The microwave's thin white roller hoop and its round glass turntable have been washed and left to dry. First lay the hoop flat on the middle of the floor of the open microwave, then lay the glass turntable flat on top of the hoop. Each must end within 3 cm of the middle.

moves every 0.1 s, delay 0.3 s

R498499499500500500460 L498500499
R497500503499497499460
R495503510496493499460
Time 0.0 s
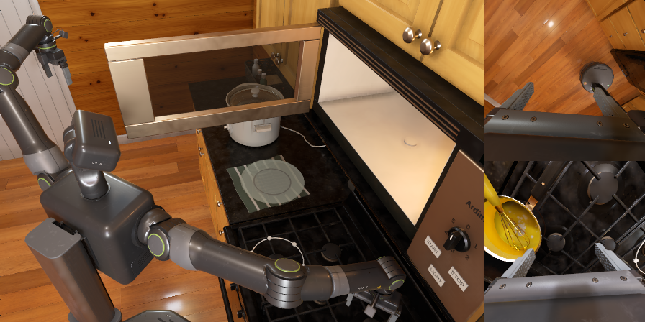C541 R596759379500600500414500551110e527688362 L321672575500600500586500449110e310637505

R493506516494489499500
R493509520493485498500
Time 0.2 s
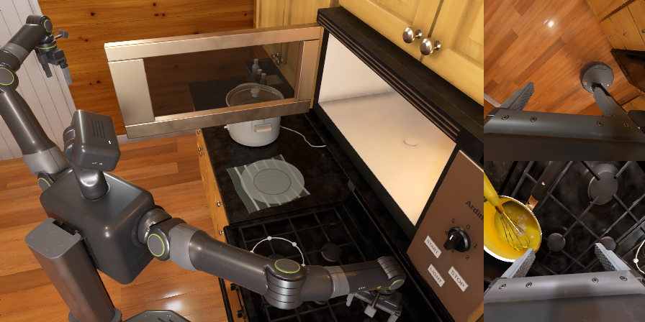C541 R596759379500600500414500551110e527688362 L321672575500600500586500449110e310637505

R492508521492484497460
R491508522492484497460
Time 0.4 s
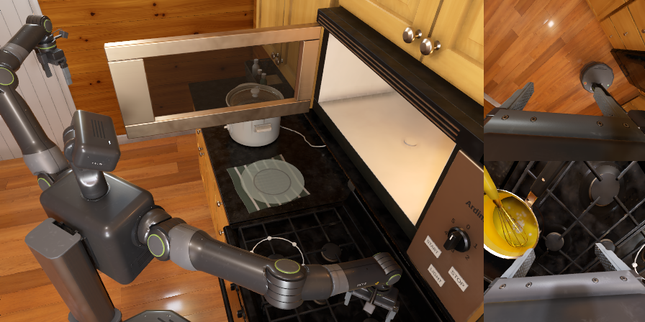C541 R595761383501600495409503542100e527690362 L321672575500600500586500449110e310637505

R491508522492483496473
R491509522493483496500
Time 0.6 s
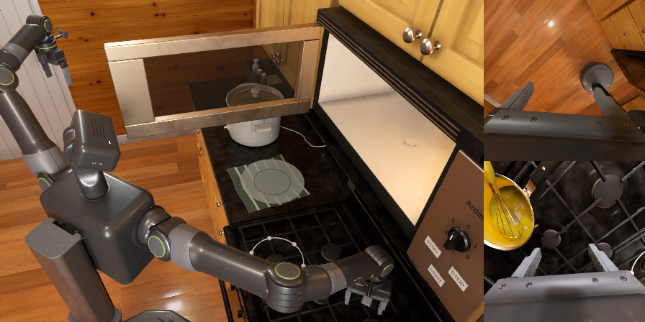C541 R594762386503599490406506533079e527692362 L321672575500600500586500449110e310636505

R490509522493484496500
R490508522493484496500
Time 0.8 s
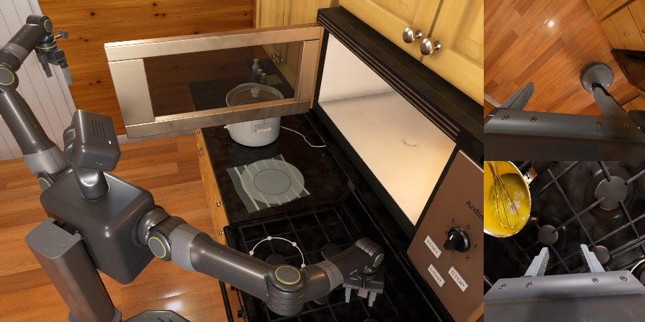C541 R593764391507599485403510521050e527695362 L321672575500600500586500449110e310636505

R489508522492484495500
R488508523493484495500
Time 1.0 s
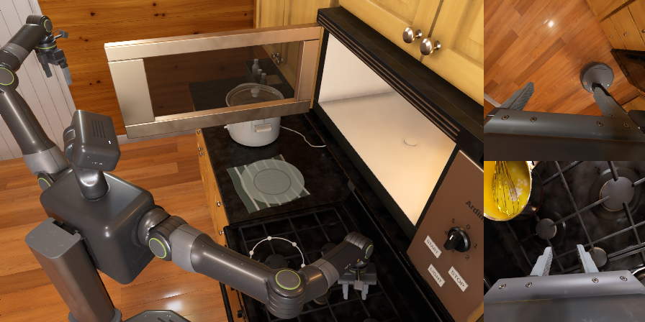C541 R591767396513597480401514507044e528699362 L321672575500600500586500449110e310636505

R488508523493483495500
R488507522493483494500
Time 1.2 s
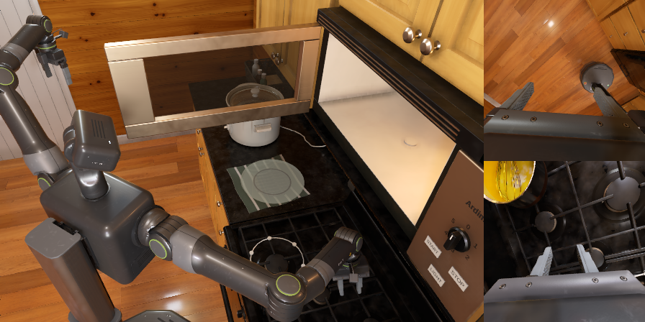C541 R589769403520595476402519491044e528707363 L321672575500600500586500449110e310636505

R487507522493484494500
R486507522493484494500
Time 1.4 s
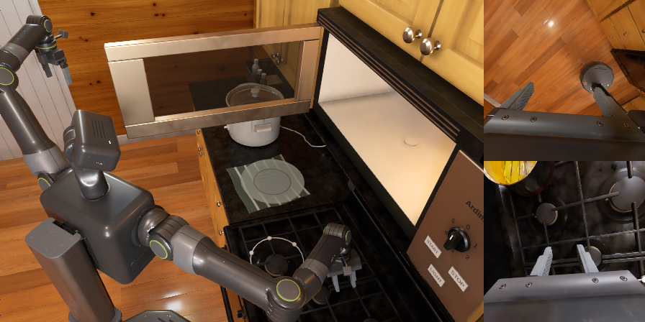C541 R587770407525593474404521481044e528710363 L321672575500600500586500449110e310637505

R485507522493484494500
R485506523494484494500
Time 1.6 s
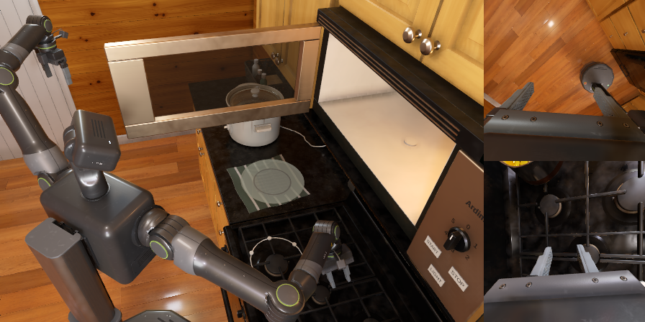C541 R584773413535590473410524464044e528720365 L321672575500600500586500449110e310636505

R484506523494484494500
R483505523494484493500
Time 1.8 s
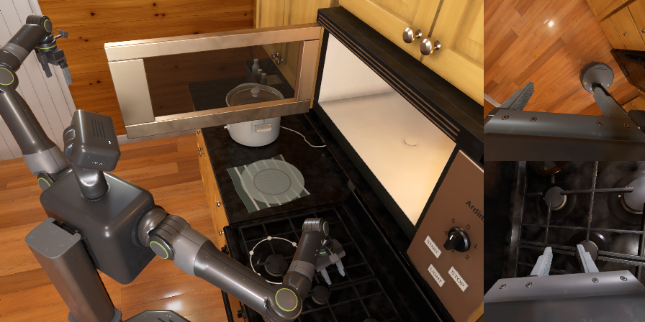C541 R581774417541587472415526455044e527724366 L321672575500600500586500449110e310637505

R482504523494483493500
R481504523494483493500
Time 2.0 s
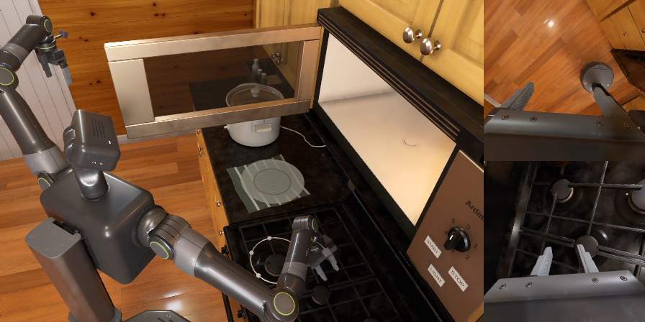C541 R578775422548584474422527443044e526731368 L321672575500600500586500449110e310637505

R480504523494484493500
R479503523494484493500
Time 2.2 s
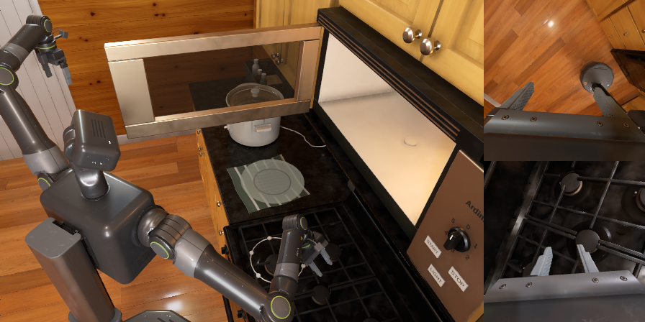C541 R574777428555580477431528433044e524739370 L321672575500600500586500449110e310637505

R478502524494484493500
R477502524494484493500
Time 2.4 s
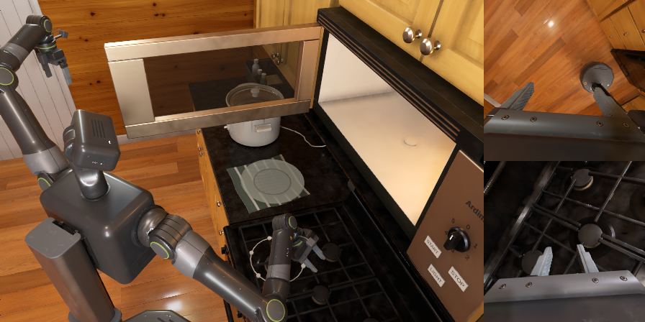C541 R570778433562576481442528423044e520748373 L321672575500600500586500449110e310637505

R476501525494484493500
R475500525494484493500
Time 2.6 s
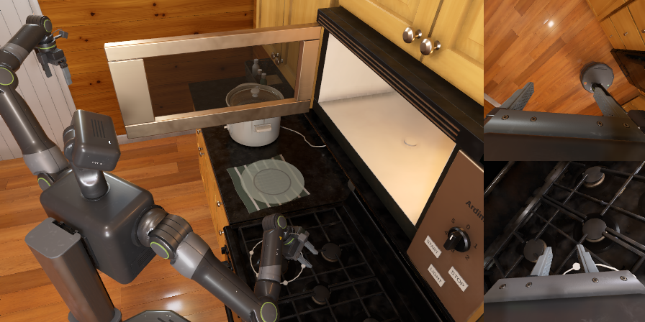C541 R566778439568572485454527415044e515757377 L321672575500600500586500449110e310637505

R474499525494483492500
R472499525493484492500
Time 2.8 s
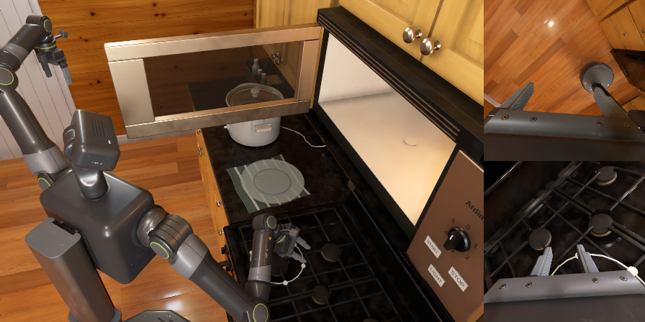C541 R559779446574566492469524408044e505770383 L321673575500600500586500449110e310637505

R471498525493484493500
R471497526492484493500
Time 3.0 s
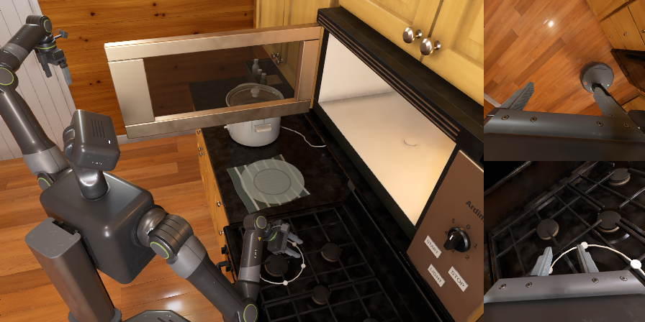C541 R553779452579562499482521404044e496777388 L320673575500600500586500449110e310637505

R471497525492485492500
R471496524492486493500
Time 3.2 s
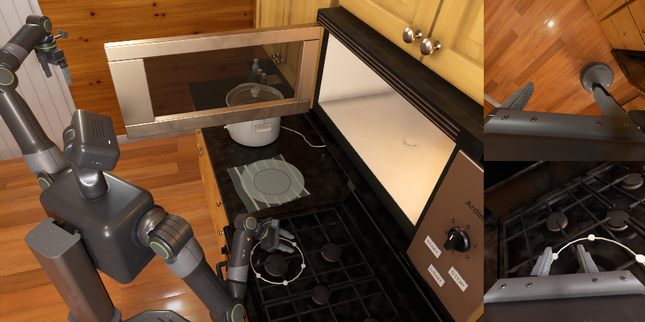C541 R548778456581559504492518402044e490781391 L320673575500600500586500449110e310637505

R474496521493488494500
R479497517495490495500
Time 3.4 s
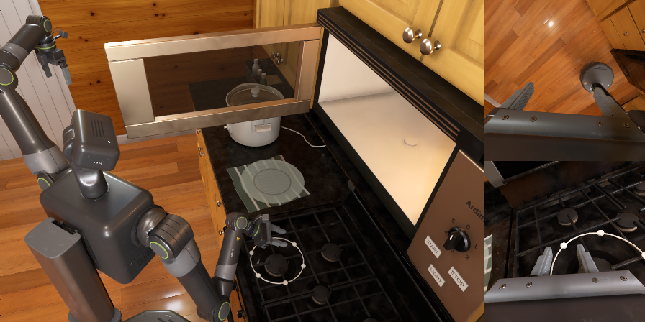C541 R542778462583554510504512401044e478786397 L320673575500600500586500449110e310636505

R486498510497493497500
R495499503
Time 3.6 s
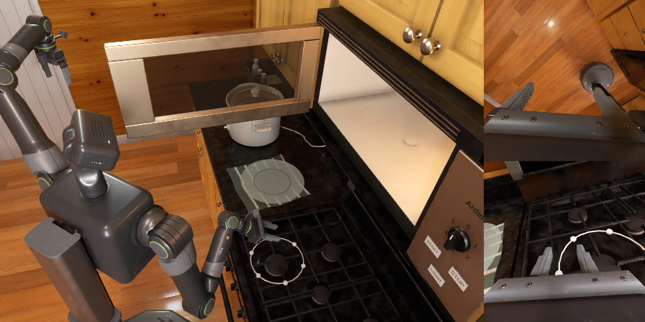C541 R534777468585550516517504401044e460790406 L320673575500600500586500449110e310636505

hold
R502500498500500500500
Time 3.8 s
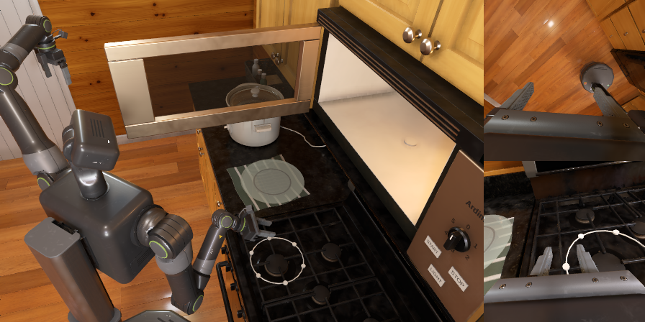C541 R531776471585549519521501402044e455791408 L320673576500600500586500449110e310636505

R501500499500500500487
R500506498
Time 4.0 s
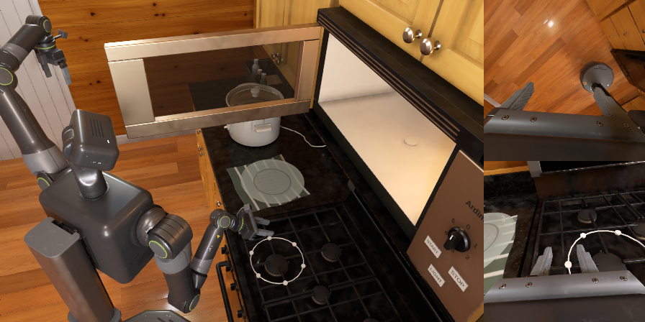C541 R531776471585548520523500403044e453791409 L320673575500600500586500449110e310636505

R501515497
R502521496
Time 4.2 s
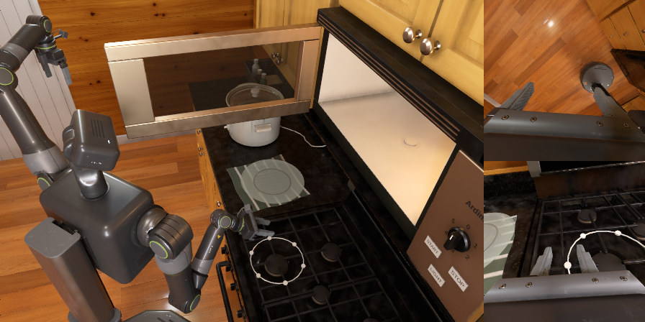C541 R531776471585548520523500403044e453791409 L321673575500600500586500449110e310636505

R503523497500499500500
R502521498
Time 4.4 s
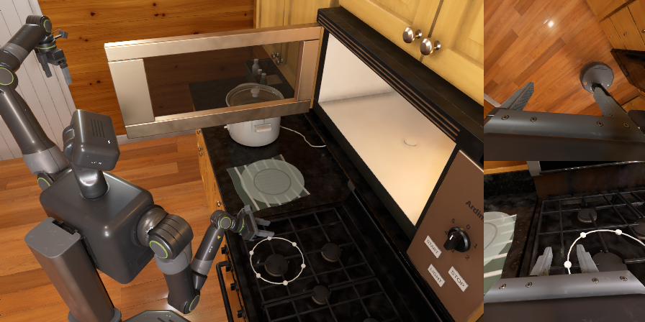C541 R531779471585548520523500403035e451791407 L320673575500600500586500449110e310636505

R501516498
R500510498
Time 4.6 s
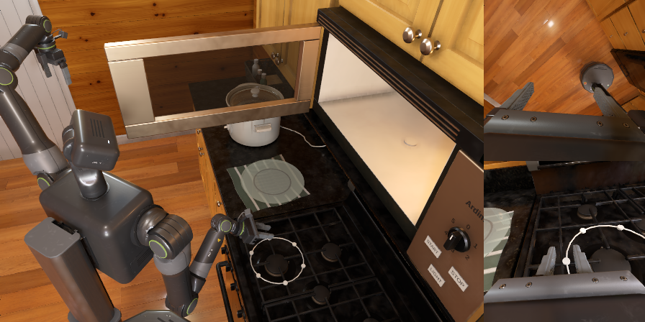C541 R531784471585548520523500403031e450791404 L320673575500600500586500449110e310636505

R499504499
hold
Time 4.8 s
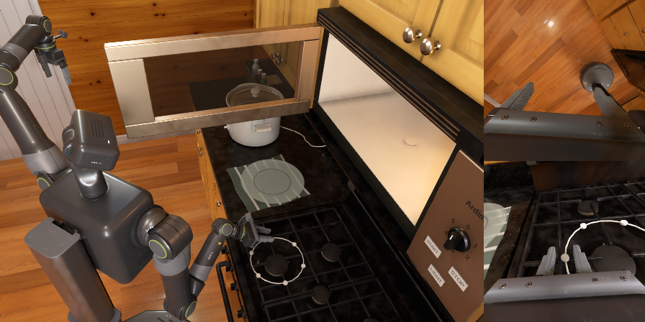C541 R532788471585548520523500403031e450791403 L320673575500600500586500449110e310636505

R500501498500500501479
hold
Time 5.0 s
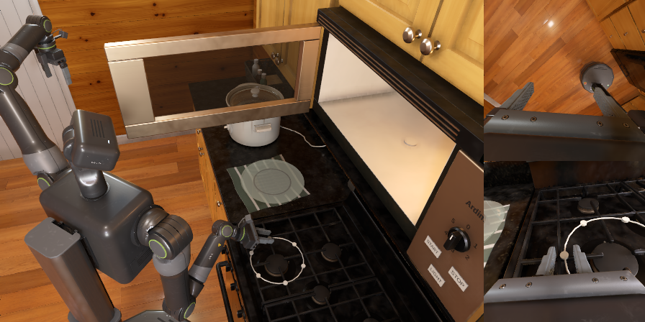C541 R532789471585548521524500403031e449791402 L320673575500600500586500449110e310636505

hold
hold
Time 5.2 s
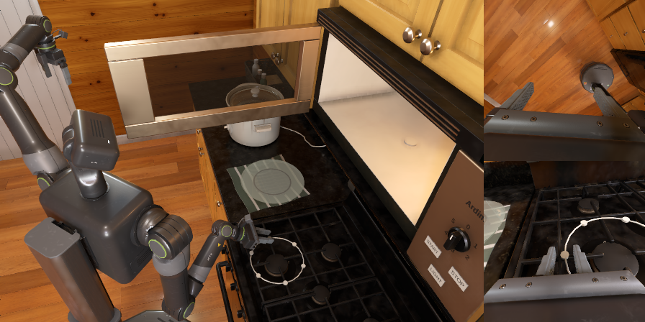C541 R531789471585548521524500403031e449791402 L320673575500600500586500449110e310636505

hold
hold
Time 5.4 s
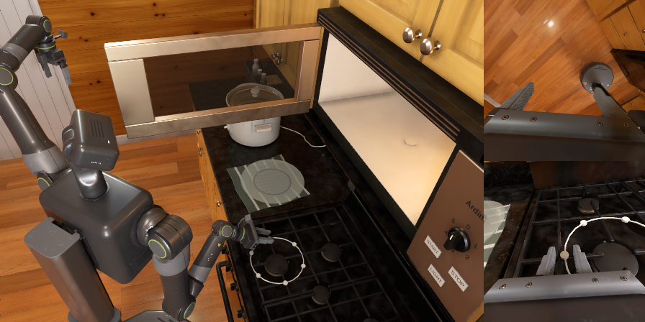C541 R531789471585548521524500403025e449791402 L320673575500600500586500449110e310636505

R500501499
R500495499
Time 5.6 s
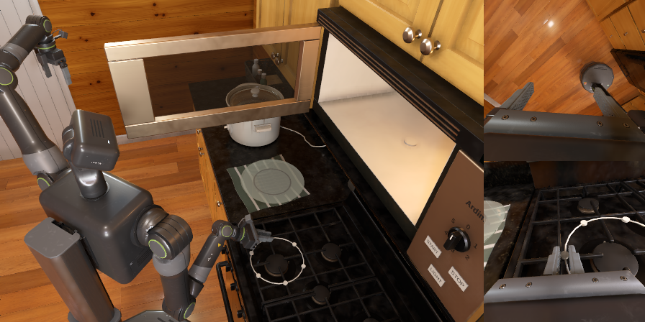C541 R531789471585548521524500403015e449791402 L320673575500600500586500449110e310636505

R500486499
R501476499
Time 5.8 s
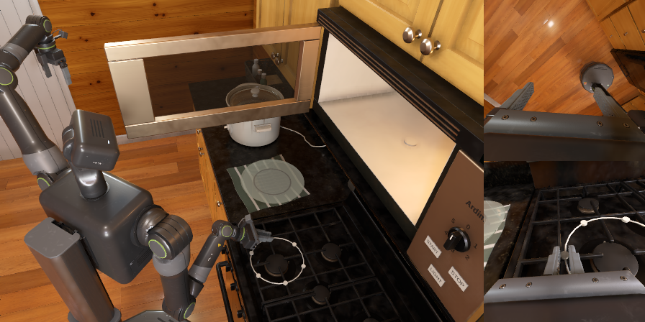C541 R531789471585548521524500403014e449791402 L320673575500600500586500449110e310636505

R501472499
R500479499
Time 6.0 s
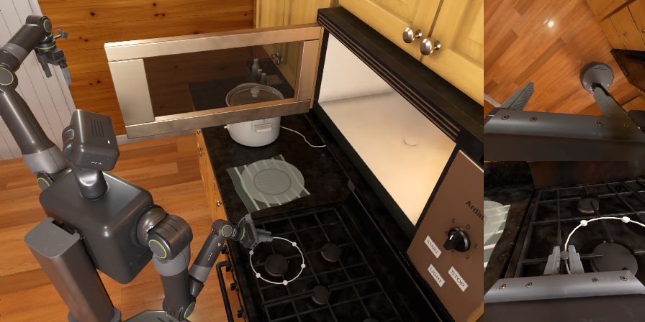C541 R531787471585549521524500403014e449791402 L320673575500600500586500449110e310636505

R500490498
hold
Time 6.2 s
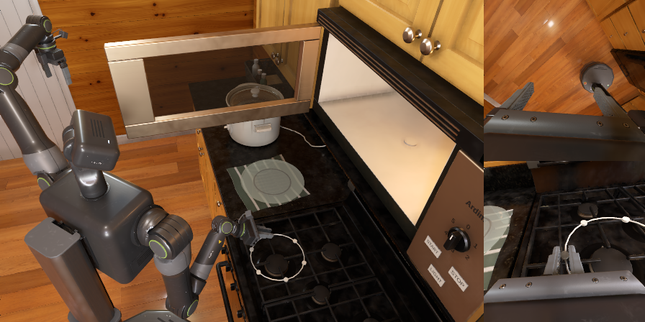C541 R532780471585549521524500403014e453791405 L320673575500600500586500449110e310636505

hold
hold
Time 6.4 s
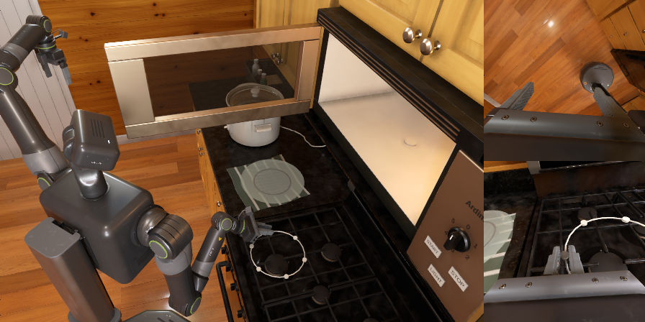C541 R531778471585549521524500403014e453791406 L320673575500600500586500449110e310636505

hold
hold
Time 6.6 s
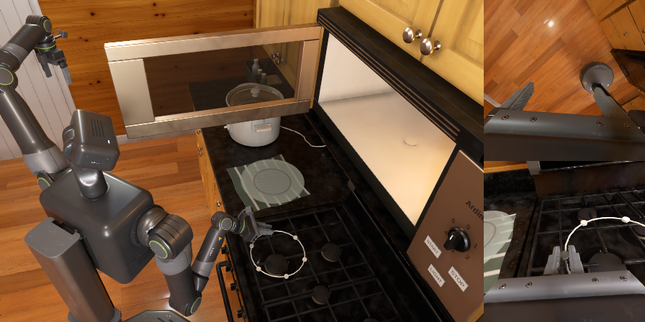C541 R531778471585549521524500403014e454791406 L320673575500600500586500449110e310636505

R501500498
hold
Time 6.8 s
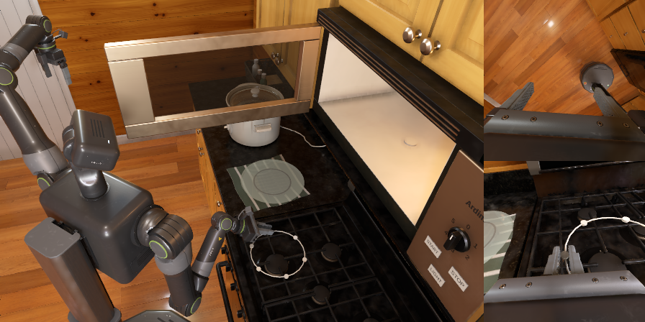C541 R531778471585549521524500403014e454791406 L320673575500600500586500449110e310636505

hold
R502497500
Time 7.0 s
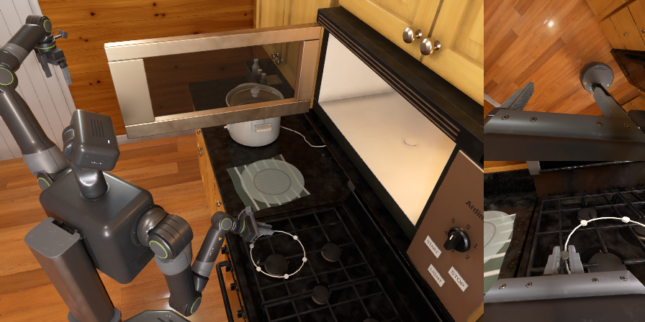C541 R531778471585549521524500403014e454791406 L320673575500600500586500449110e310636505

R509484505500496500500
R516469512501490501500
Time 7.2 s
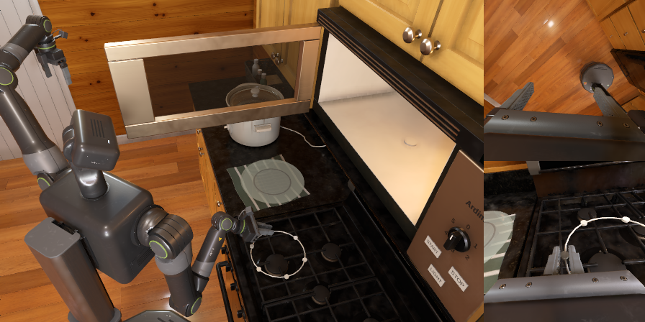C541 R532778470585549521524500403014e454791406 L320673575500600500586500449110e310636505

R520459516501487502500
R521453517501486503500
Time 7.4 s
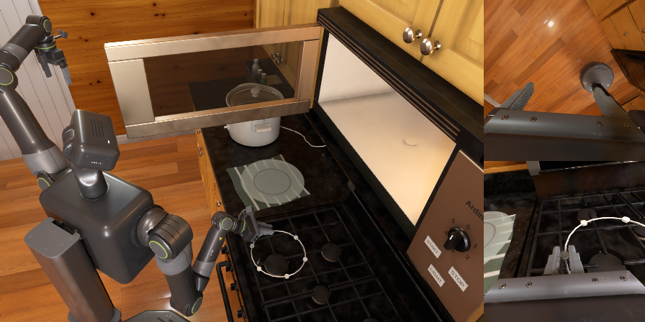C541 R533775472585548523526500403014e459791406 L320673575500600500586500449110e310636505

R517450517501486503500
R512448515500487502500
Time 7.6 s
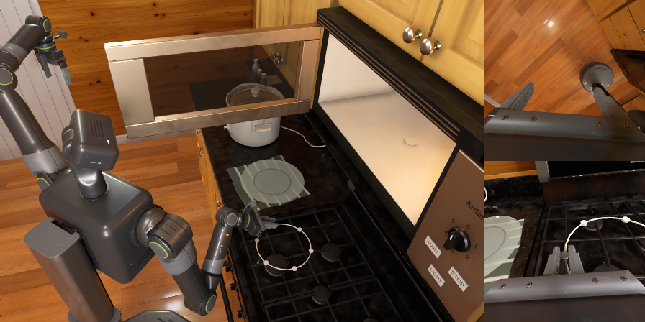C541 R536769474582549529533501406014e467790406 L320673575500600500586500449110e310636505

R507447513499487502500
R503447510499488503500
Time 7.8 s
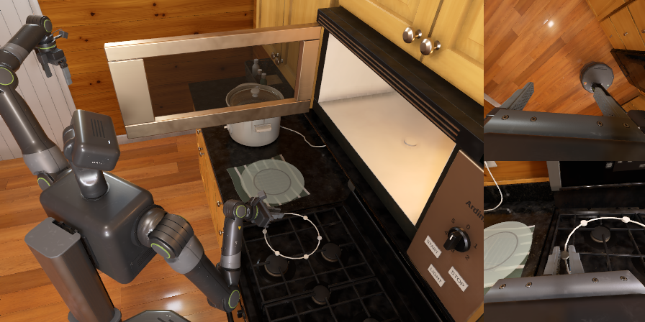C541 R541758479577551538542503409014e487784406 L321673575500600500586500449110e310636505

R499447506499488503500
R495447503499489503500
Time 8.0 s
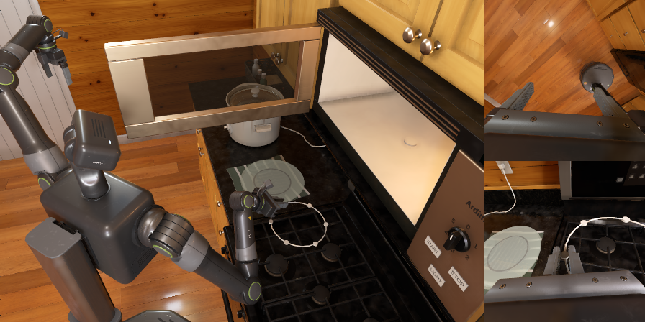C541 R543747482573552545551503414014e504774407 L321673575500600500586500449110e310637505

R490446499499489503500
R486447496499490503500
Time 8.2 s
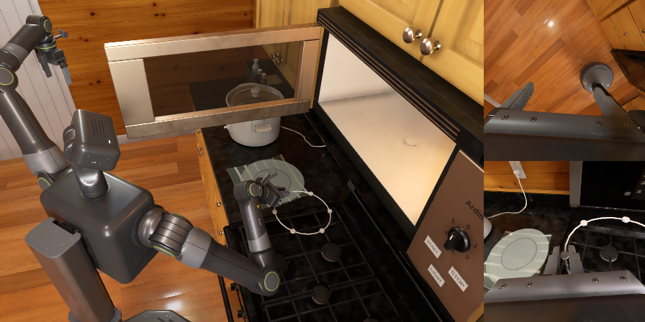C541 R543732485566554552560504420014e525753406 L320673575500600500586500449110e310637505

R482448492500491503500
R478449489500491503500
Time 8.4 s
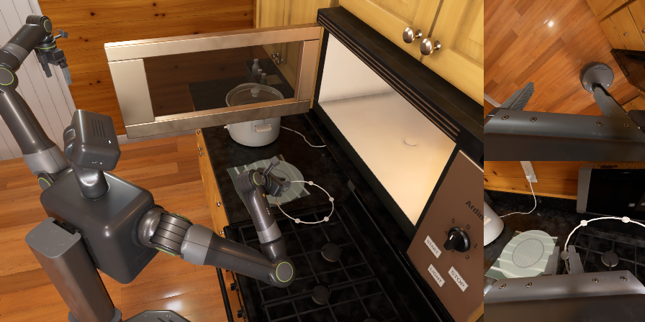C541 R542724485562556556565505424014e529746406 L321673575500600500586500449110e310637505

R475451486500491503500
R473453484501492502500
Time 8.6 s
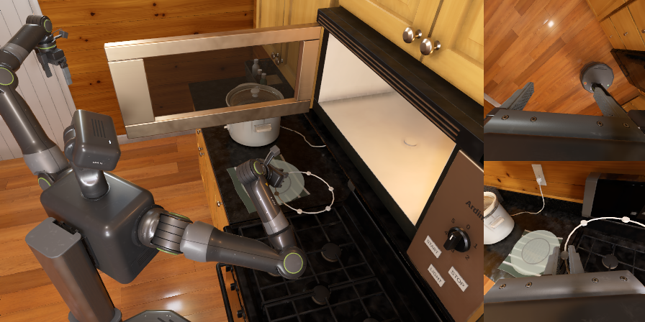C541 R538709483555557560571506430014e538724403 L321673575500600500586500449110e310637505

R472455482502493502500
R471456480502493502500
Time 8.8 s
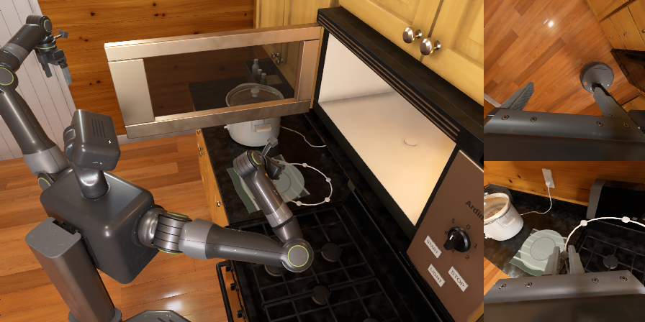C541 R533698481550559564575507434014e540711400 L321673575500600500586500449110e310637505

R470457478503494501500
R470458476504495499500
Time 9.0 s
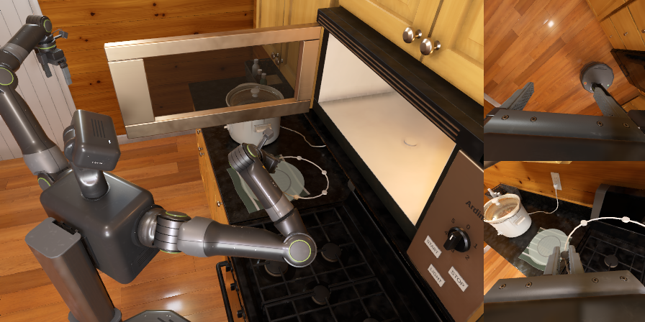C541 R526688477546558567578509438014e540700397 L320673575500600500586500449110e310637505

R472460475505495497500
R476461476507496496500
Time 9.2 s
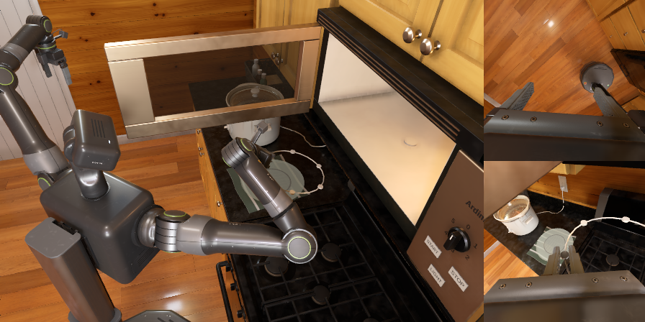C541 R520679472543557570580511442014e540691395 L321673575500600500586500449110e310637505

R486463479507498495500
R498466484506499493500
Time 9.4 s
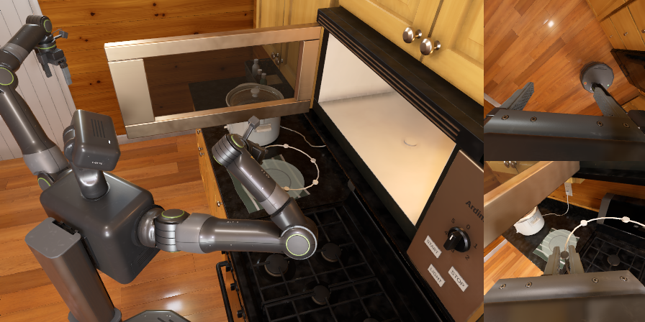C541 R514670466542554573582512445014e538684392 L320673575500600500586500449110e310637505

R511469491506501492500
R521470495505503492500
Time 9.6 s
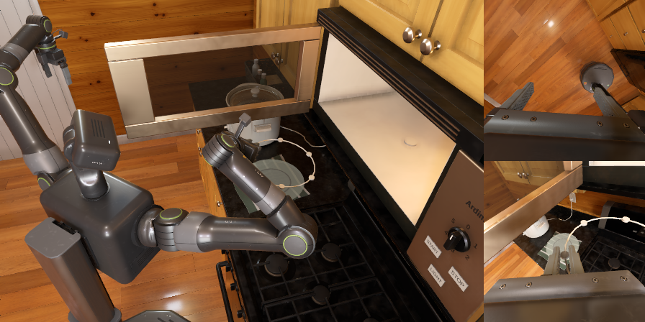C541 R510663463542549576583512446014e537681391 L320673575500600500586500449110e310637505

R533471498504505493500
R544473502504507493500
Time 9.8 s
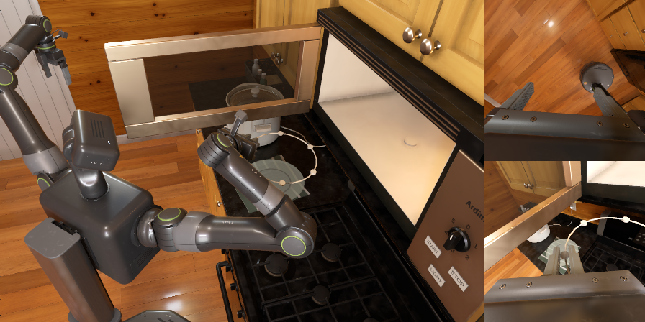C541 R512655459546542578584509446014e536678388 L320673575500600500586500449110e310637505

R551477504503509494500
R553481505502510495500
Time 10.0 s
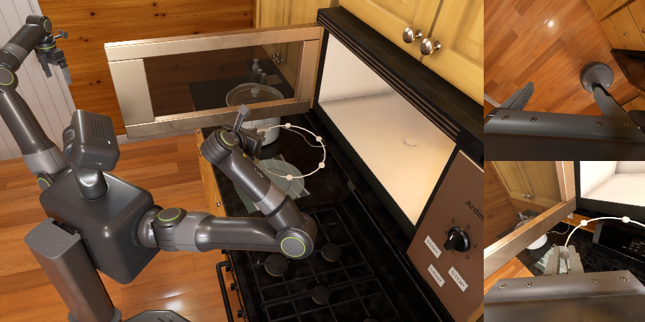C541 R517650459549539578583507445014e536677388 L320673575500600500586500449110e310636505

R555485507502511496500
R556488508502511497500
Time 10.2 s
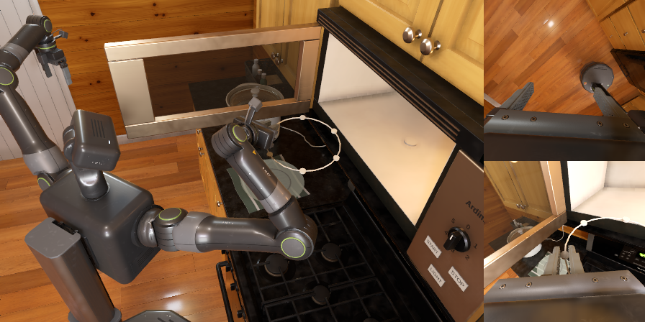C541 R530643460557534575579504439014e536679389 L321673575500600500586500449110e310636505

R556491508502512499500
R555492507501513499500
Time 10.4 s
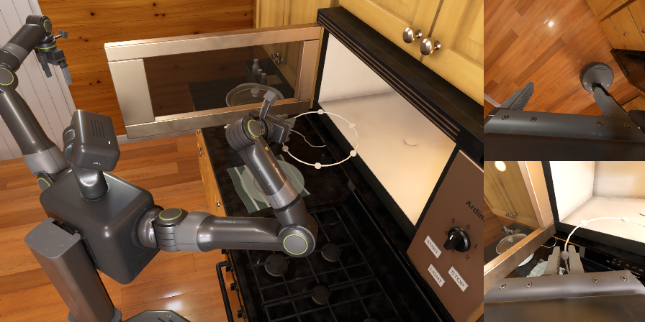C541 R539640461561532572576503435014e537680391 L321672575500600500586500449110e310636505

R555493508501514499500
R555494509501515501500
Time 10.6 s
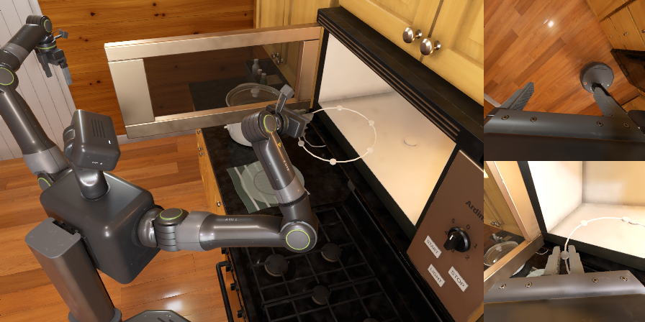C541 R555637464569530566568503427014e539684400 L321673575500600500586500449110e310637505

R555496510501516502500
R554498510501517503500
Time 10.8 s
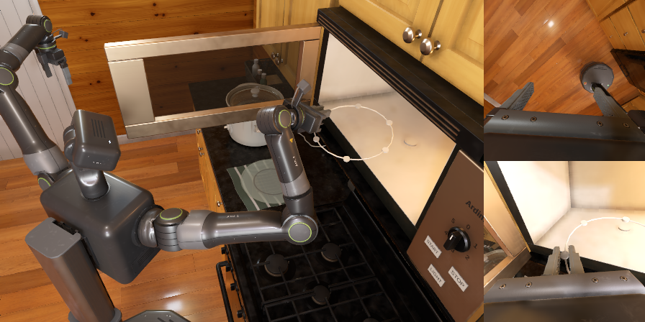C541 R567636466575529559561503421014e540686408 L321672575500600500586500449110e310637505

R553501511501518504500
R551503511500519505500
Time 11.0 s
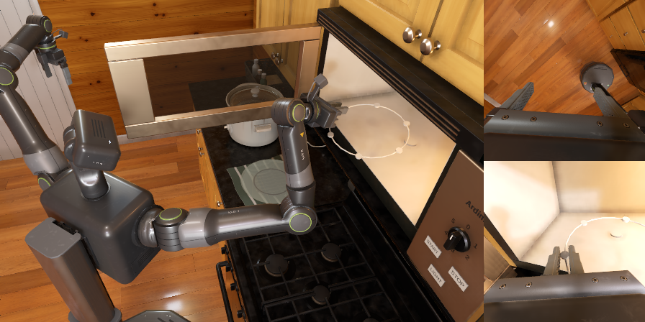C541 R576635467579531552554505416014e540687413 L321672575500600500586500449110e310637505

R548506510500518506500
R544509510499515506500
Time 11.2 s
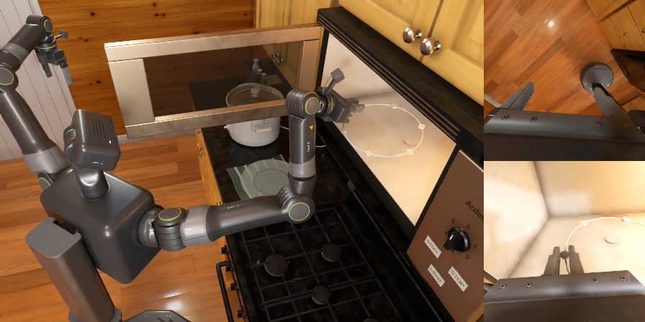C541 R592635470585534539539507408014e538686428 L321673575500600500586500449110e310637505

R537511507497512505500
R530512503495508505500
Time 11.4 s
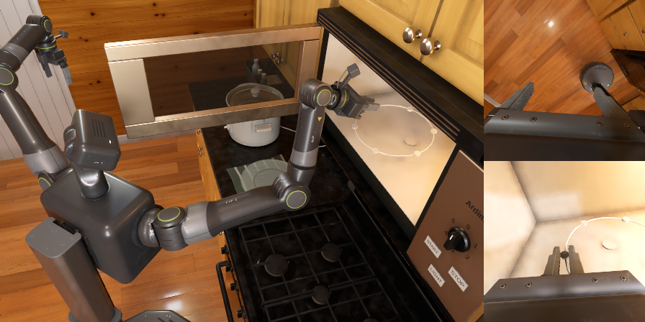C541 R600636472588537530529508405014e537685432 L321672575500600500586500449110e310637505

R522517500493504504500
R515521498493501502500
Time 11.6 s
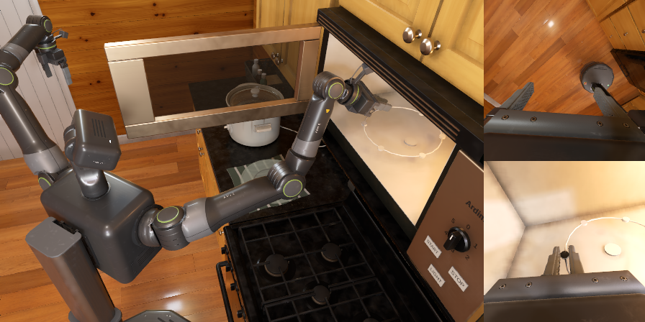C541 R610639475588542520519508402014e534680439 L321673575500600500586500449110e310637505

R508522498
R502519499
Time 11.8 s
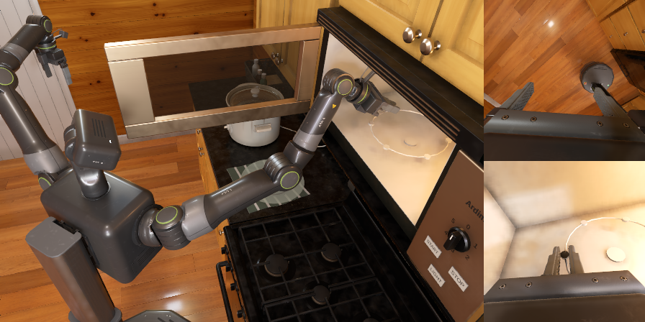C541 R617643475587548513513503401014e531674443 L320673575500600500586500449110e309637505

R499511499
hold
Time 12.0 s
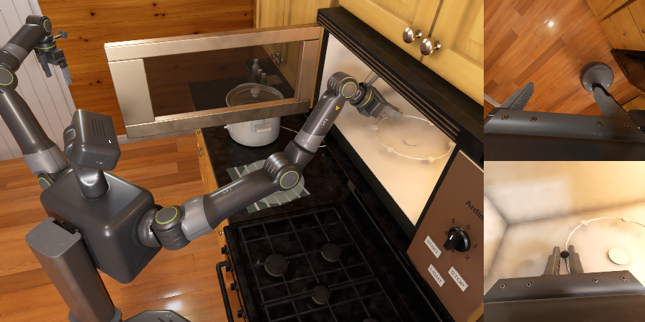C541 R619648475587548512513500401014e532678443 L320673575500600500586500449110e309637505

hold
hold
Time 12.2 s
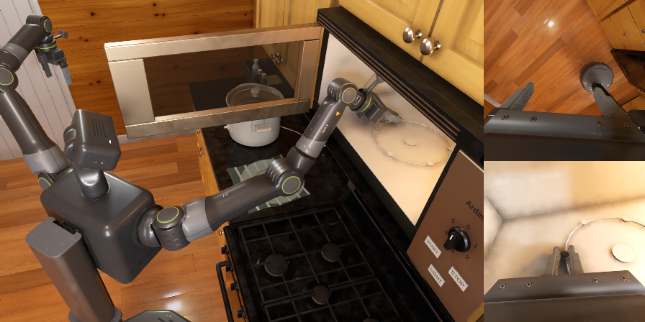C541 R619650475587547512513500401014e533680442 L321672575500600500586500449110e310637505

R499503499499500502517
hold
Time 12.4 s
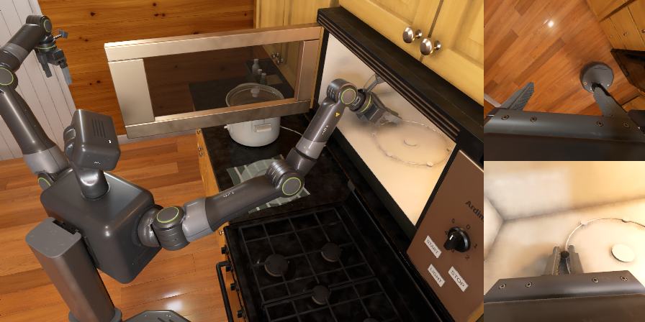C541 R619650475587547512513500401014e533681442 L320673575500600500586500449110e310637505

hold
hold
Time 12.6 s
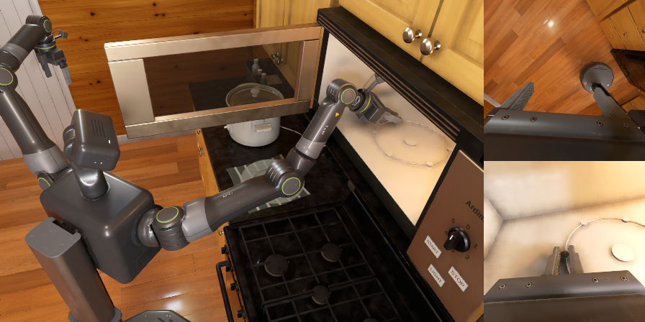C541 R619650475587547512513500401014e533681442 L320673575500600500586500449110e310637505

hold
R499503501500499501500
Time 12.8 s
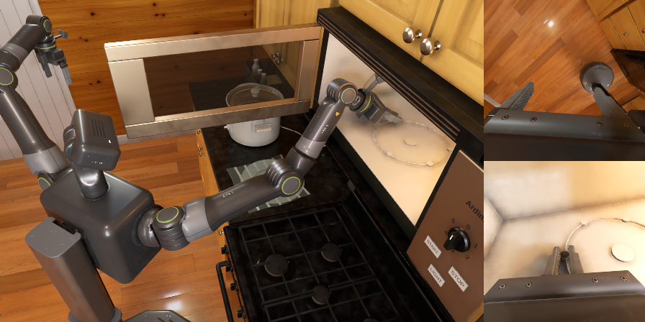C541 R619650475587548512513500401014e533681442 L320673575500600500586500449110e310637505

R499501502 L500500500
R498490503501500500500
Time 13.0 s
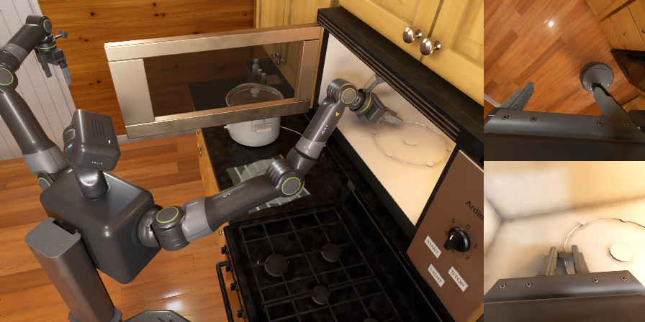C541 R619650474587548511513500401031e533681442 L320672575500600500586500449110e310637505

R494478503502502499500
R485474501504504496500
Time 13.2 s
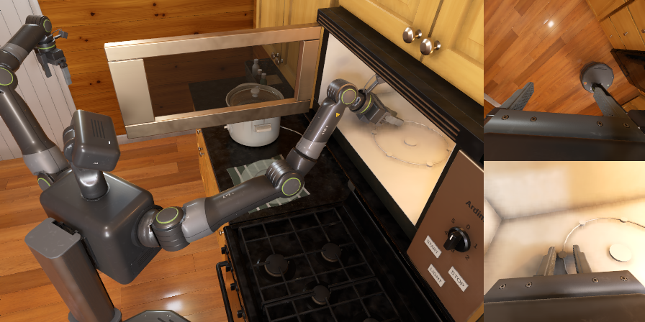C541 R619650474587548512513500401031e533681442 L321672575500600500586500449110e310637505

R475477500506505492500
R469484499507504489500 L498499497
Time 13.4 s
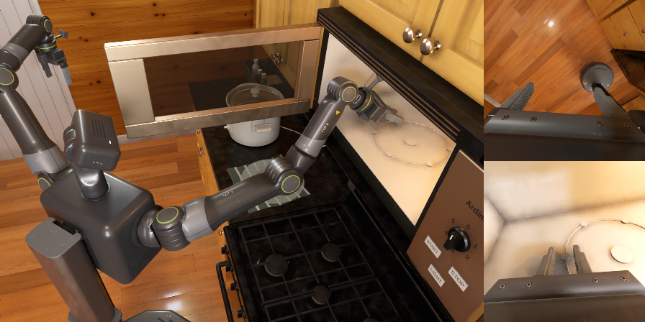C541 R619648475587547512513500401031e532679443 L321673575500600500586500449110e310637505

R464489498507504488511
R460494497507503487500
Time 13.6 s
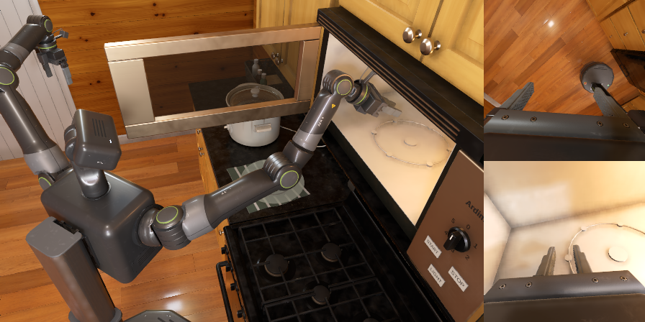C541 R615642476589544510510503401031e531676445 L321673576500600500586500449110e310637505

R455497496508502486522
R451501493508501486500
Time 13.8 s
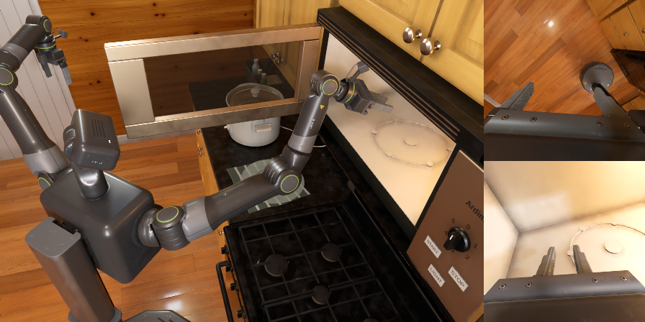C541 R605638476594532509507509401031e533685445 L320672575500600500586500449110e310637505

R449505492508500485518
R448510491509499485500
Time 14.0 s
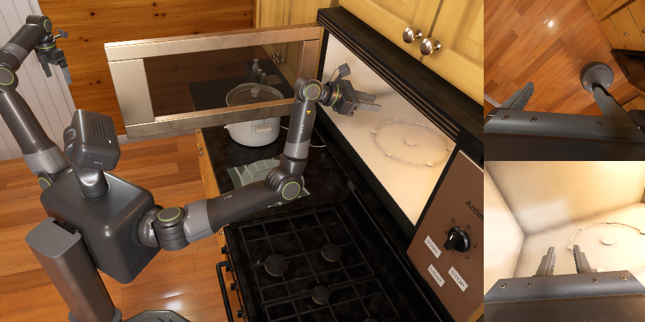C541 R598638476597524509506513401040e534689445 L321672575500600500586500449110e310637505

R449515491509499486511
R452522492510498487500 L500500498
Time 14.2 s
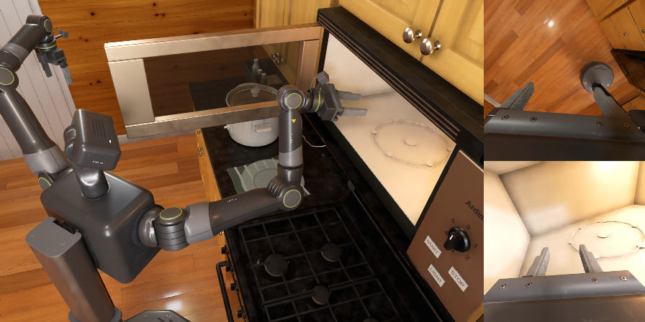C541 R587638475599513510508518402060e535697443 L321672576500600500586500449110e310637505

R455528493511497489500
R461534496511496493500
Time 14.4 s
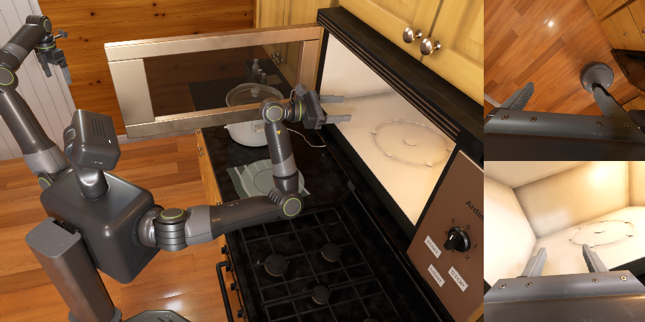C541 R576641473599500511511524403072e536705441 L320672575500600500586500449110e310637505

R468540500511495497500
R475546506511494501500
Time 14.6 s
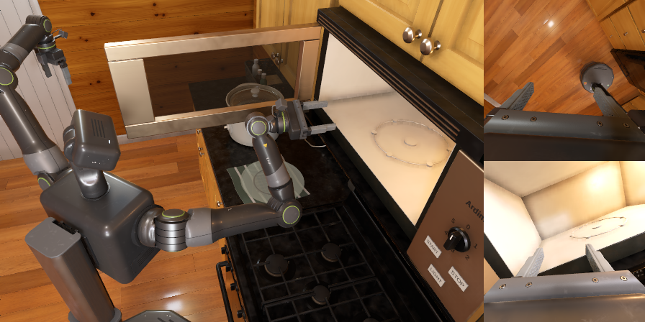C541 R565646472599490513516530406076e535713439 L320673575500600500586500449110e310637505

R481550513511493505500
R485552519511493509500
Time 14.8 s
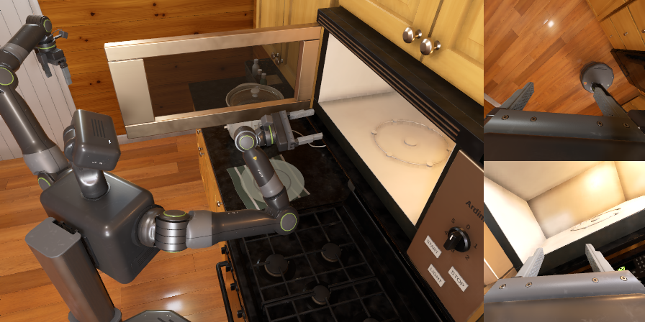C541 R557654471598484515520537409076e533722439 L320673575500600500586500449110e310637505

R487552523511492511500
R487551525511492512500
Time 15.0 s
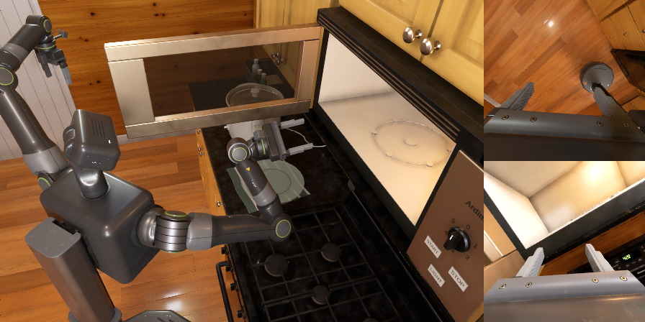C541 R551667475597485520525546415076e526738441 L320673575500600500586500449110e310637505

R487549525510492513500
R485549525510491513500
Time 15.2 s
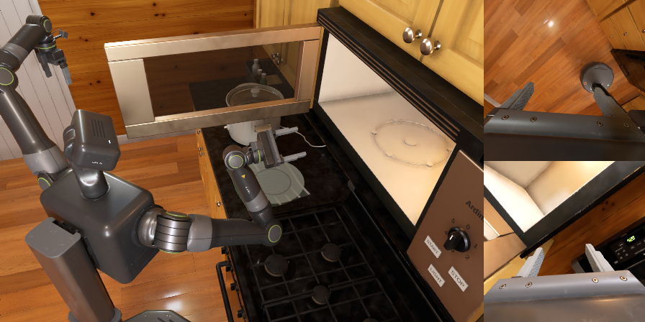C541 R548679480596491525526556421076e518749445 L320673575500600500586500449110e310637505

R483550524510491513500
R481550522510492514500
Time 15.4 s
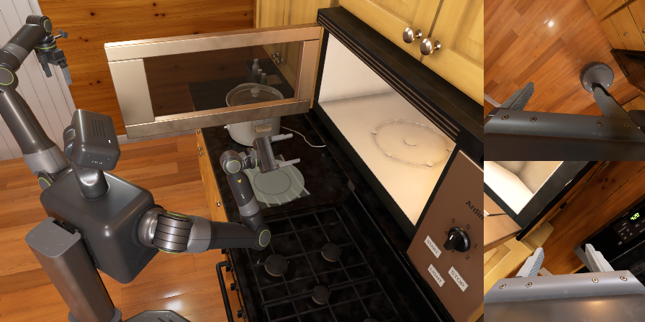C541 R546687485596496529525562426076e514754446 L320673576500600500586500449110e310637505

R480549522510492514500
R480548521510491514500
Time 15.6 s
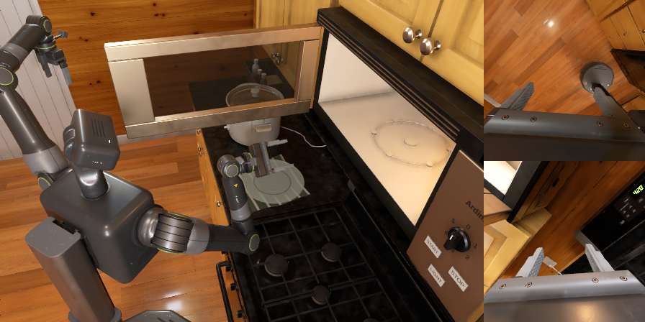C541 R542698490593503535523570432076e504762447 L320673576500600500586500449110e310637505

R480548520510491514500
R479548519510491515500
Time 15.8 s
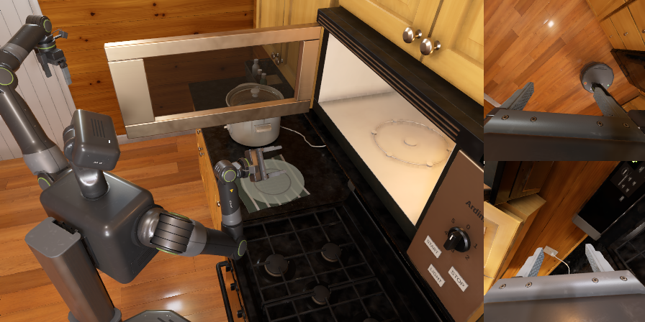C541 R538709496590510541519577439076e493770447 L320673575500600500586500449110e310637505

R478548518510491515500
R478547518510491514500
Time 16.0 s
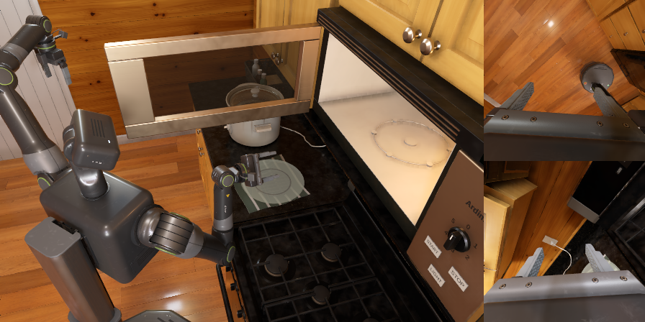C541 R533720501586516548514583447076e482776445 L320673576500600500586500449110e310637505

R478547518509491514500
R477546517509492515500
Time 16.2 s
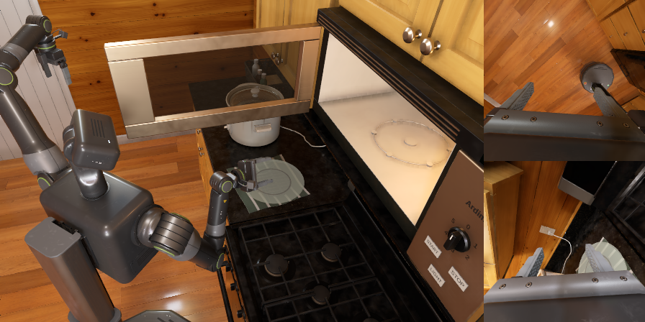C541 R527733506579523557506590456076e468783440 L320673575500600500586500449110e310637505

R477545516509492515500
R479542514509493514500
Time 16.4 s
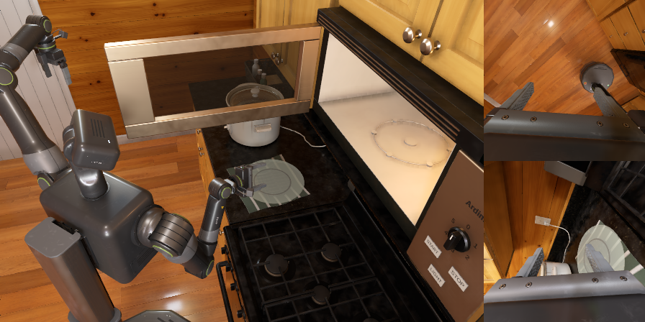C541 R522744511572526564499593463076e459786435 L320673575500600500586500449110e310636505

R482535511508494512500
R489520506505496507500
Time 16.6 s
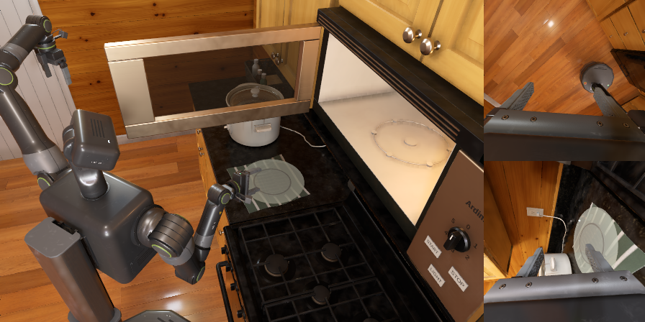C541 R517754514565530570490595469076e452787431 L320673575500600500586500449110e310636505

R497506501
R500500499
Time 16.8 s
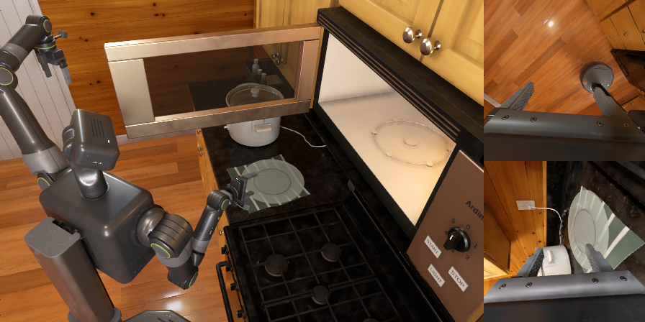C541 R513762517559531574483595474076e447788428 L320673575500600500586500449110e310636505

hold
hold
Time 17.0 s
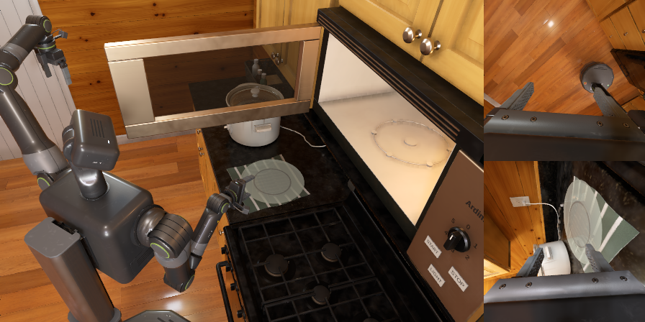C541 R512764518558531575481595476076e446788427 L320673575500600500586500449110e310636505

hold
hold
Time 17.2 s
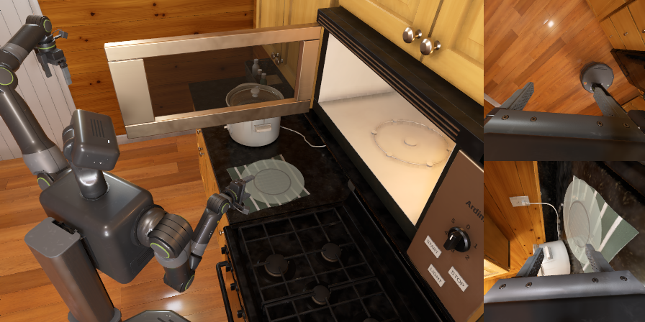C541 R512764518558531576481595475076e446788427 L320673575500600500586500449110e310636505

hold
hold
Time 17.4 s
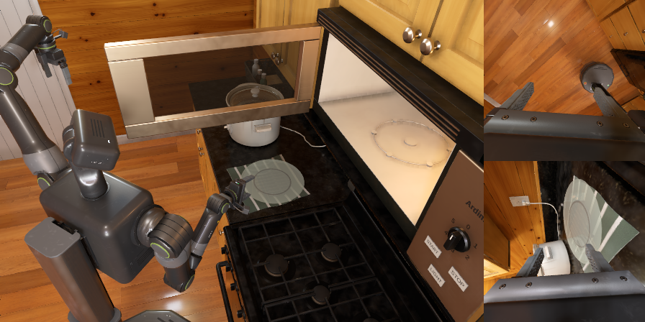C541 R512764518558531576481595475076e446788427 L320673575500600500586500449110e310636505

R500501498 L501501498
R500507498e500508502 L501508498e502509502
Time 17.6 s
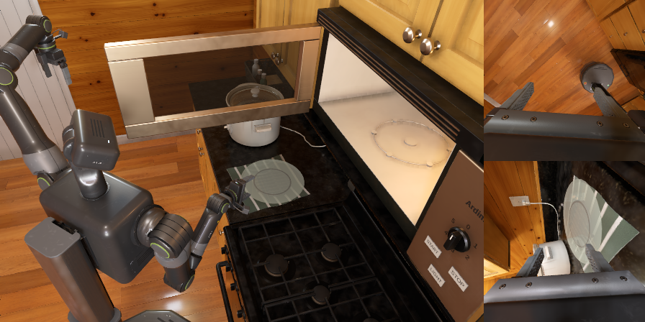C541 R512764518558531576481595475076e446788427 L320673575500600500586500449110e310636505

R500516499e501517502 L500516497e502518502
R501522499e500522501 L500522497e501522502
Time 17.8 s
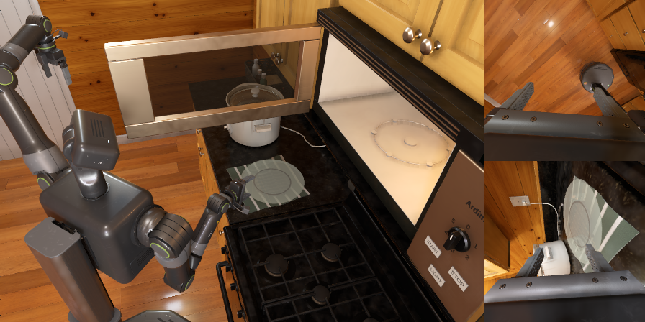C541 R512764518558531576481595475076e446788427 L320673575500600500586500449110e310636505

R501524499e499521500 L501524498e500522502
R500523498e499521500 L501523498e500521502
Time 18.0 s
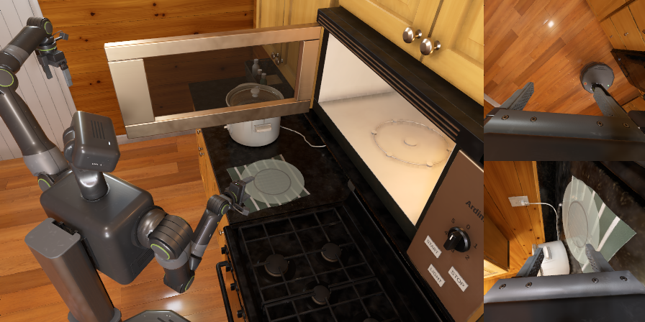C541 R512768518558531576481595475076e446792427 L320677575500600500586500449110e310640505

R500518498e501520502 L500517497e503520502
R500510498e503516505 L500509497e506515503
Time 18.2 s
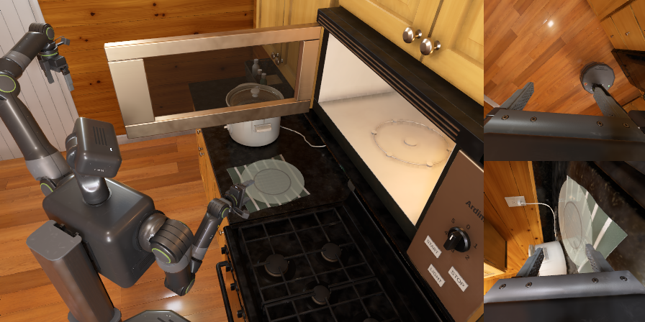C541 R512772518558531575481595475076e446794427 L320681575500600500586500449110e310643505

hold
R501499499 L501499498
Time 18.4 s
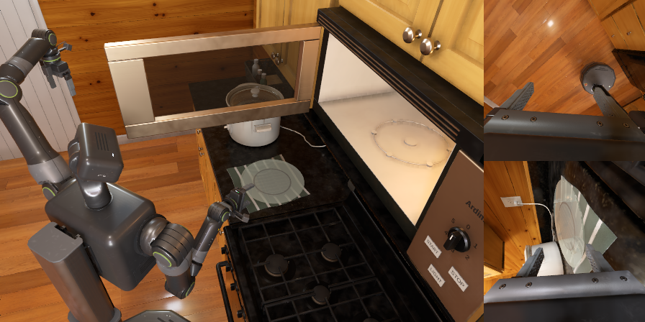C541 R512777518558531575481595475076e446799426 L320686575500600500586500449110e309648505

hold
hold
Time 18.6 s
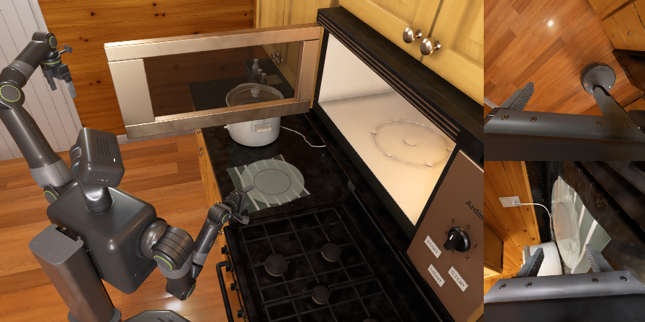C541 R512779518558531576481595475076e446803427 L320688575500600499586500449110e310651505

hold
R502505505500502500500
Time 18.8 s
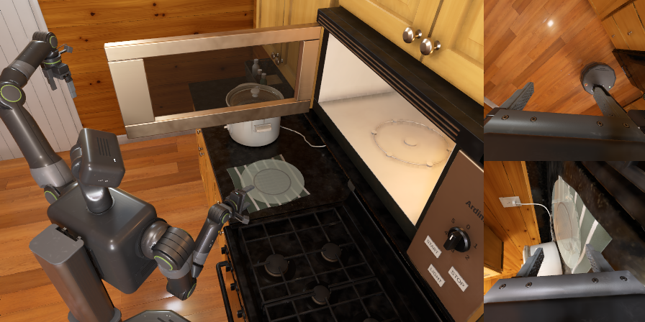C541 R512778518558531576481595475076e446803427 L320687575500600500586500449110e310651505

R505510511501503499500
R508510515503504498500
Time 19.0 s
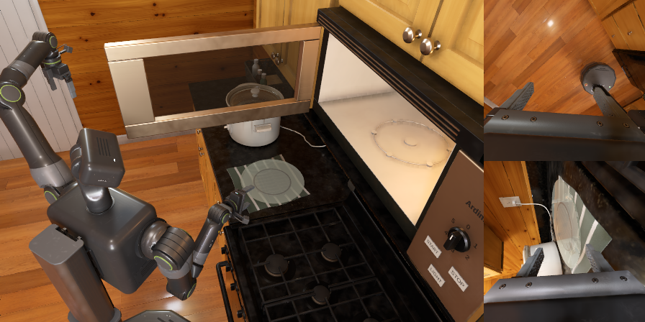C541 R512778518558531576481595475076e446803427 L320688575500600500586500449110e310651505

R510509517504504497500
R513505517505502496500
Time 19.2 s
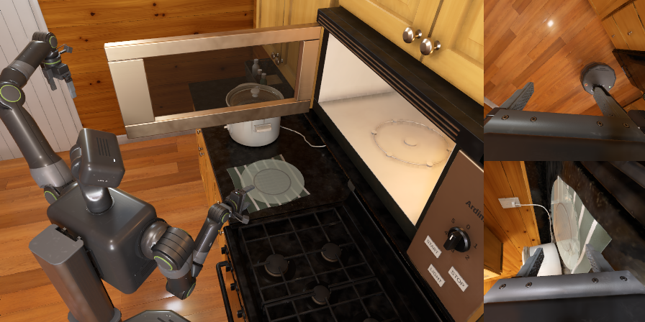C541 R513780520559531575481595476076e446803428 L320688575500600500586500449110e310651505

R516500517507500494500
R516499515507500494500
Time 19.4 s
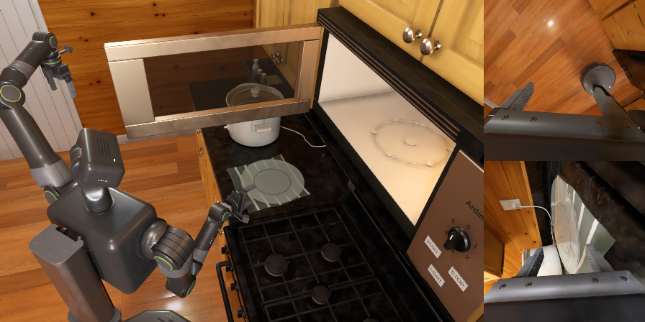C541 R514782524562528573482596479076e446803429 L320688575500600500586500449110e310651505

R513499514506500495500
R510499511505500495500
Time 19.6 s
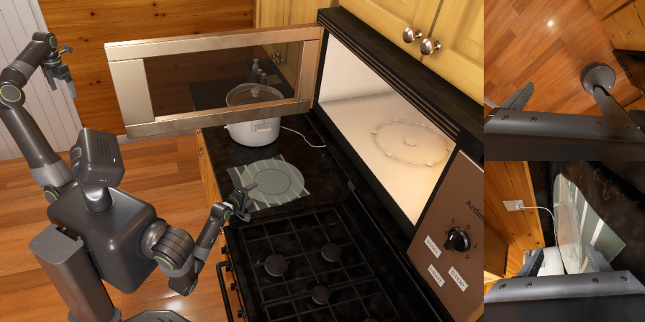C541 R517783528564522574485597483076e448802430 L320688575500600500586500449110e310651505

R508499508504500496500
R504499504
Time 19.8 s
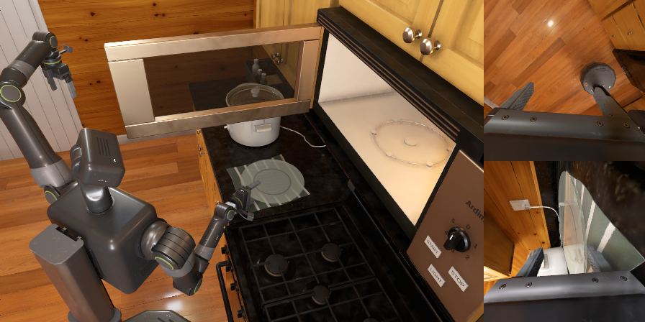C541 R522783532565514575491599489076e453802431 L320688575500600500586500449110e310651505

R502500500501500500500
hold
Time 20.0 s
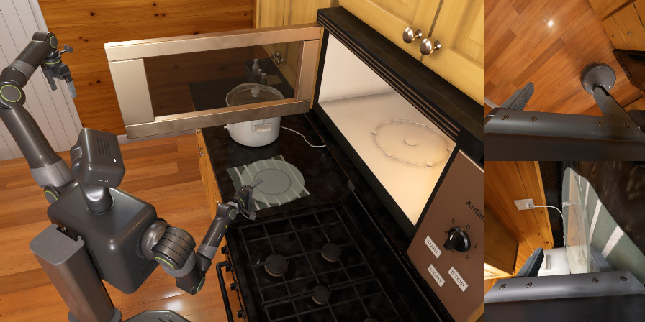C541 R523783534565511575494599491076e454802432 L320688575500600500586500449110e310651505

R500500498500500500460
R500500498500500500460
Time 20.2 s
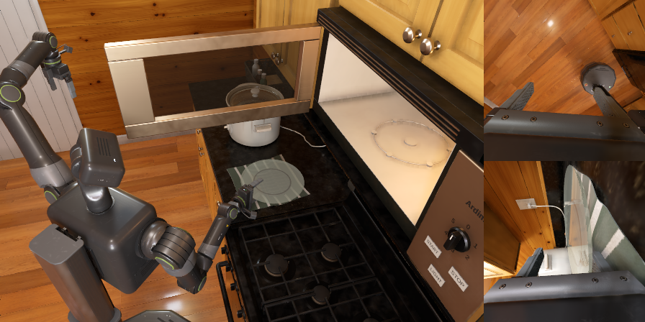C541 R523783535565509575494600493076e456802432 L320688575500600500586500449110e310651505

R500500498500500500460
hold
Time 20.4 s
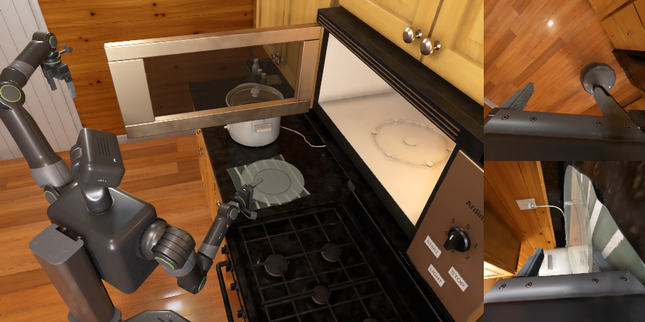C541 R524783535565509576494600493076e456802432 L320688575500600500586500449110e310651505

R500498499500500500460
R500498499500500500460
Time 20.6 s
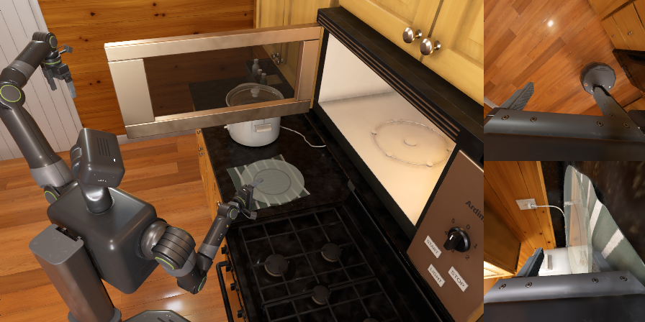C541 R524783535565509575494600493072e456802432 L320688575500600500586500449110e310651505

R500497499501500500464
hold
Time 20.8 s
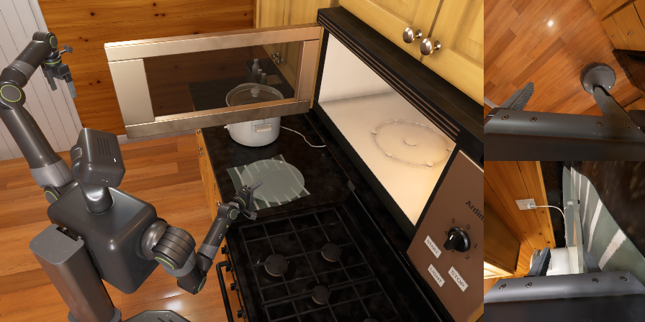C541 R524783535565510575494600493043e455802432 L320688575500600500586500449110e310651505

hold
hold
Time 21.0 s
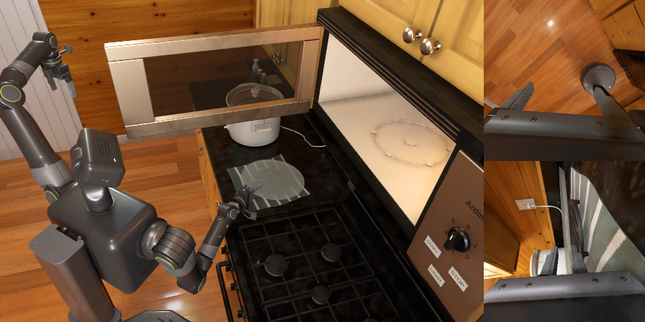C541 R524783535565510575494600493015e455802432 L320688575500600500586500449110e310651505

R500494498
R501489498504500496500
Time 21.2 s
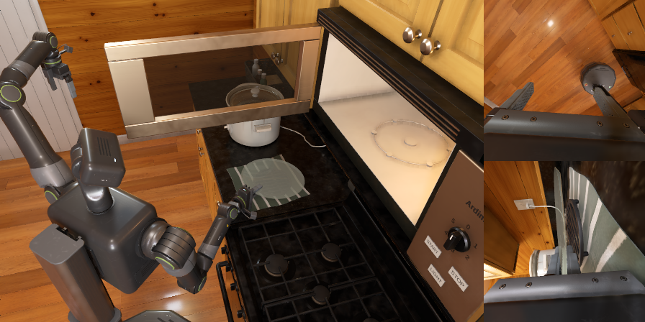C541 R524784535565512575492599491008e456802433 L321688576500600500586500449110e310651505

R501482498505500495500
R501476498506500495500
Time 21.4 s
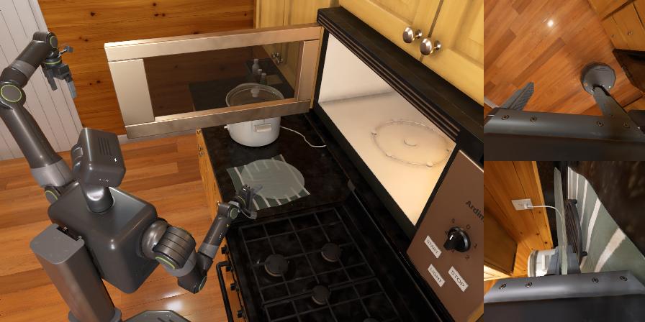C541 R524784535565513575492599490008e456802433 L320688576500600500586500449110e310652505

R500472497507500494500
R500471498508500493500
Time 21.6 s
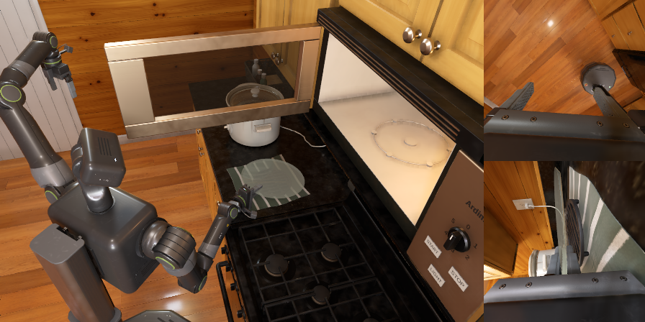C541 R524782535565512575493599491008e456802433 L320688576500600500586500449110e310652505

R500475498508500494500
R500485498506500496500
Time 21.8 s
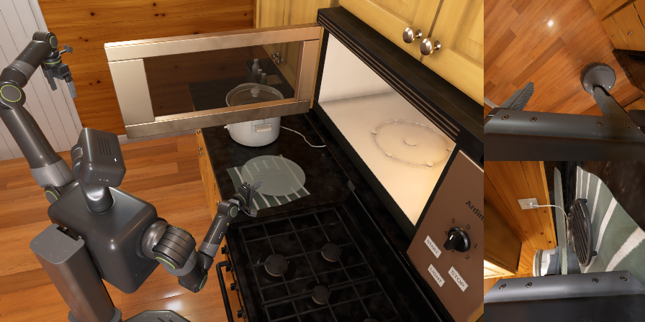C541 R524776535565507576496600494008e456801434 L320688576500600500586500449110e310652505

hold
hold
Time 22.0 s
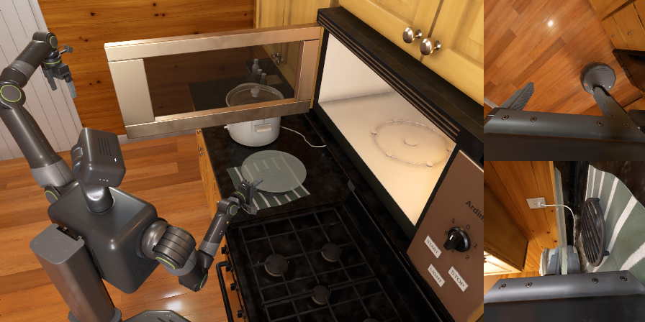C541 R524773535565503576499600497008e456801434 L320688575500600500586500449110e310652505

hold
R500495497
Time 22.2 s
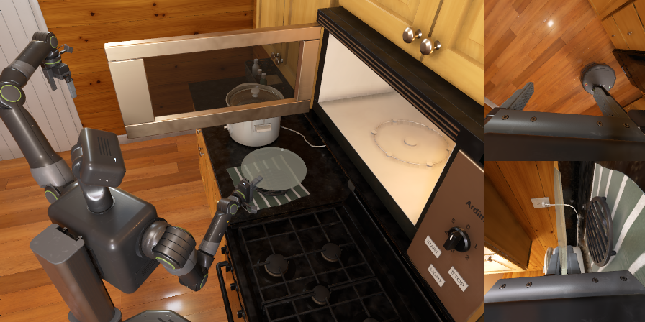C541 R524771535565501576499600499008e457801435 L320688575500600500586500449110e310652505

R500495497504500497500
R502490492504503497500
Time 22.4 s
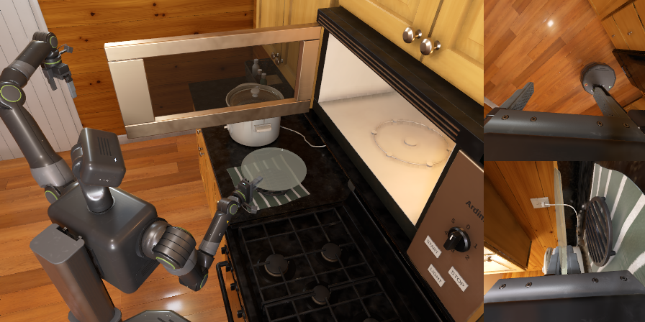C541 R524771535565501576499600499008e457801435 L320688576500600500586500449110e310652505

R506480483502508497500
R508470475502511497500
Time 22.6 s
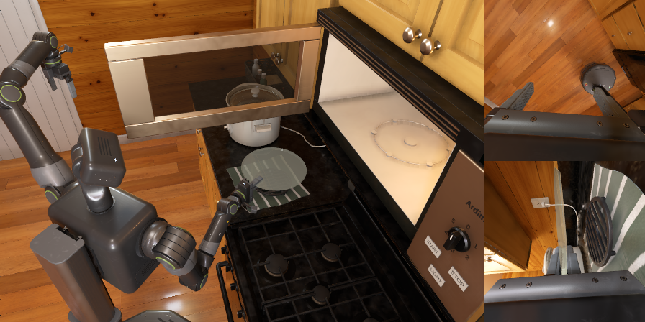C541 R524771535565501576499600499008e457801435 L320688576500600500586500449110e310652505

R509464470503513497500
R509461466503515497500
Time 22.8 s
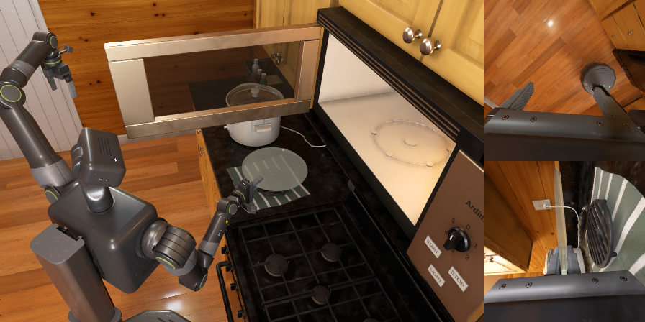C541 R525768532570502572500600498008e456801435 L320688576500600500586500449110e310652505

R510458463503516496500
R509458461503516496500
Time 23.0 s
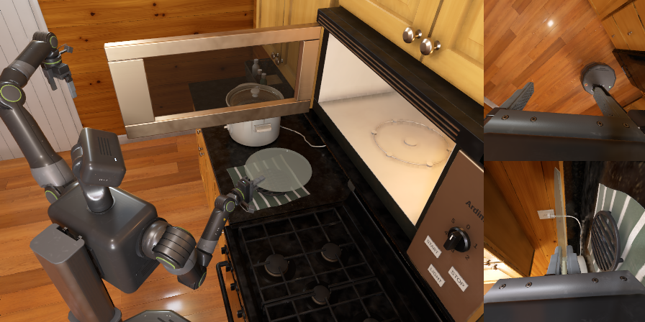C541 R526763528575502566499600498008e455801436 L320688576500600500586500449110e310652505

R508458460503517496500
R506459460503518496500
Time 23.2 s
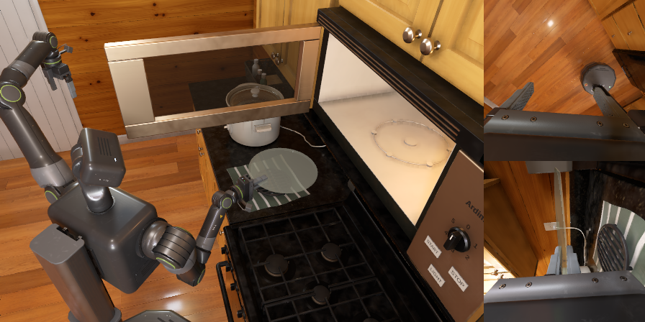C541 R529753518584502554499600498008e454799440 L320688575500600500586500449110e310652505

R504460460502517496500
R502462460502517495500
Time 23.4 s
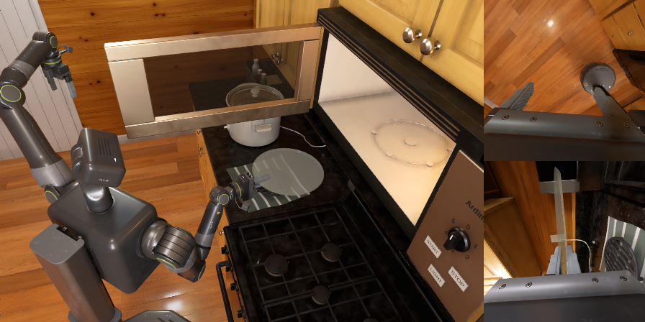C541 R530747512589502545499600498008e454798442 L320688575500600500586500449110e310652505

R500462460502517495500
R497463460502517495500
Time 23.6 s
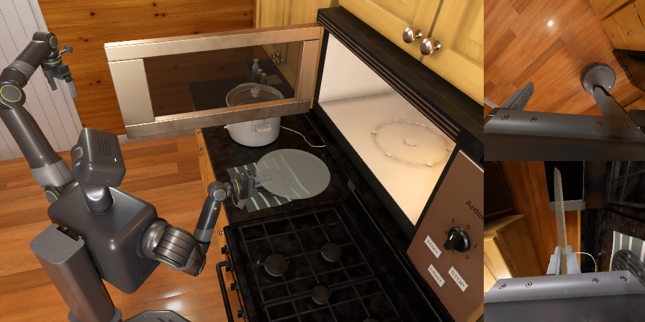C541 R531737501596502528498600499008e455795449 L320688575500600500586500449110e310652505

R494464460501517495500
R493465459501517495500
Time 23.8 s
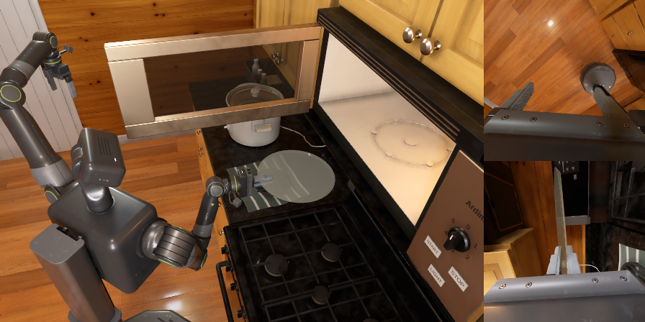C541 R531732495598501518499600500008e455794451 L320688575500600500586500449110e310652505

R491465459501517495500
R490465460500517495500
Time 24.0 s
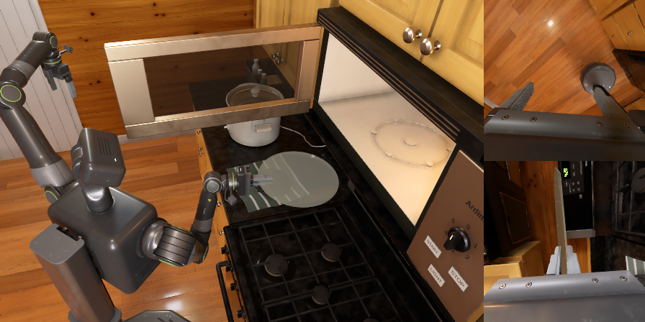C541 R530723484600500501500600501008e457789459 L320688575500600500586500449110e310652505

R489465460500518495500
R488466460500518495500
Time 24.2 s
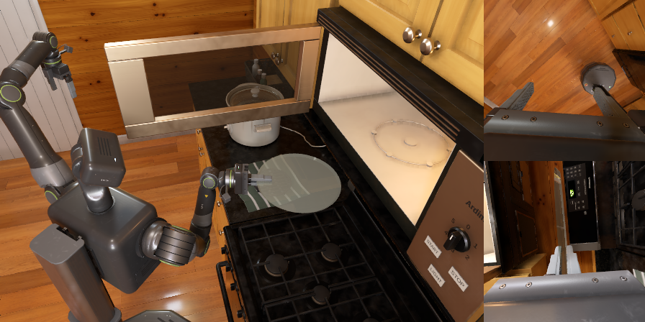C541 R528716476599500487500600502008e459785464 L320688575500600500586500449110e310652505

R487466460500517495500
R487465461499517494500
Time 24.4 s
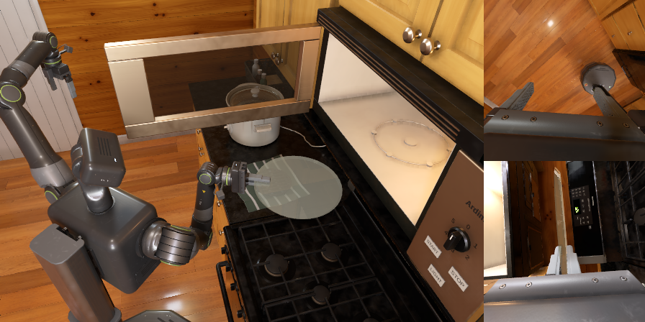C541 R525709467596499473501600502008e462780469 L320688575500600500586500449110e310652505

R486464461499517494500
R486464460499517494500
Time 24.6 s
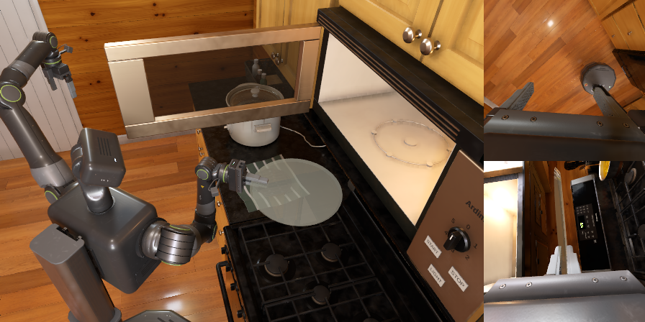C541 R523705461593499463502600503008e465778471 L320688575500600500586500449110e310652505

R486463460499517493500
R488460460498517492500
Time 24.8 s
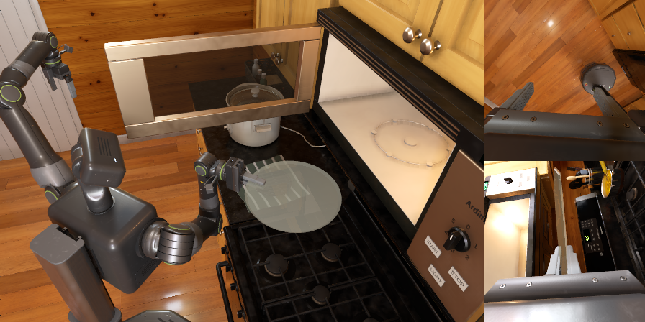C541 R519696450585498448504600503008e474769476 L320688575500600500586500449110e310652505

R491458460497515492500
R498457463496511492500
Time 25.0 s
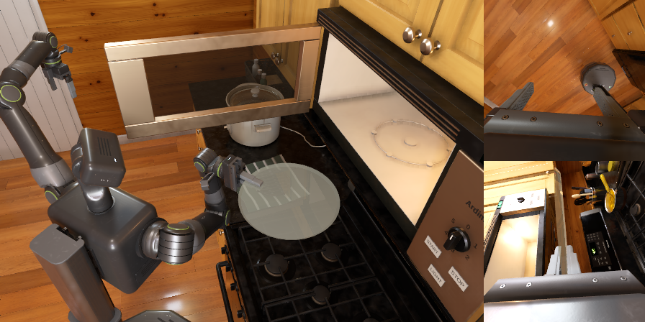C541 R517691444580497440506600503008e478766478 L320688575500600500586500449110e310652505

R506458469496506492500
R514458478495502492500
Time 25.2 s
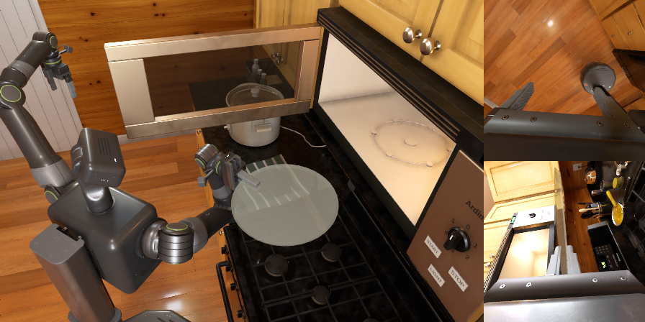C541 R514680433569493428511599502008e494753478 L320688575500600500586500449110e310652505

R521458487494498494500
R529458496494495496500
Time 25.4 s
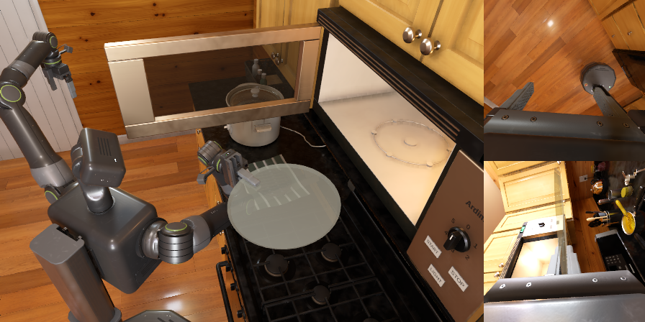C541 R515671426565490425516599500008e506743474 L320688575500600500586500449110e310652505

R534458504494492497500
R537458509495491498500
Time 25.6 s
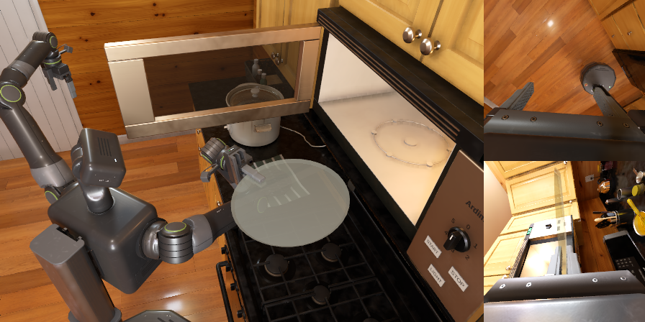C541 R518665424565487425518598499008e512739472 L321687575500600500586500449110e310652505

R539459513495490499500
R540461515495488500500
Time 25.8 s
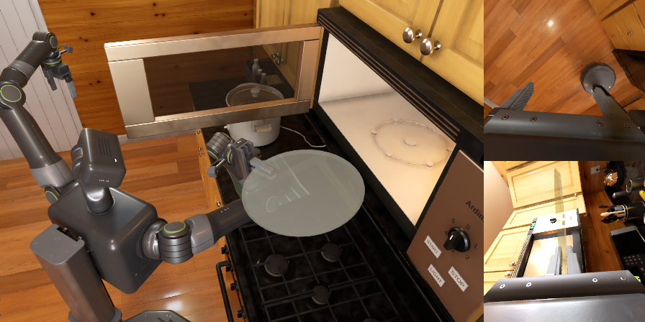C541 R525656423569485429519598497008e520730465 L321687575500600500586500449110e310652505

R541463516495487500500
R541464515496486500500
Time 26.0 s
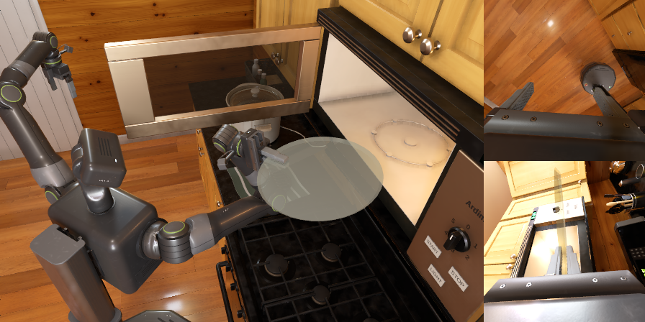C541 R535645426575484436518598497008e527718457 L321687575500600500586500449110e310652505

R542466515497485500500
R541470514497484501500
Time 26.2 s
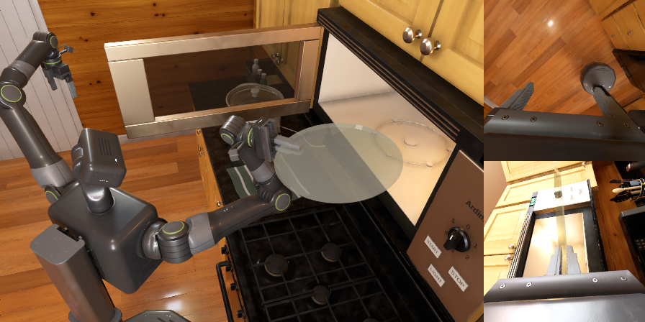C541 R542640429581484443517599497008e529714455 L321687575500600500586500449110e310652505

R539473513498484501500
R537476511499483501500
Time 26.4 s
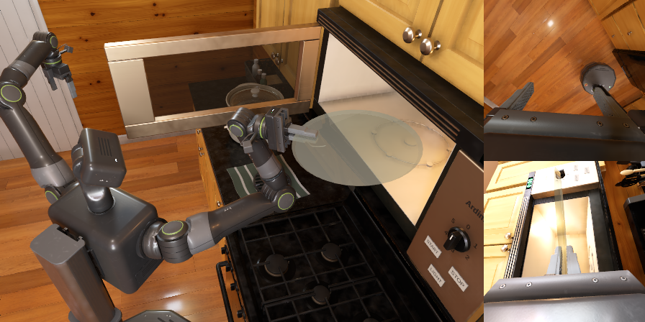C541 R552632432587486453515599497008e531708451 L321687575500600500586500449110e310652505

R535478510499483501500
R532481509499484501500
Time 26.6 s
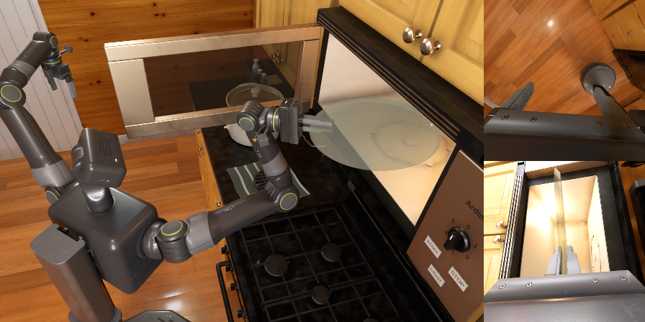C541 R563625436594489468511599498008e533699444 L321687575500600500586500449110e310652505

R530482509500484501500
R528484509500483501500 L498500499
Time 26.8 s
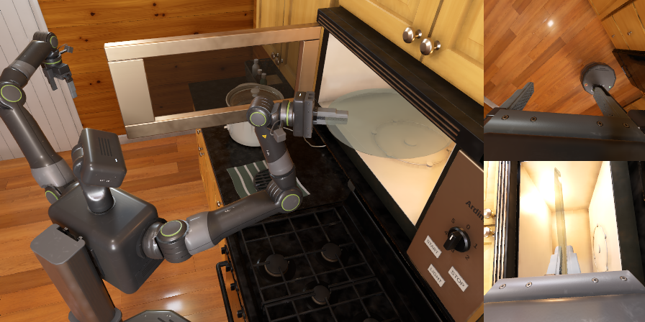C541 R570622437597492478508600499008e534697441 L321687575500600500586500449110e310652505

R526486508501484500500
R523488506502486499500
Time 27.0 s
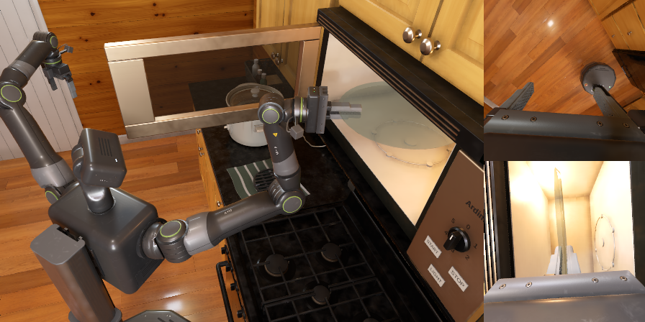C541 R579618439600497494503600500008e535691434 L321687575500600500586500449110e310652505

R520490506502487499500
R513492505501490498500
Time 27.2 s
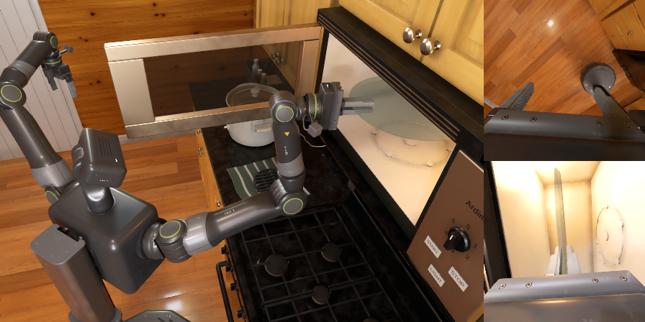C541 R586616441600500507500600500008e535687429 L321687575500600500586500449110e310652505

R503494503501496497500
hold
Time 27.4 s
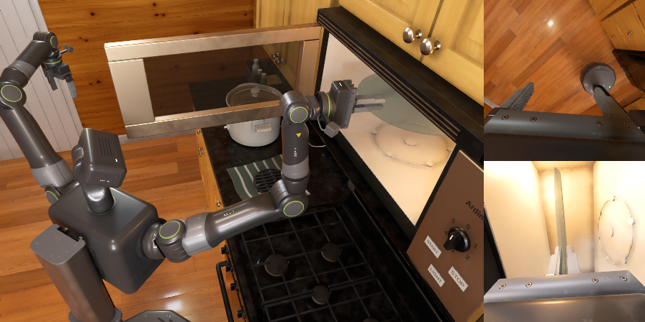C541 R590615442599501515498600501008e535686428 L321687575500600500586500449110e310652505

hold
hold
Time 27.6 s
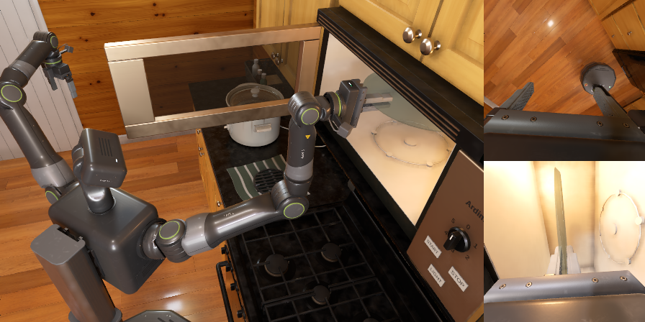C541 R593614442598503522497600501008e535685425 L321687575500600500586500449110e310652505

R497495500500500495500
R498496499
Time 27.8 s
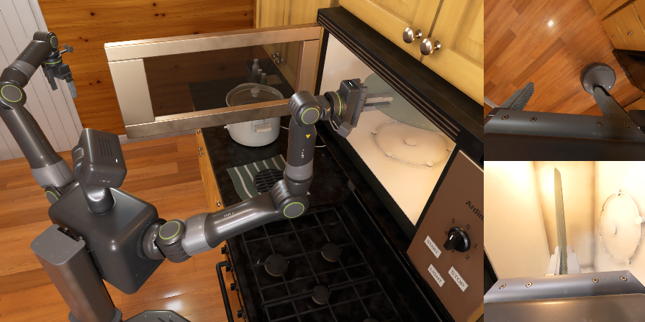C541 R593614443598503521497600501008e535684425 L321687575500600500586500449110e310652505

R498500499e499503503 L498504498e503503502
R497506499e499509504 L498511499e503510502
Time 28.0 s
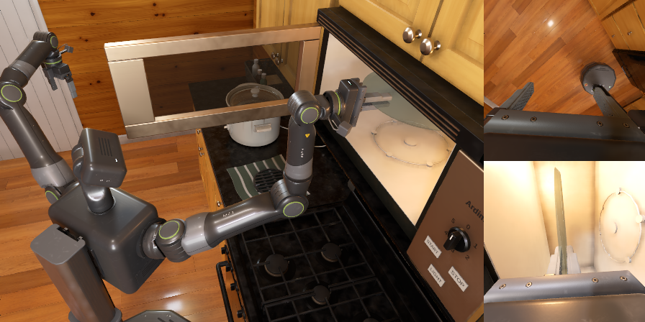C541 R593614443598503521497600501008e535684425 L321687575500600500586500449110e310652505

R496514500e499517503 L497518499e503517503
R497519500e501524501 L497524499e502521502
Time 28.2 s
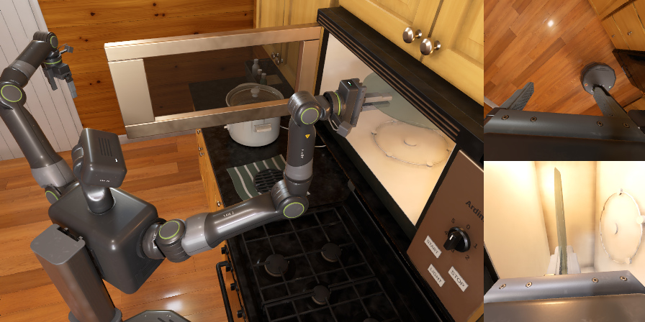C541 R593615443598502521498600500008e535685426 L321688575500600500586500449110e310652505

R498524499e502528498 L498528499e500523502
R497524498500500495500e502528498 L498527499e500523502
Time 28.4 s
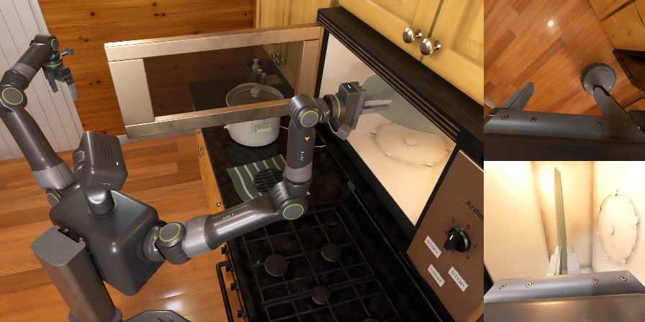C541 R593619443598503521497600500008e535689426 L321692575500600500586500449110e310656505

R497521498e501525500 L497524498e502522502
R497518498e500522502 L497522498e503521502
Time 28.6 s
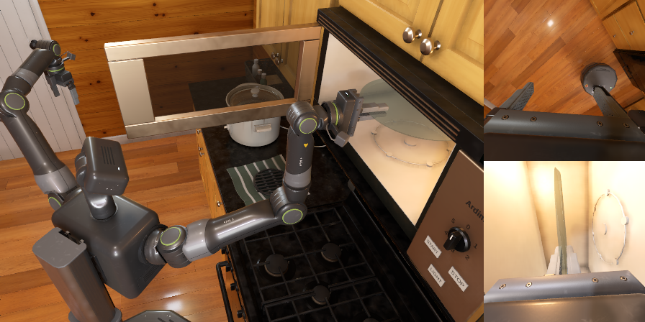C541 R593625443598503521497600500008e535695425 L321698575500600500586500449110e309662505

R497517499e500521502 L497522499e503521502
R497518499e500522502 L498523499e503521502
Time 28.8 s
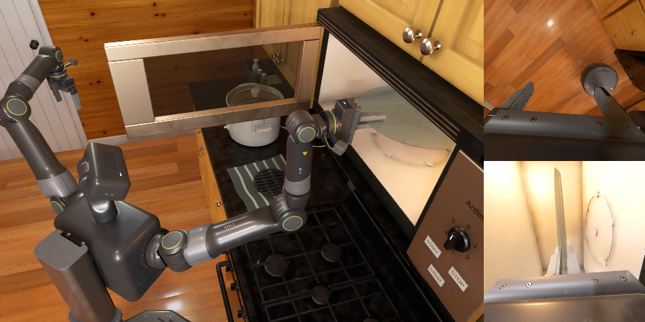C541 R593629443598503521498600499008e535698425 L321703575500600500586500449110e309664505

R497517499e499521503 L498522499e504520503
R497513499e497517506 L498517499e507519503
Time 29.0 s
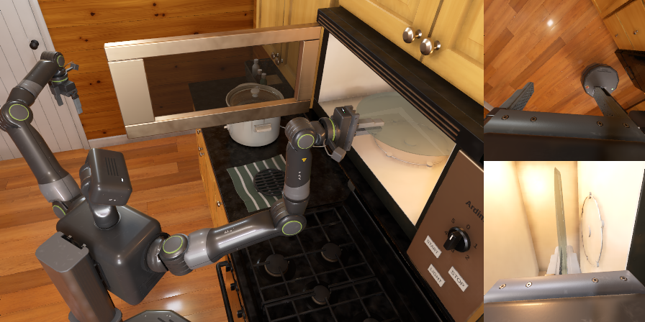C541 R593635443598503521498600499008e535706425 L321709575500600500586500449110e309672505

R497505499e498511505 L498509499e506511503
hold
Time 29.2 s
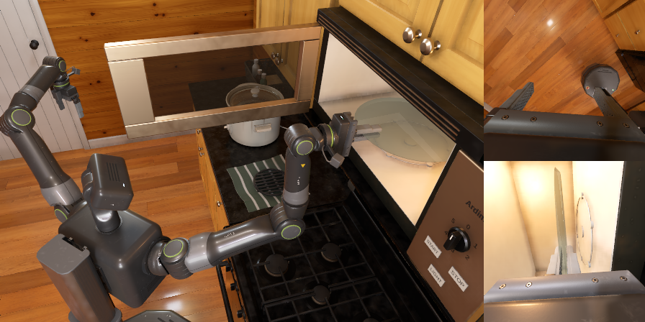C541 R593639443598502521498600499008e535708425 L321713575500600500586500449110e309675505

hold
hold
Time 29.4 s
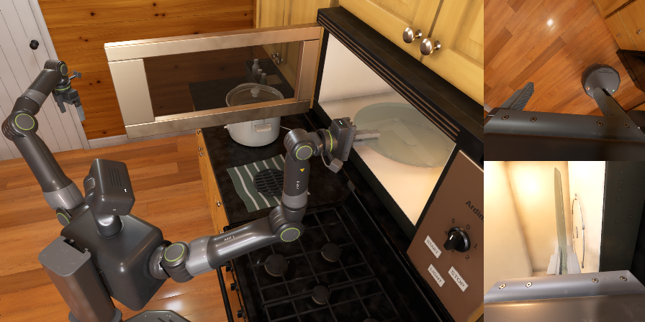C541 R593642443598503521497600499008e535712425 L321716575500600500586500449110e309679505

R498497499
hold
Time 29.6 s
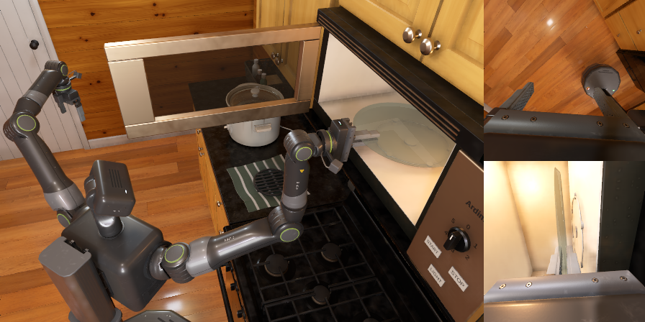C541 R592642443598502521498600499008e535713425 L321716575500600500586500449110e310680505

R500497501501500497500
R504499502
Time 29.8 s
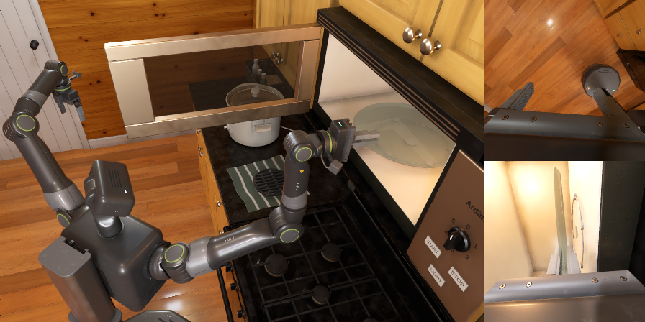C541 R592642443598502521498600499008e535713425 L321716575500600500586500449110e310680505

R506502503501500498500
R507503502500500499500
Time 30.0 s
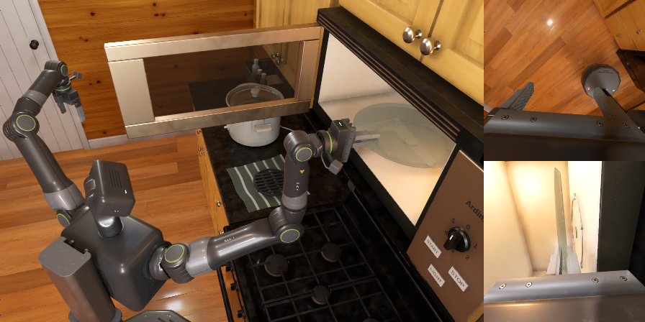C541 R593643443598502521498600499008e535713426 L321716575500600500586500449110e310680505

R505502502
R502500501501500497500
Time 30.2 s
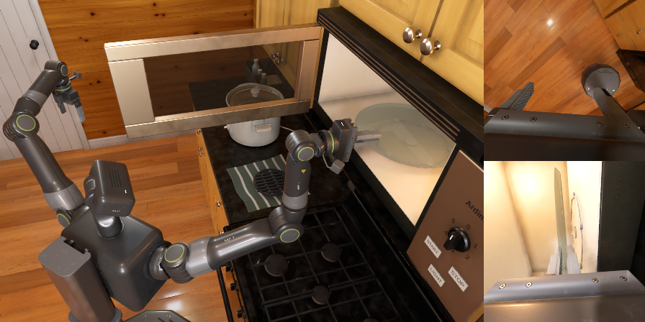C541 R595644444598503521497600500008e535714426 L321716575500600500586500449110e310680505

R500500500500500501510
R498498499500500501506
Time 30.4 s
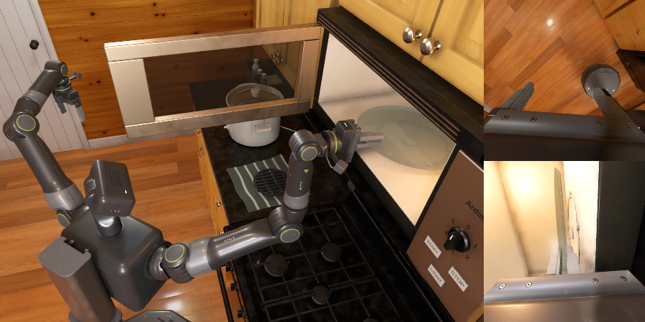C541 R597645444598505521495600499008e535714426 L321716575500600500586500449110e310680505

hold
hold
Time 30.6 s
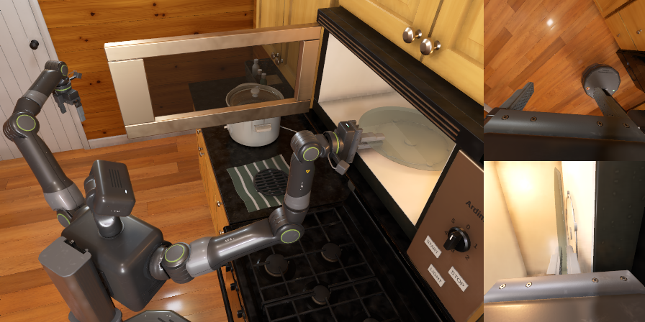C541 R598646445597508521492600499008e535713426 L321716575500600500586500449110e310680505

R498498499
hold
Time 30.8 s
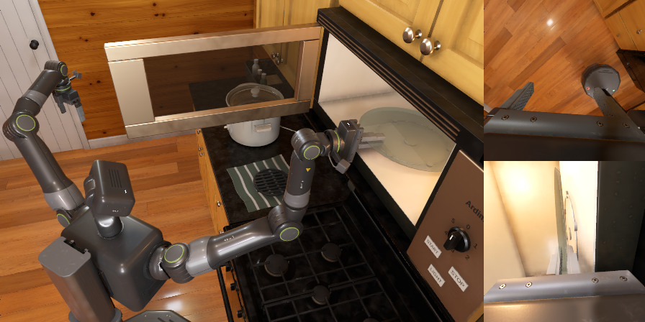C541 R597646445597508521492600499008e535713427 L321716575500600500586500449110e310680505

R499498499499500501506
R501497499498500507500
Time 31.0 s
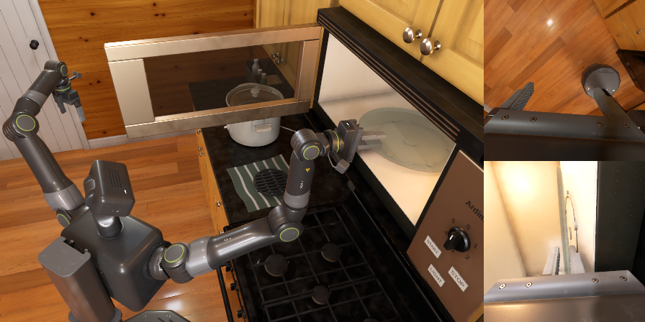C541 R597646445597507521493600499014e535713426 L321716575500600500586500449110e310680505

R502496500498500512512
R501496501497500513500
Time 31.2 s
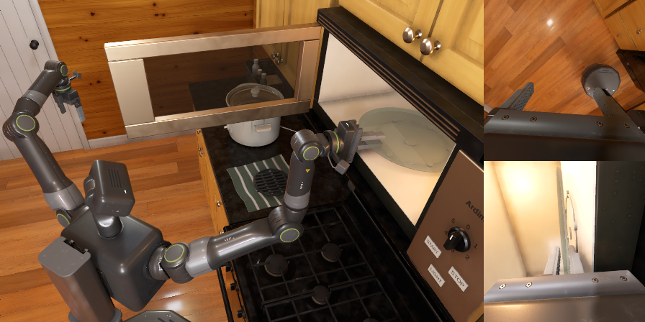C541 R597646445597507521493600499014e535714426 L321716575500600500586500449110e310680505

R501496500497500513518
R500496499497500513500
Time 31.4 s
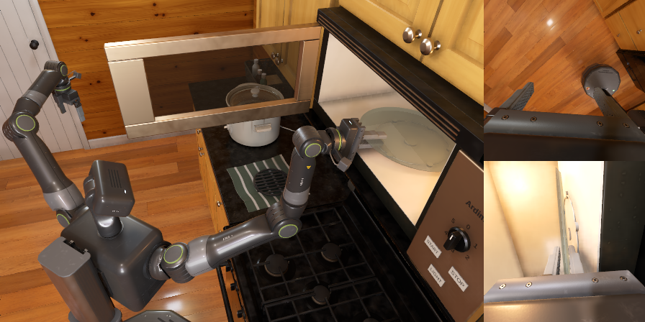C541 R598646445597514521486599497014e533711428 L321716575500600500586500449110e310680505

R499496499497500513505
R498496498497500513500
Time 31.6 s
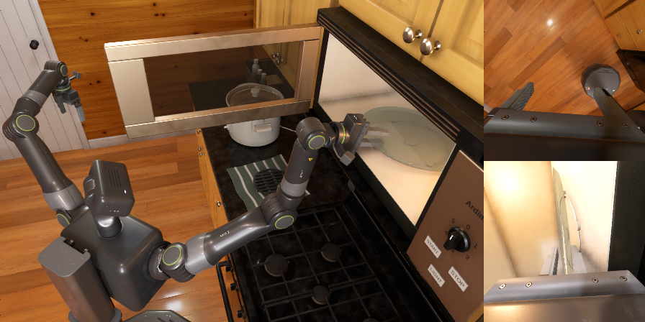C541 R599645445595524521476597495029e530704431 L321716575500600500586500449110e310680505

R495496498498500510500
R491497498499500505500
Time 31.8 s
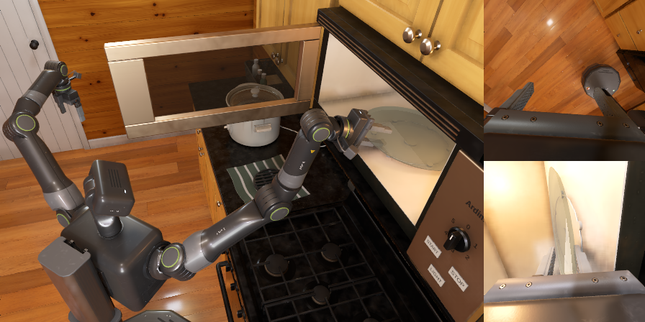C541 R600644445591537520464593492038e522691432 L321716575500600500586500449110e310680505

R490499498
R491501497
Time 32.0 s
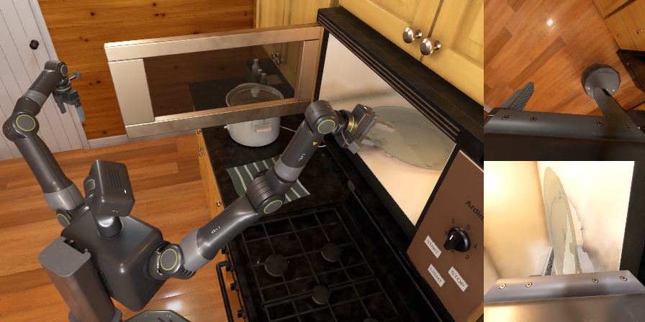C541 R599644445588544520457590491038e516683430 L321716575500600500586500449110e310680505

R491502497
R490502496
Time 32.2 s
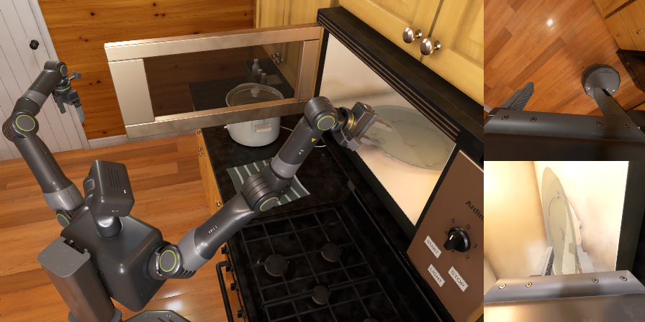C541 R598643445587545519456589490038e516683430 L321716575500600500586500449110e310680505

R489501496
R489500496
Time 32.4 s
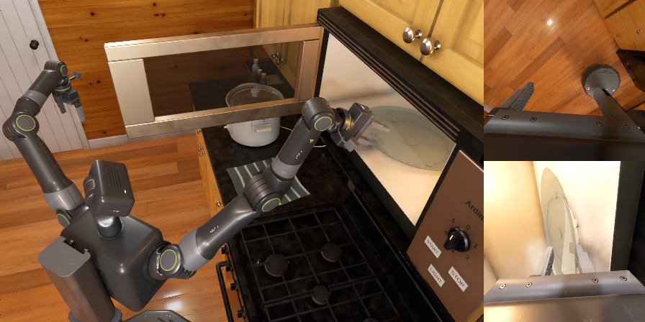C541 R596644445587545519456589490038e518686432 L321716575500600500586500449110e310680505

R490500497
R491499497
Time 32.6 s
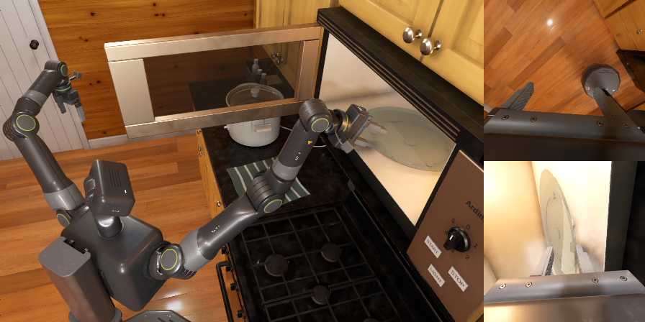C541 R594645444587545519456589491038e519688432 L321716575500600500586500449110e310680505

R490499497
R490498497
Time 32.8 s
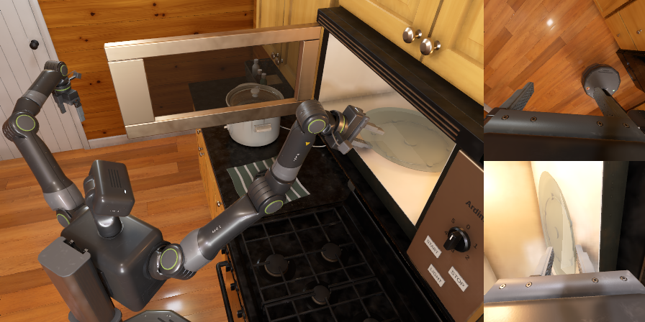C541 R592645444587545519456589491038e520688432 L321716575500600500586500449110e310680505

R490498497
R490498497
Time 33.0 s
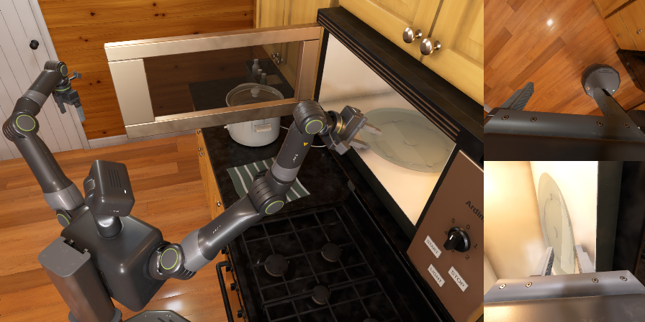C541 R590645443587545519456589490038e520690433 L321716575500600500586500449110e310680505

R490498497500499499500
R491497497501499495500
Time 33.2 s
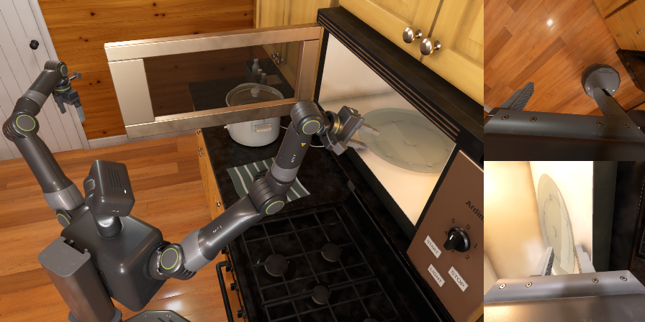C541 R588645443587545519456589490038e521690433 L321716575500600500586500449110e310680505

R491497497503498491500
R489497496503497489500
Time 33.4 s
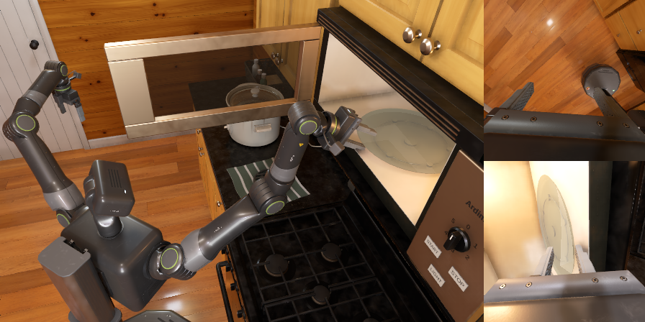C541 R586645443587545520456589490038e521691433 L321716575500600500586500449110e310680505

R486497495504495487507
R481496494505493486500
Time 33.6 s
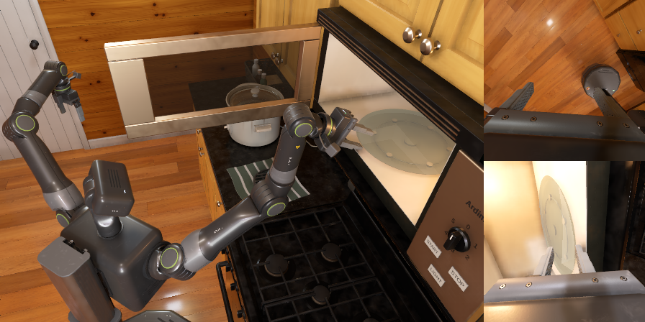C541 R585644442589540521461591491038e522692433 L320716575500600500586500449110e310680505

R477495492505492487515
R473494492505490488500
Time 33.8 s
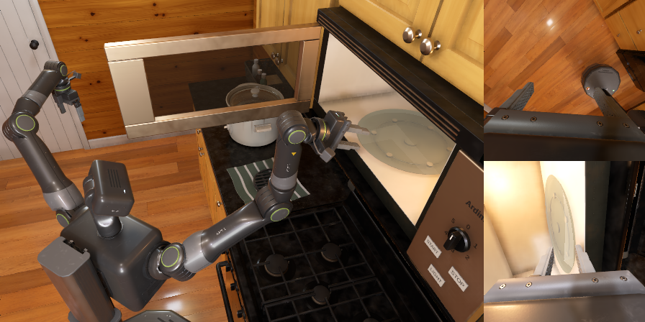C541 R582644442592532524469595492038e526697432 L321716575500600500586500449110e310680505

R471493492505488489520
R470493492505488489500
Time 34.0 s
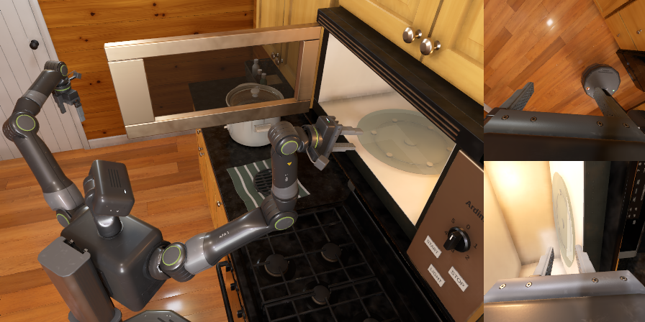C541 R576643440593518532483598495040e531705426 L321716575500600500586500449110e310680505

R471494492505489490500
R475495493504490491500
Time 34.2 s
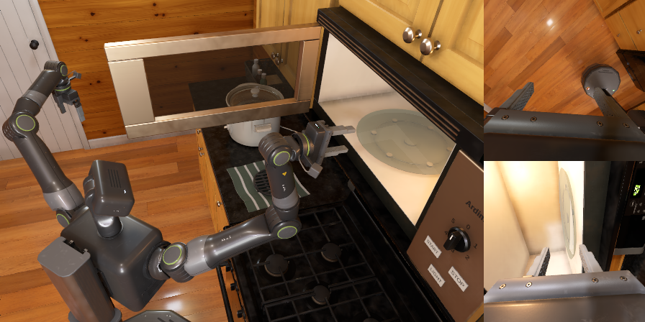C541 R572642439592511538490599497059e532706424 L321716575500600500586500449110e310680505

R482496494503492493500
R491498496
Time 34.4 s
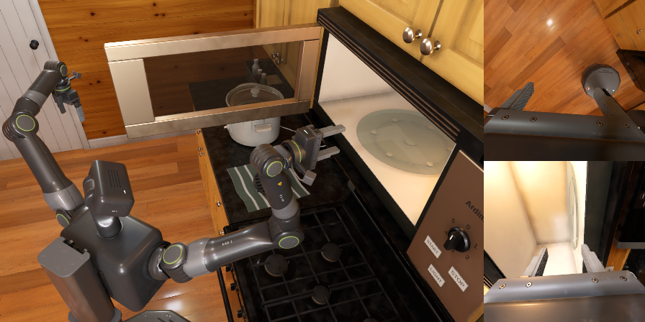C541 R565640438589501546498600500060e534709417 L321716575500600500586500449110e310680505

hold
hold
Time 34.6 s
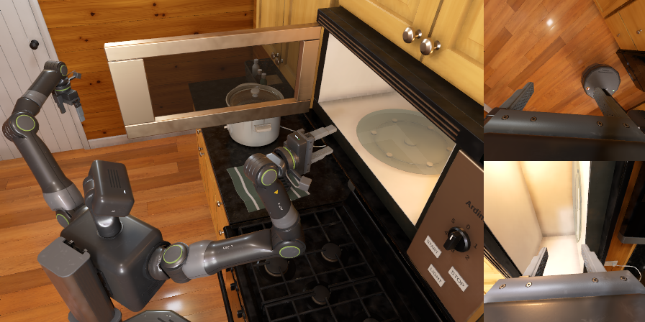C541 R559639436585493553506600503060e536712408 L321716575500600500586500449110e310680505

L499500499
R499499499
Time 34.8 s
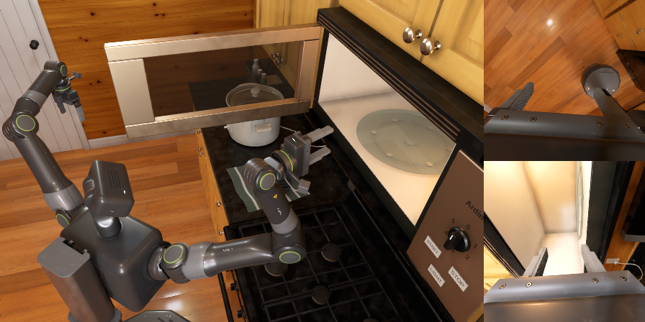C541 R559639436584493553506600504060e536712407 L321716575500600500586500449110e310680505

hold
hold
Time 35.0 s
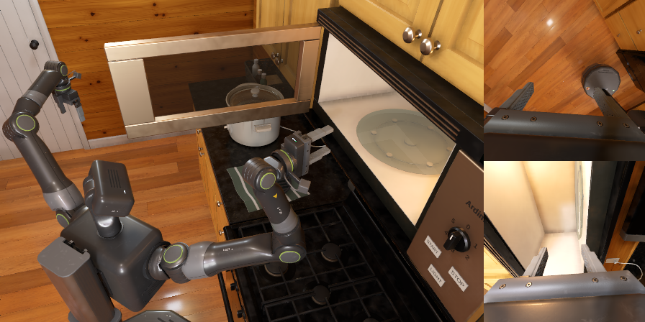C541 R559639436584493554506600504060e536712407 L321716575500600500586500449110e310680505

hold
hold
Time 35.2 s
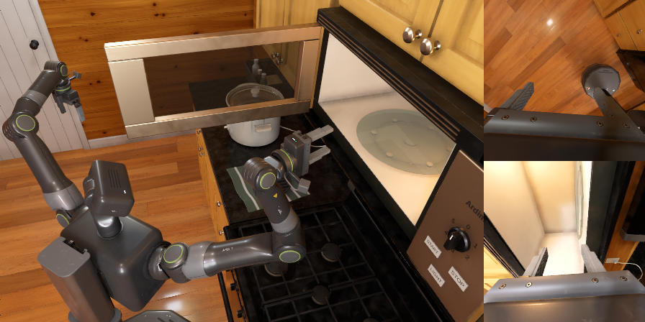C541 R559639436584493554506600504060e536712407 L321716575500600500586500449110e310680505

hold
hold
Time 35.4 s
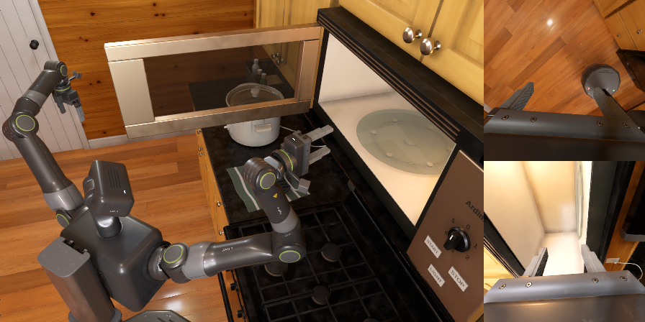C541 R559639436584493554506600504060e536712407 L321716575500600500586500449110e310680505

hold
hold
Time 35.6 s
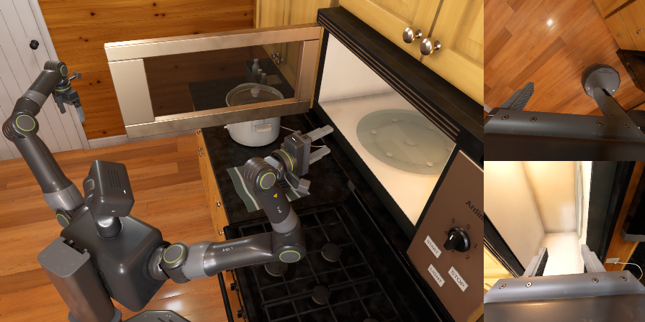C541 R559639436584493554506600504060e536712407 L321716575500600500586500449110e310680505

hold
hold
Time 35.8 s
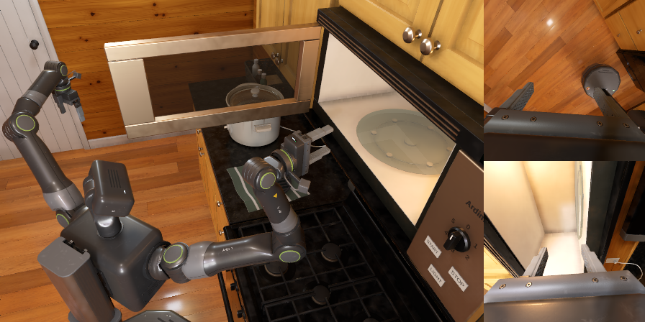C541 R559639436584493554506600504060e536712407 L321716575500600500586500449110e310680505

hold
hold
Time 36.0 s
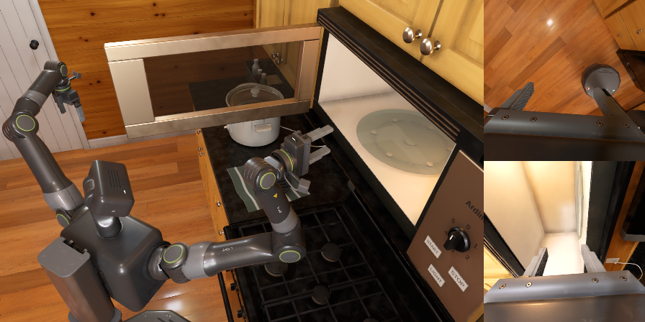C541 R559639436584493554506600504060e536712407 L321716575500600500586500449110e310680505

hold
hold
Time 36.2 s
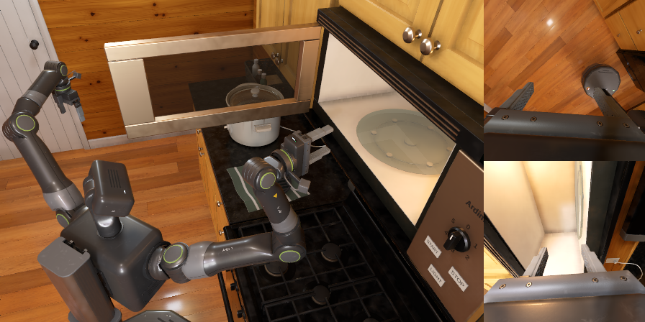C541 R559639436584493554506600504060e536712407 L321716575500600500586500449110e310680505

done
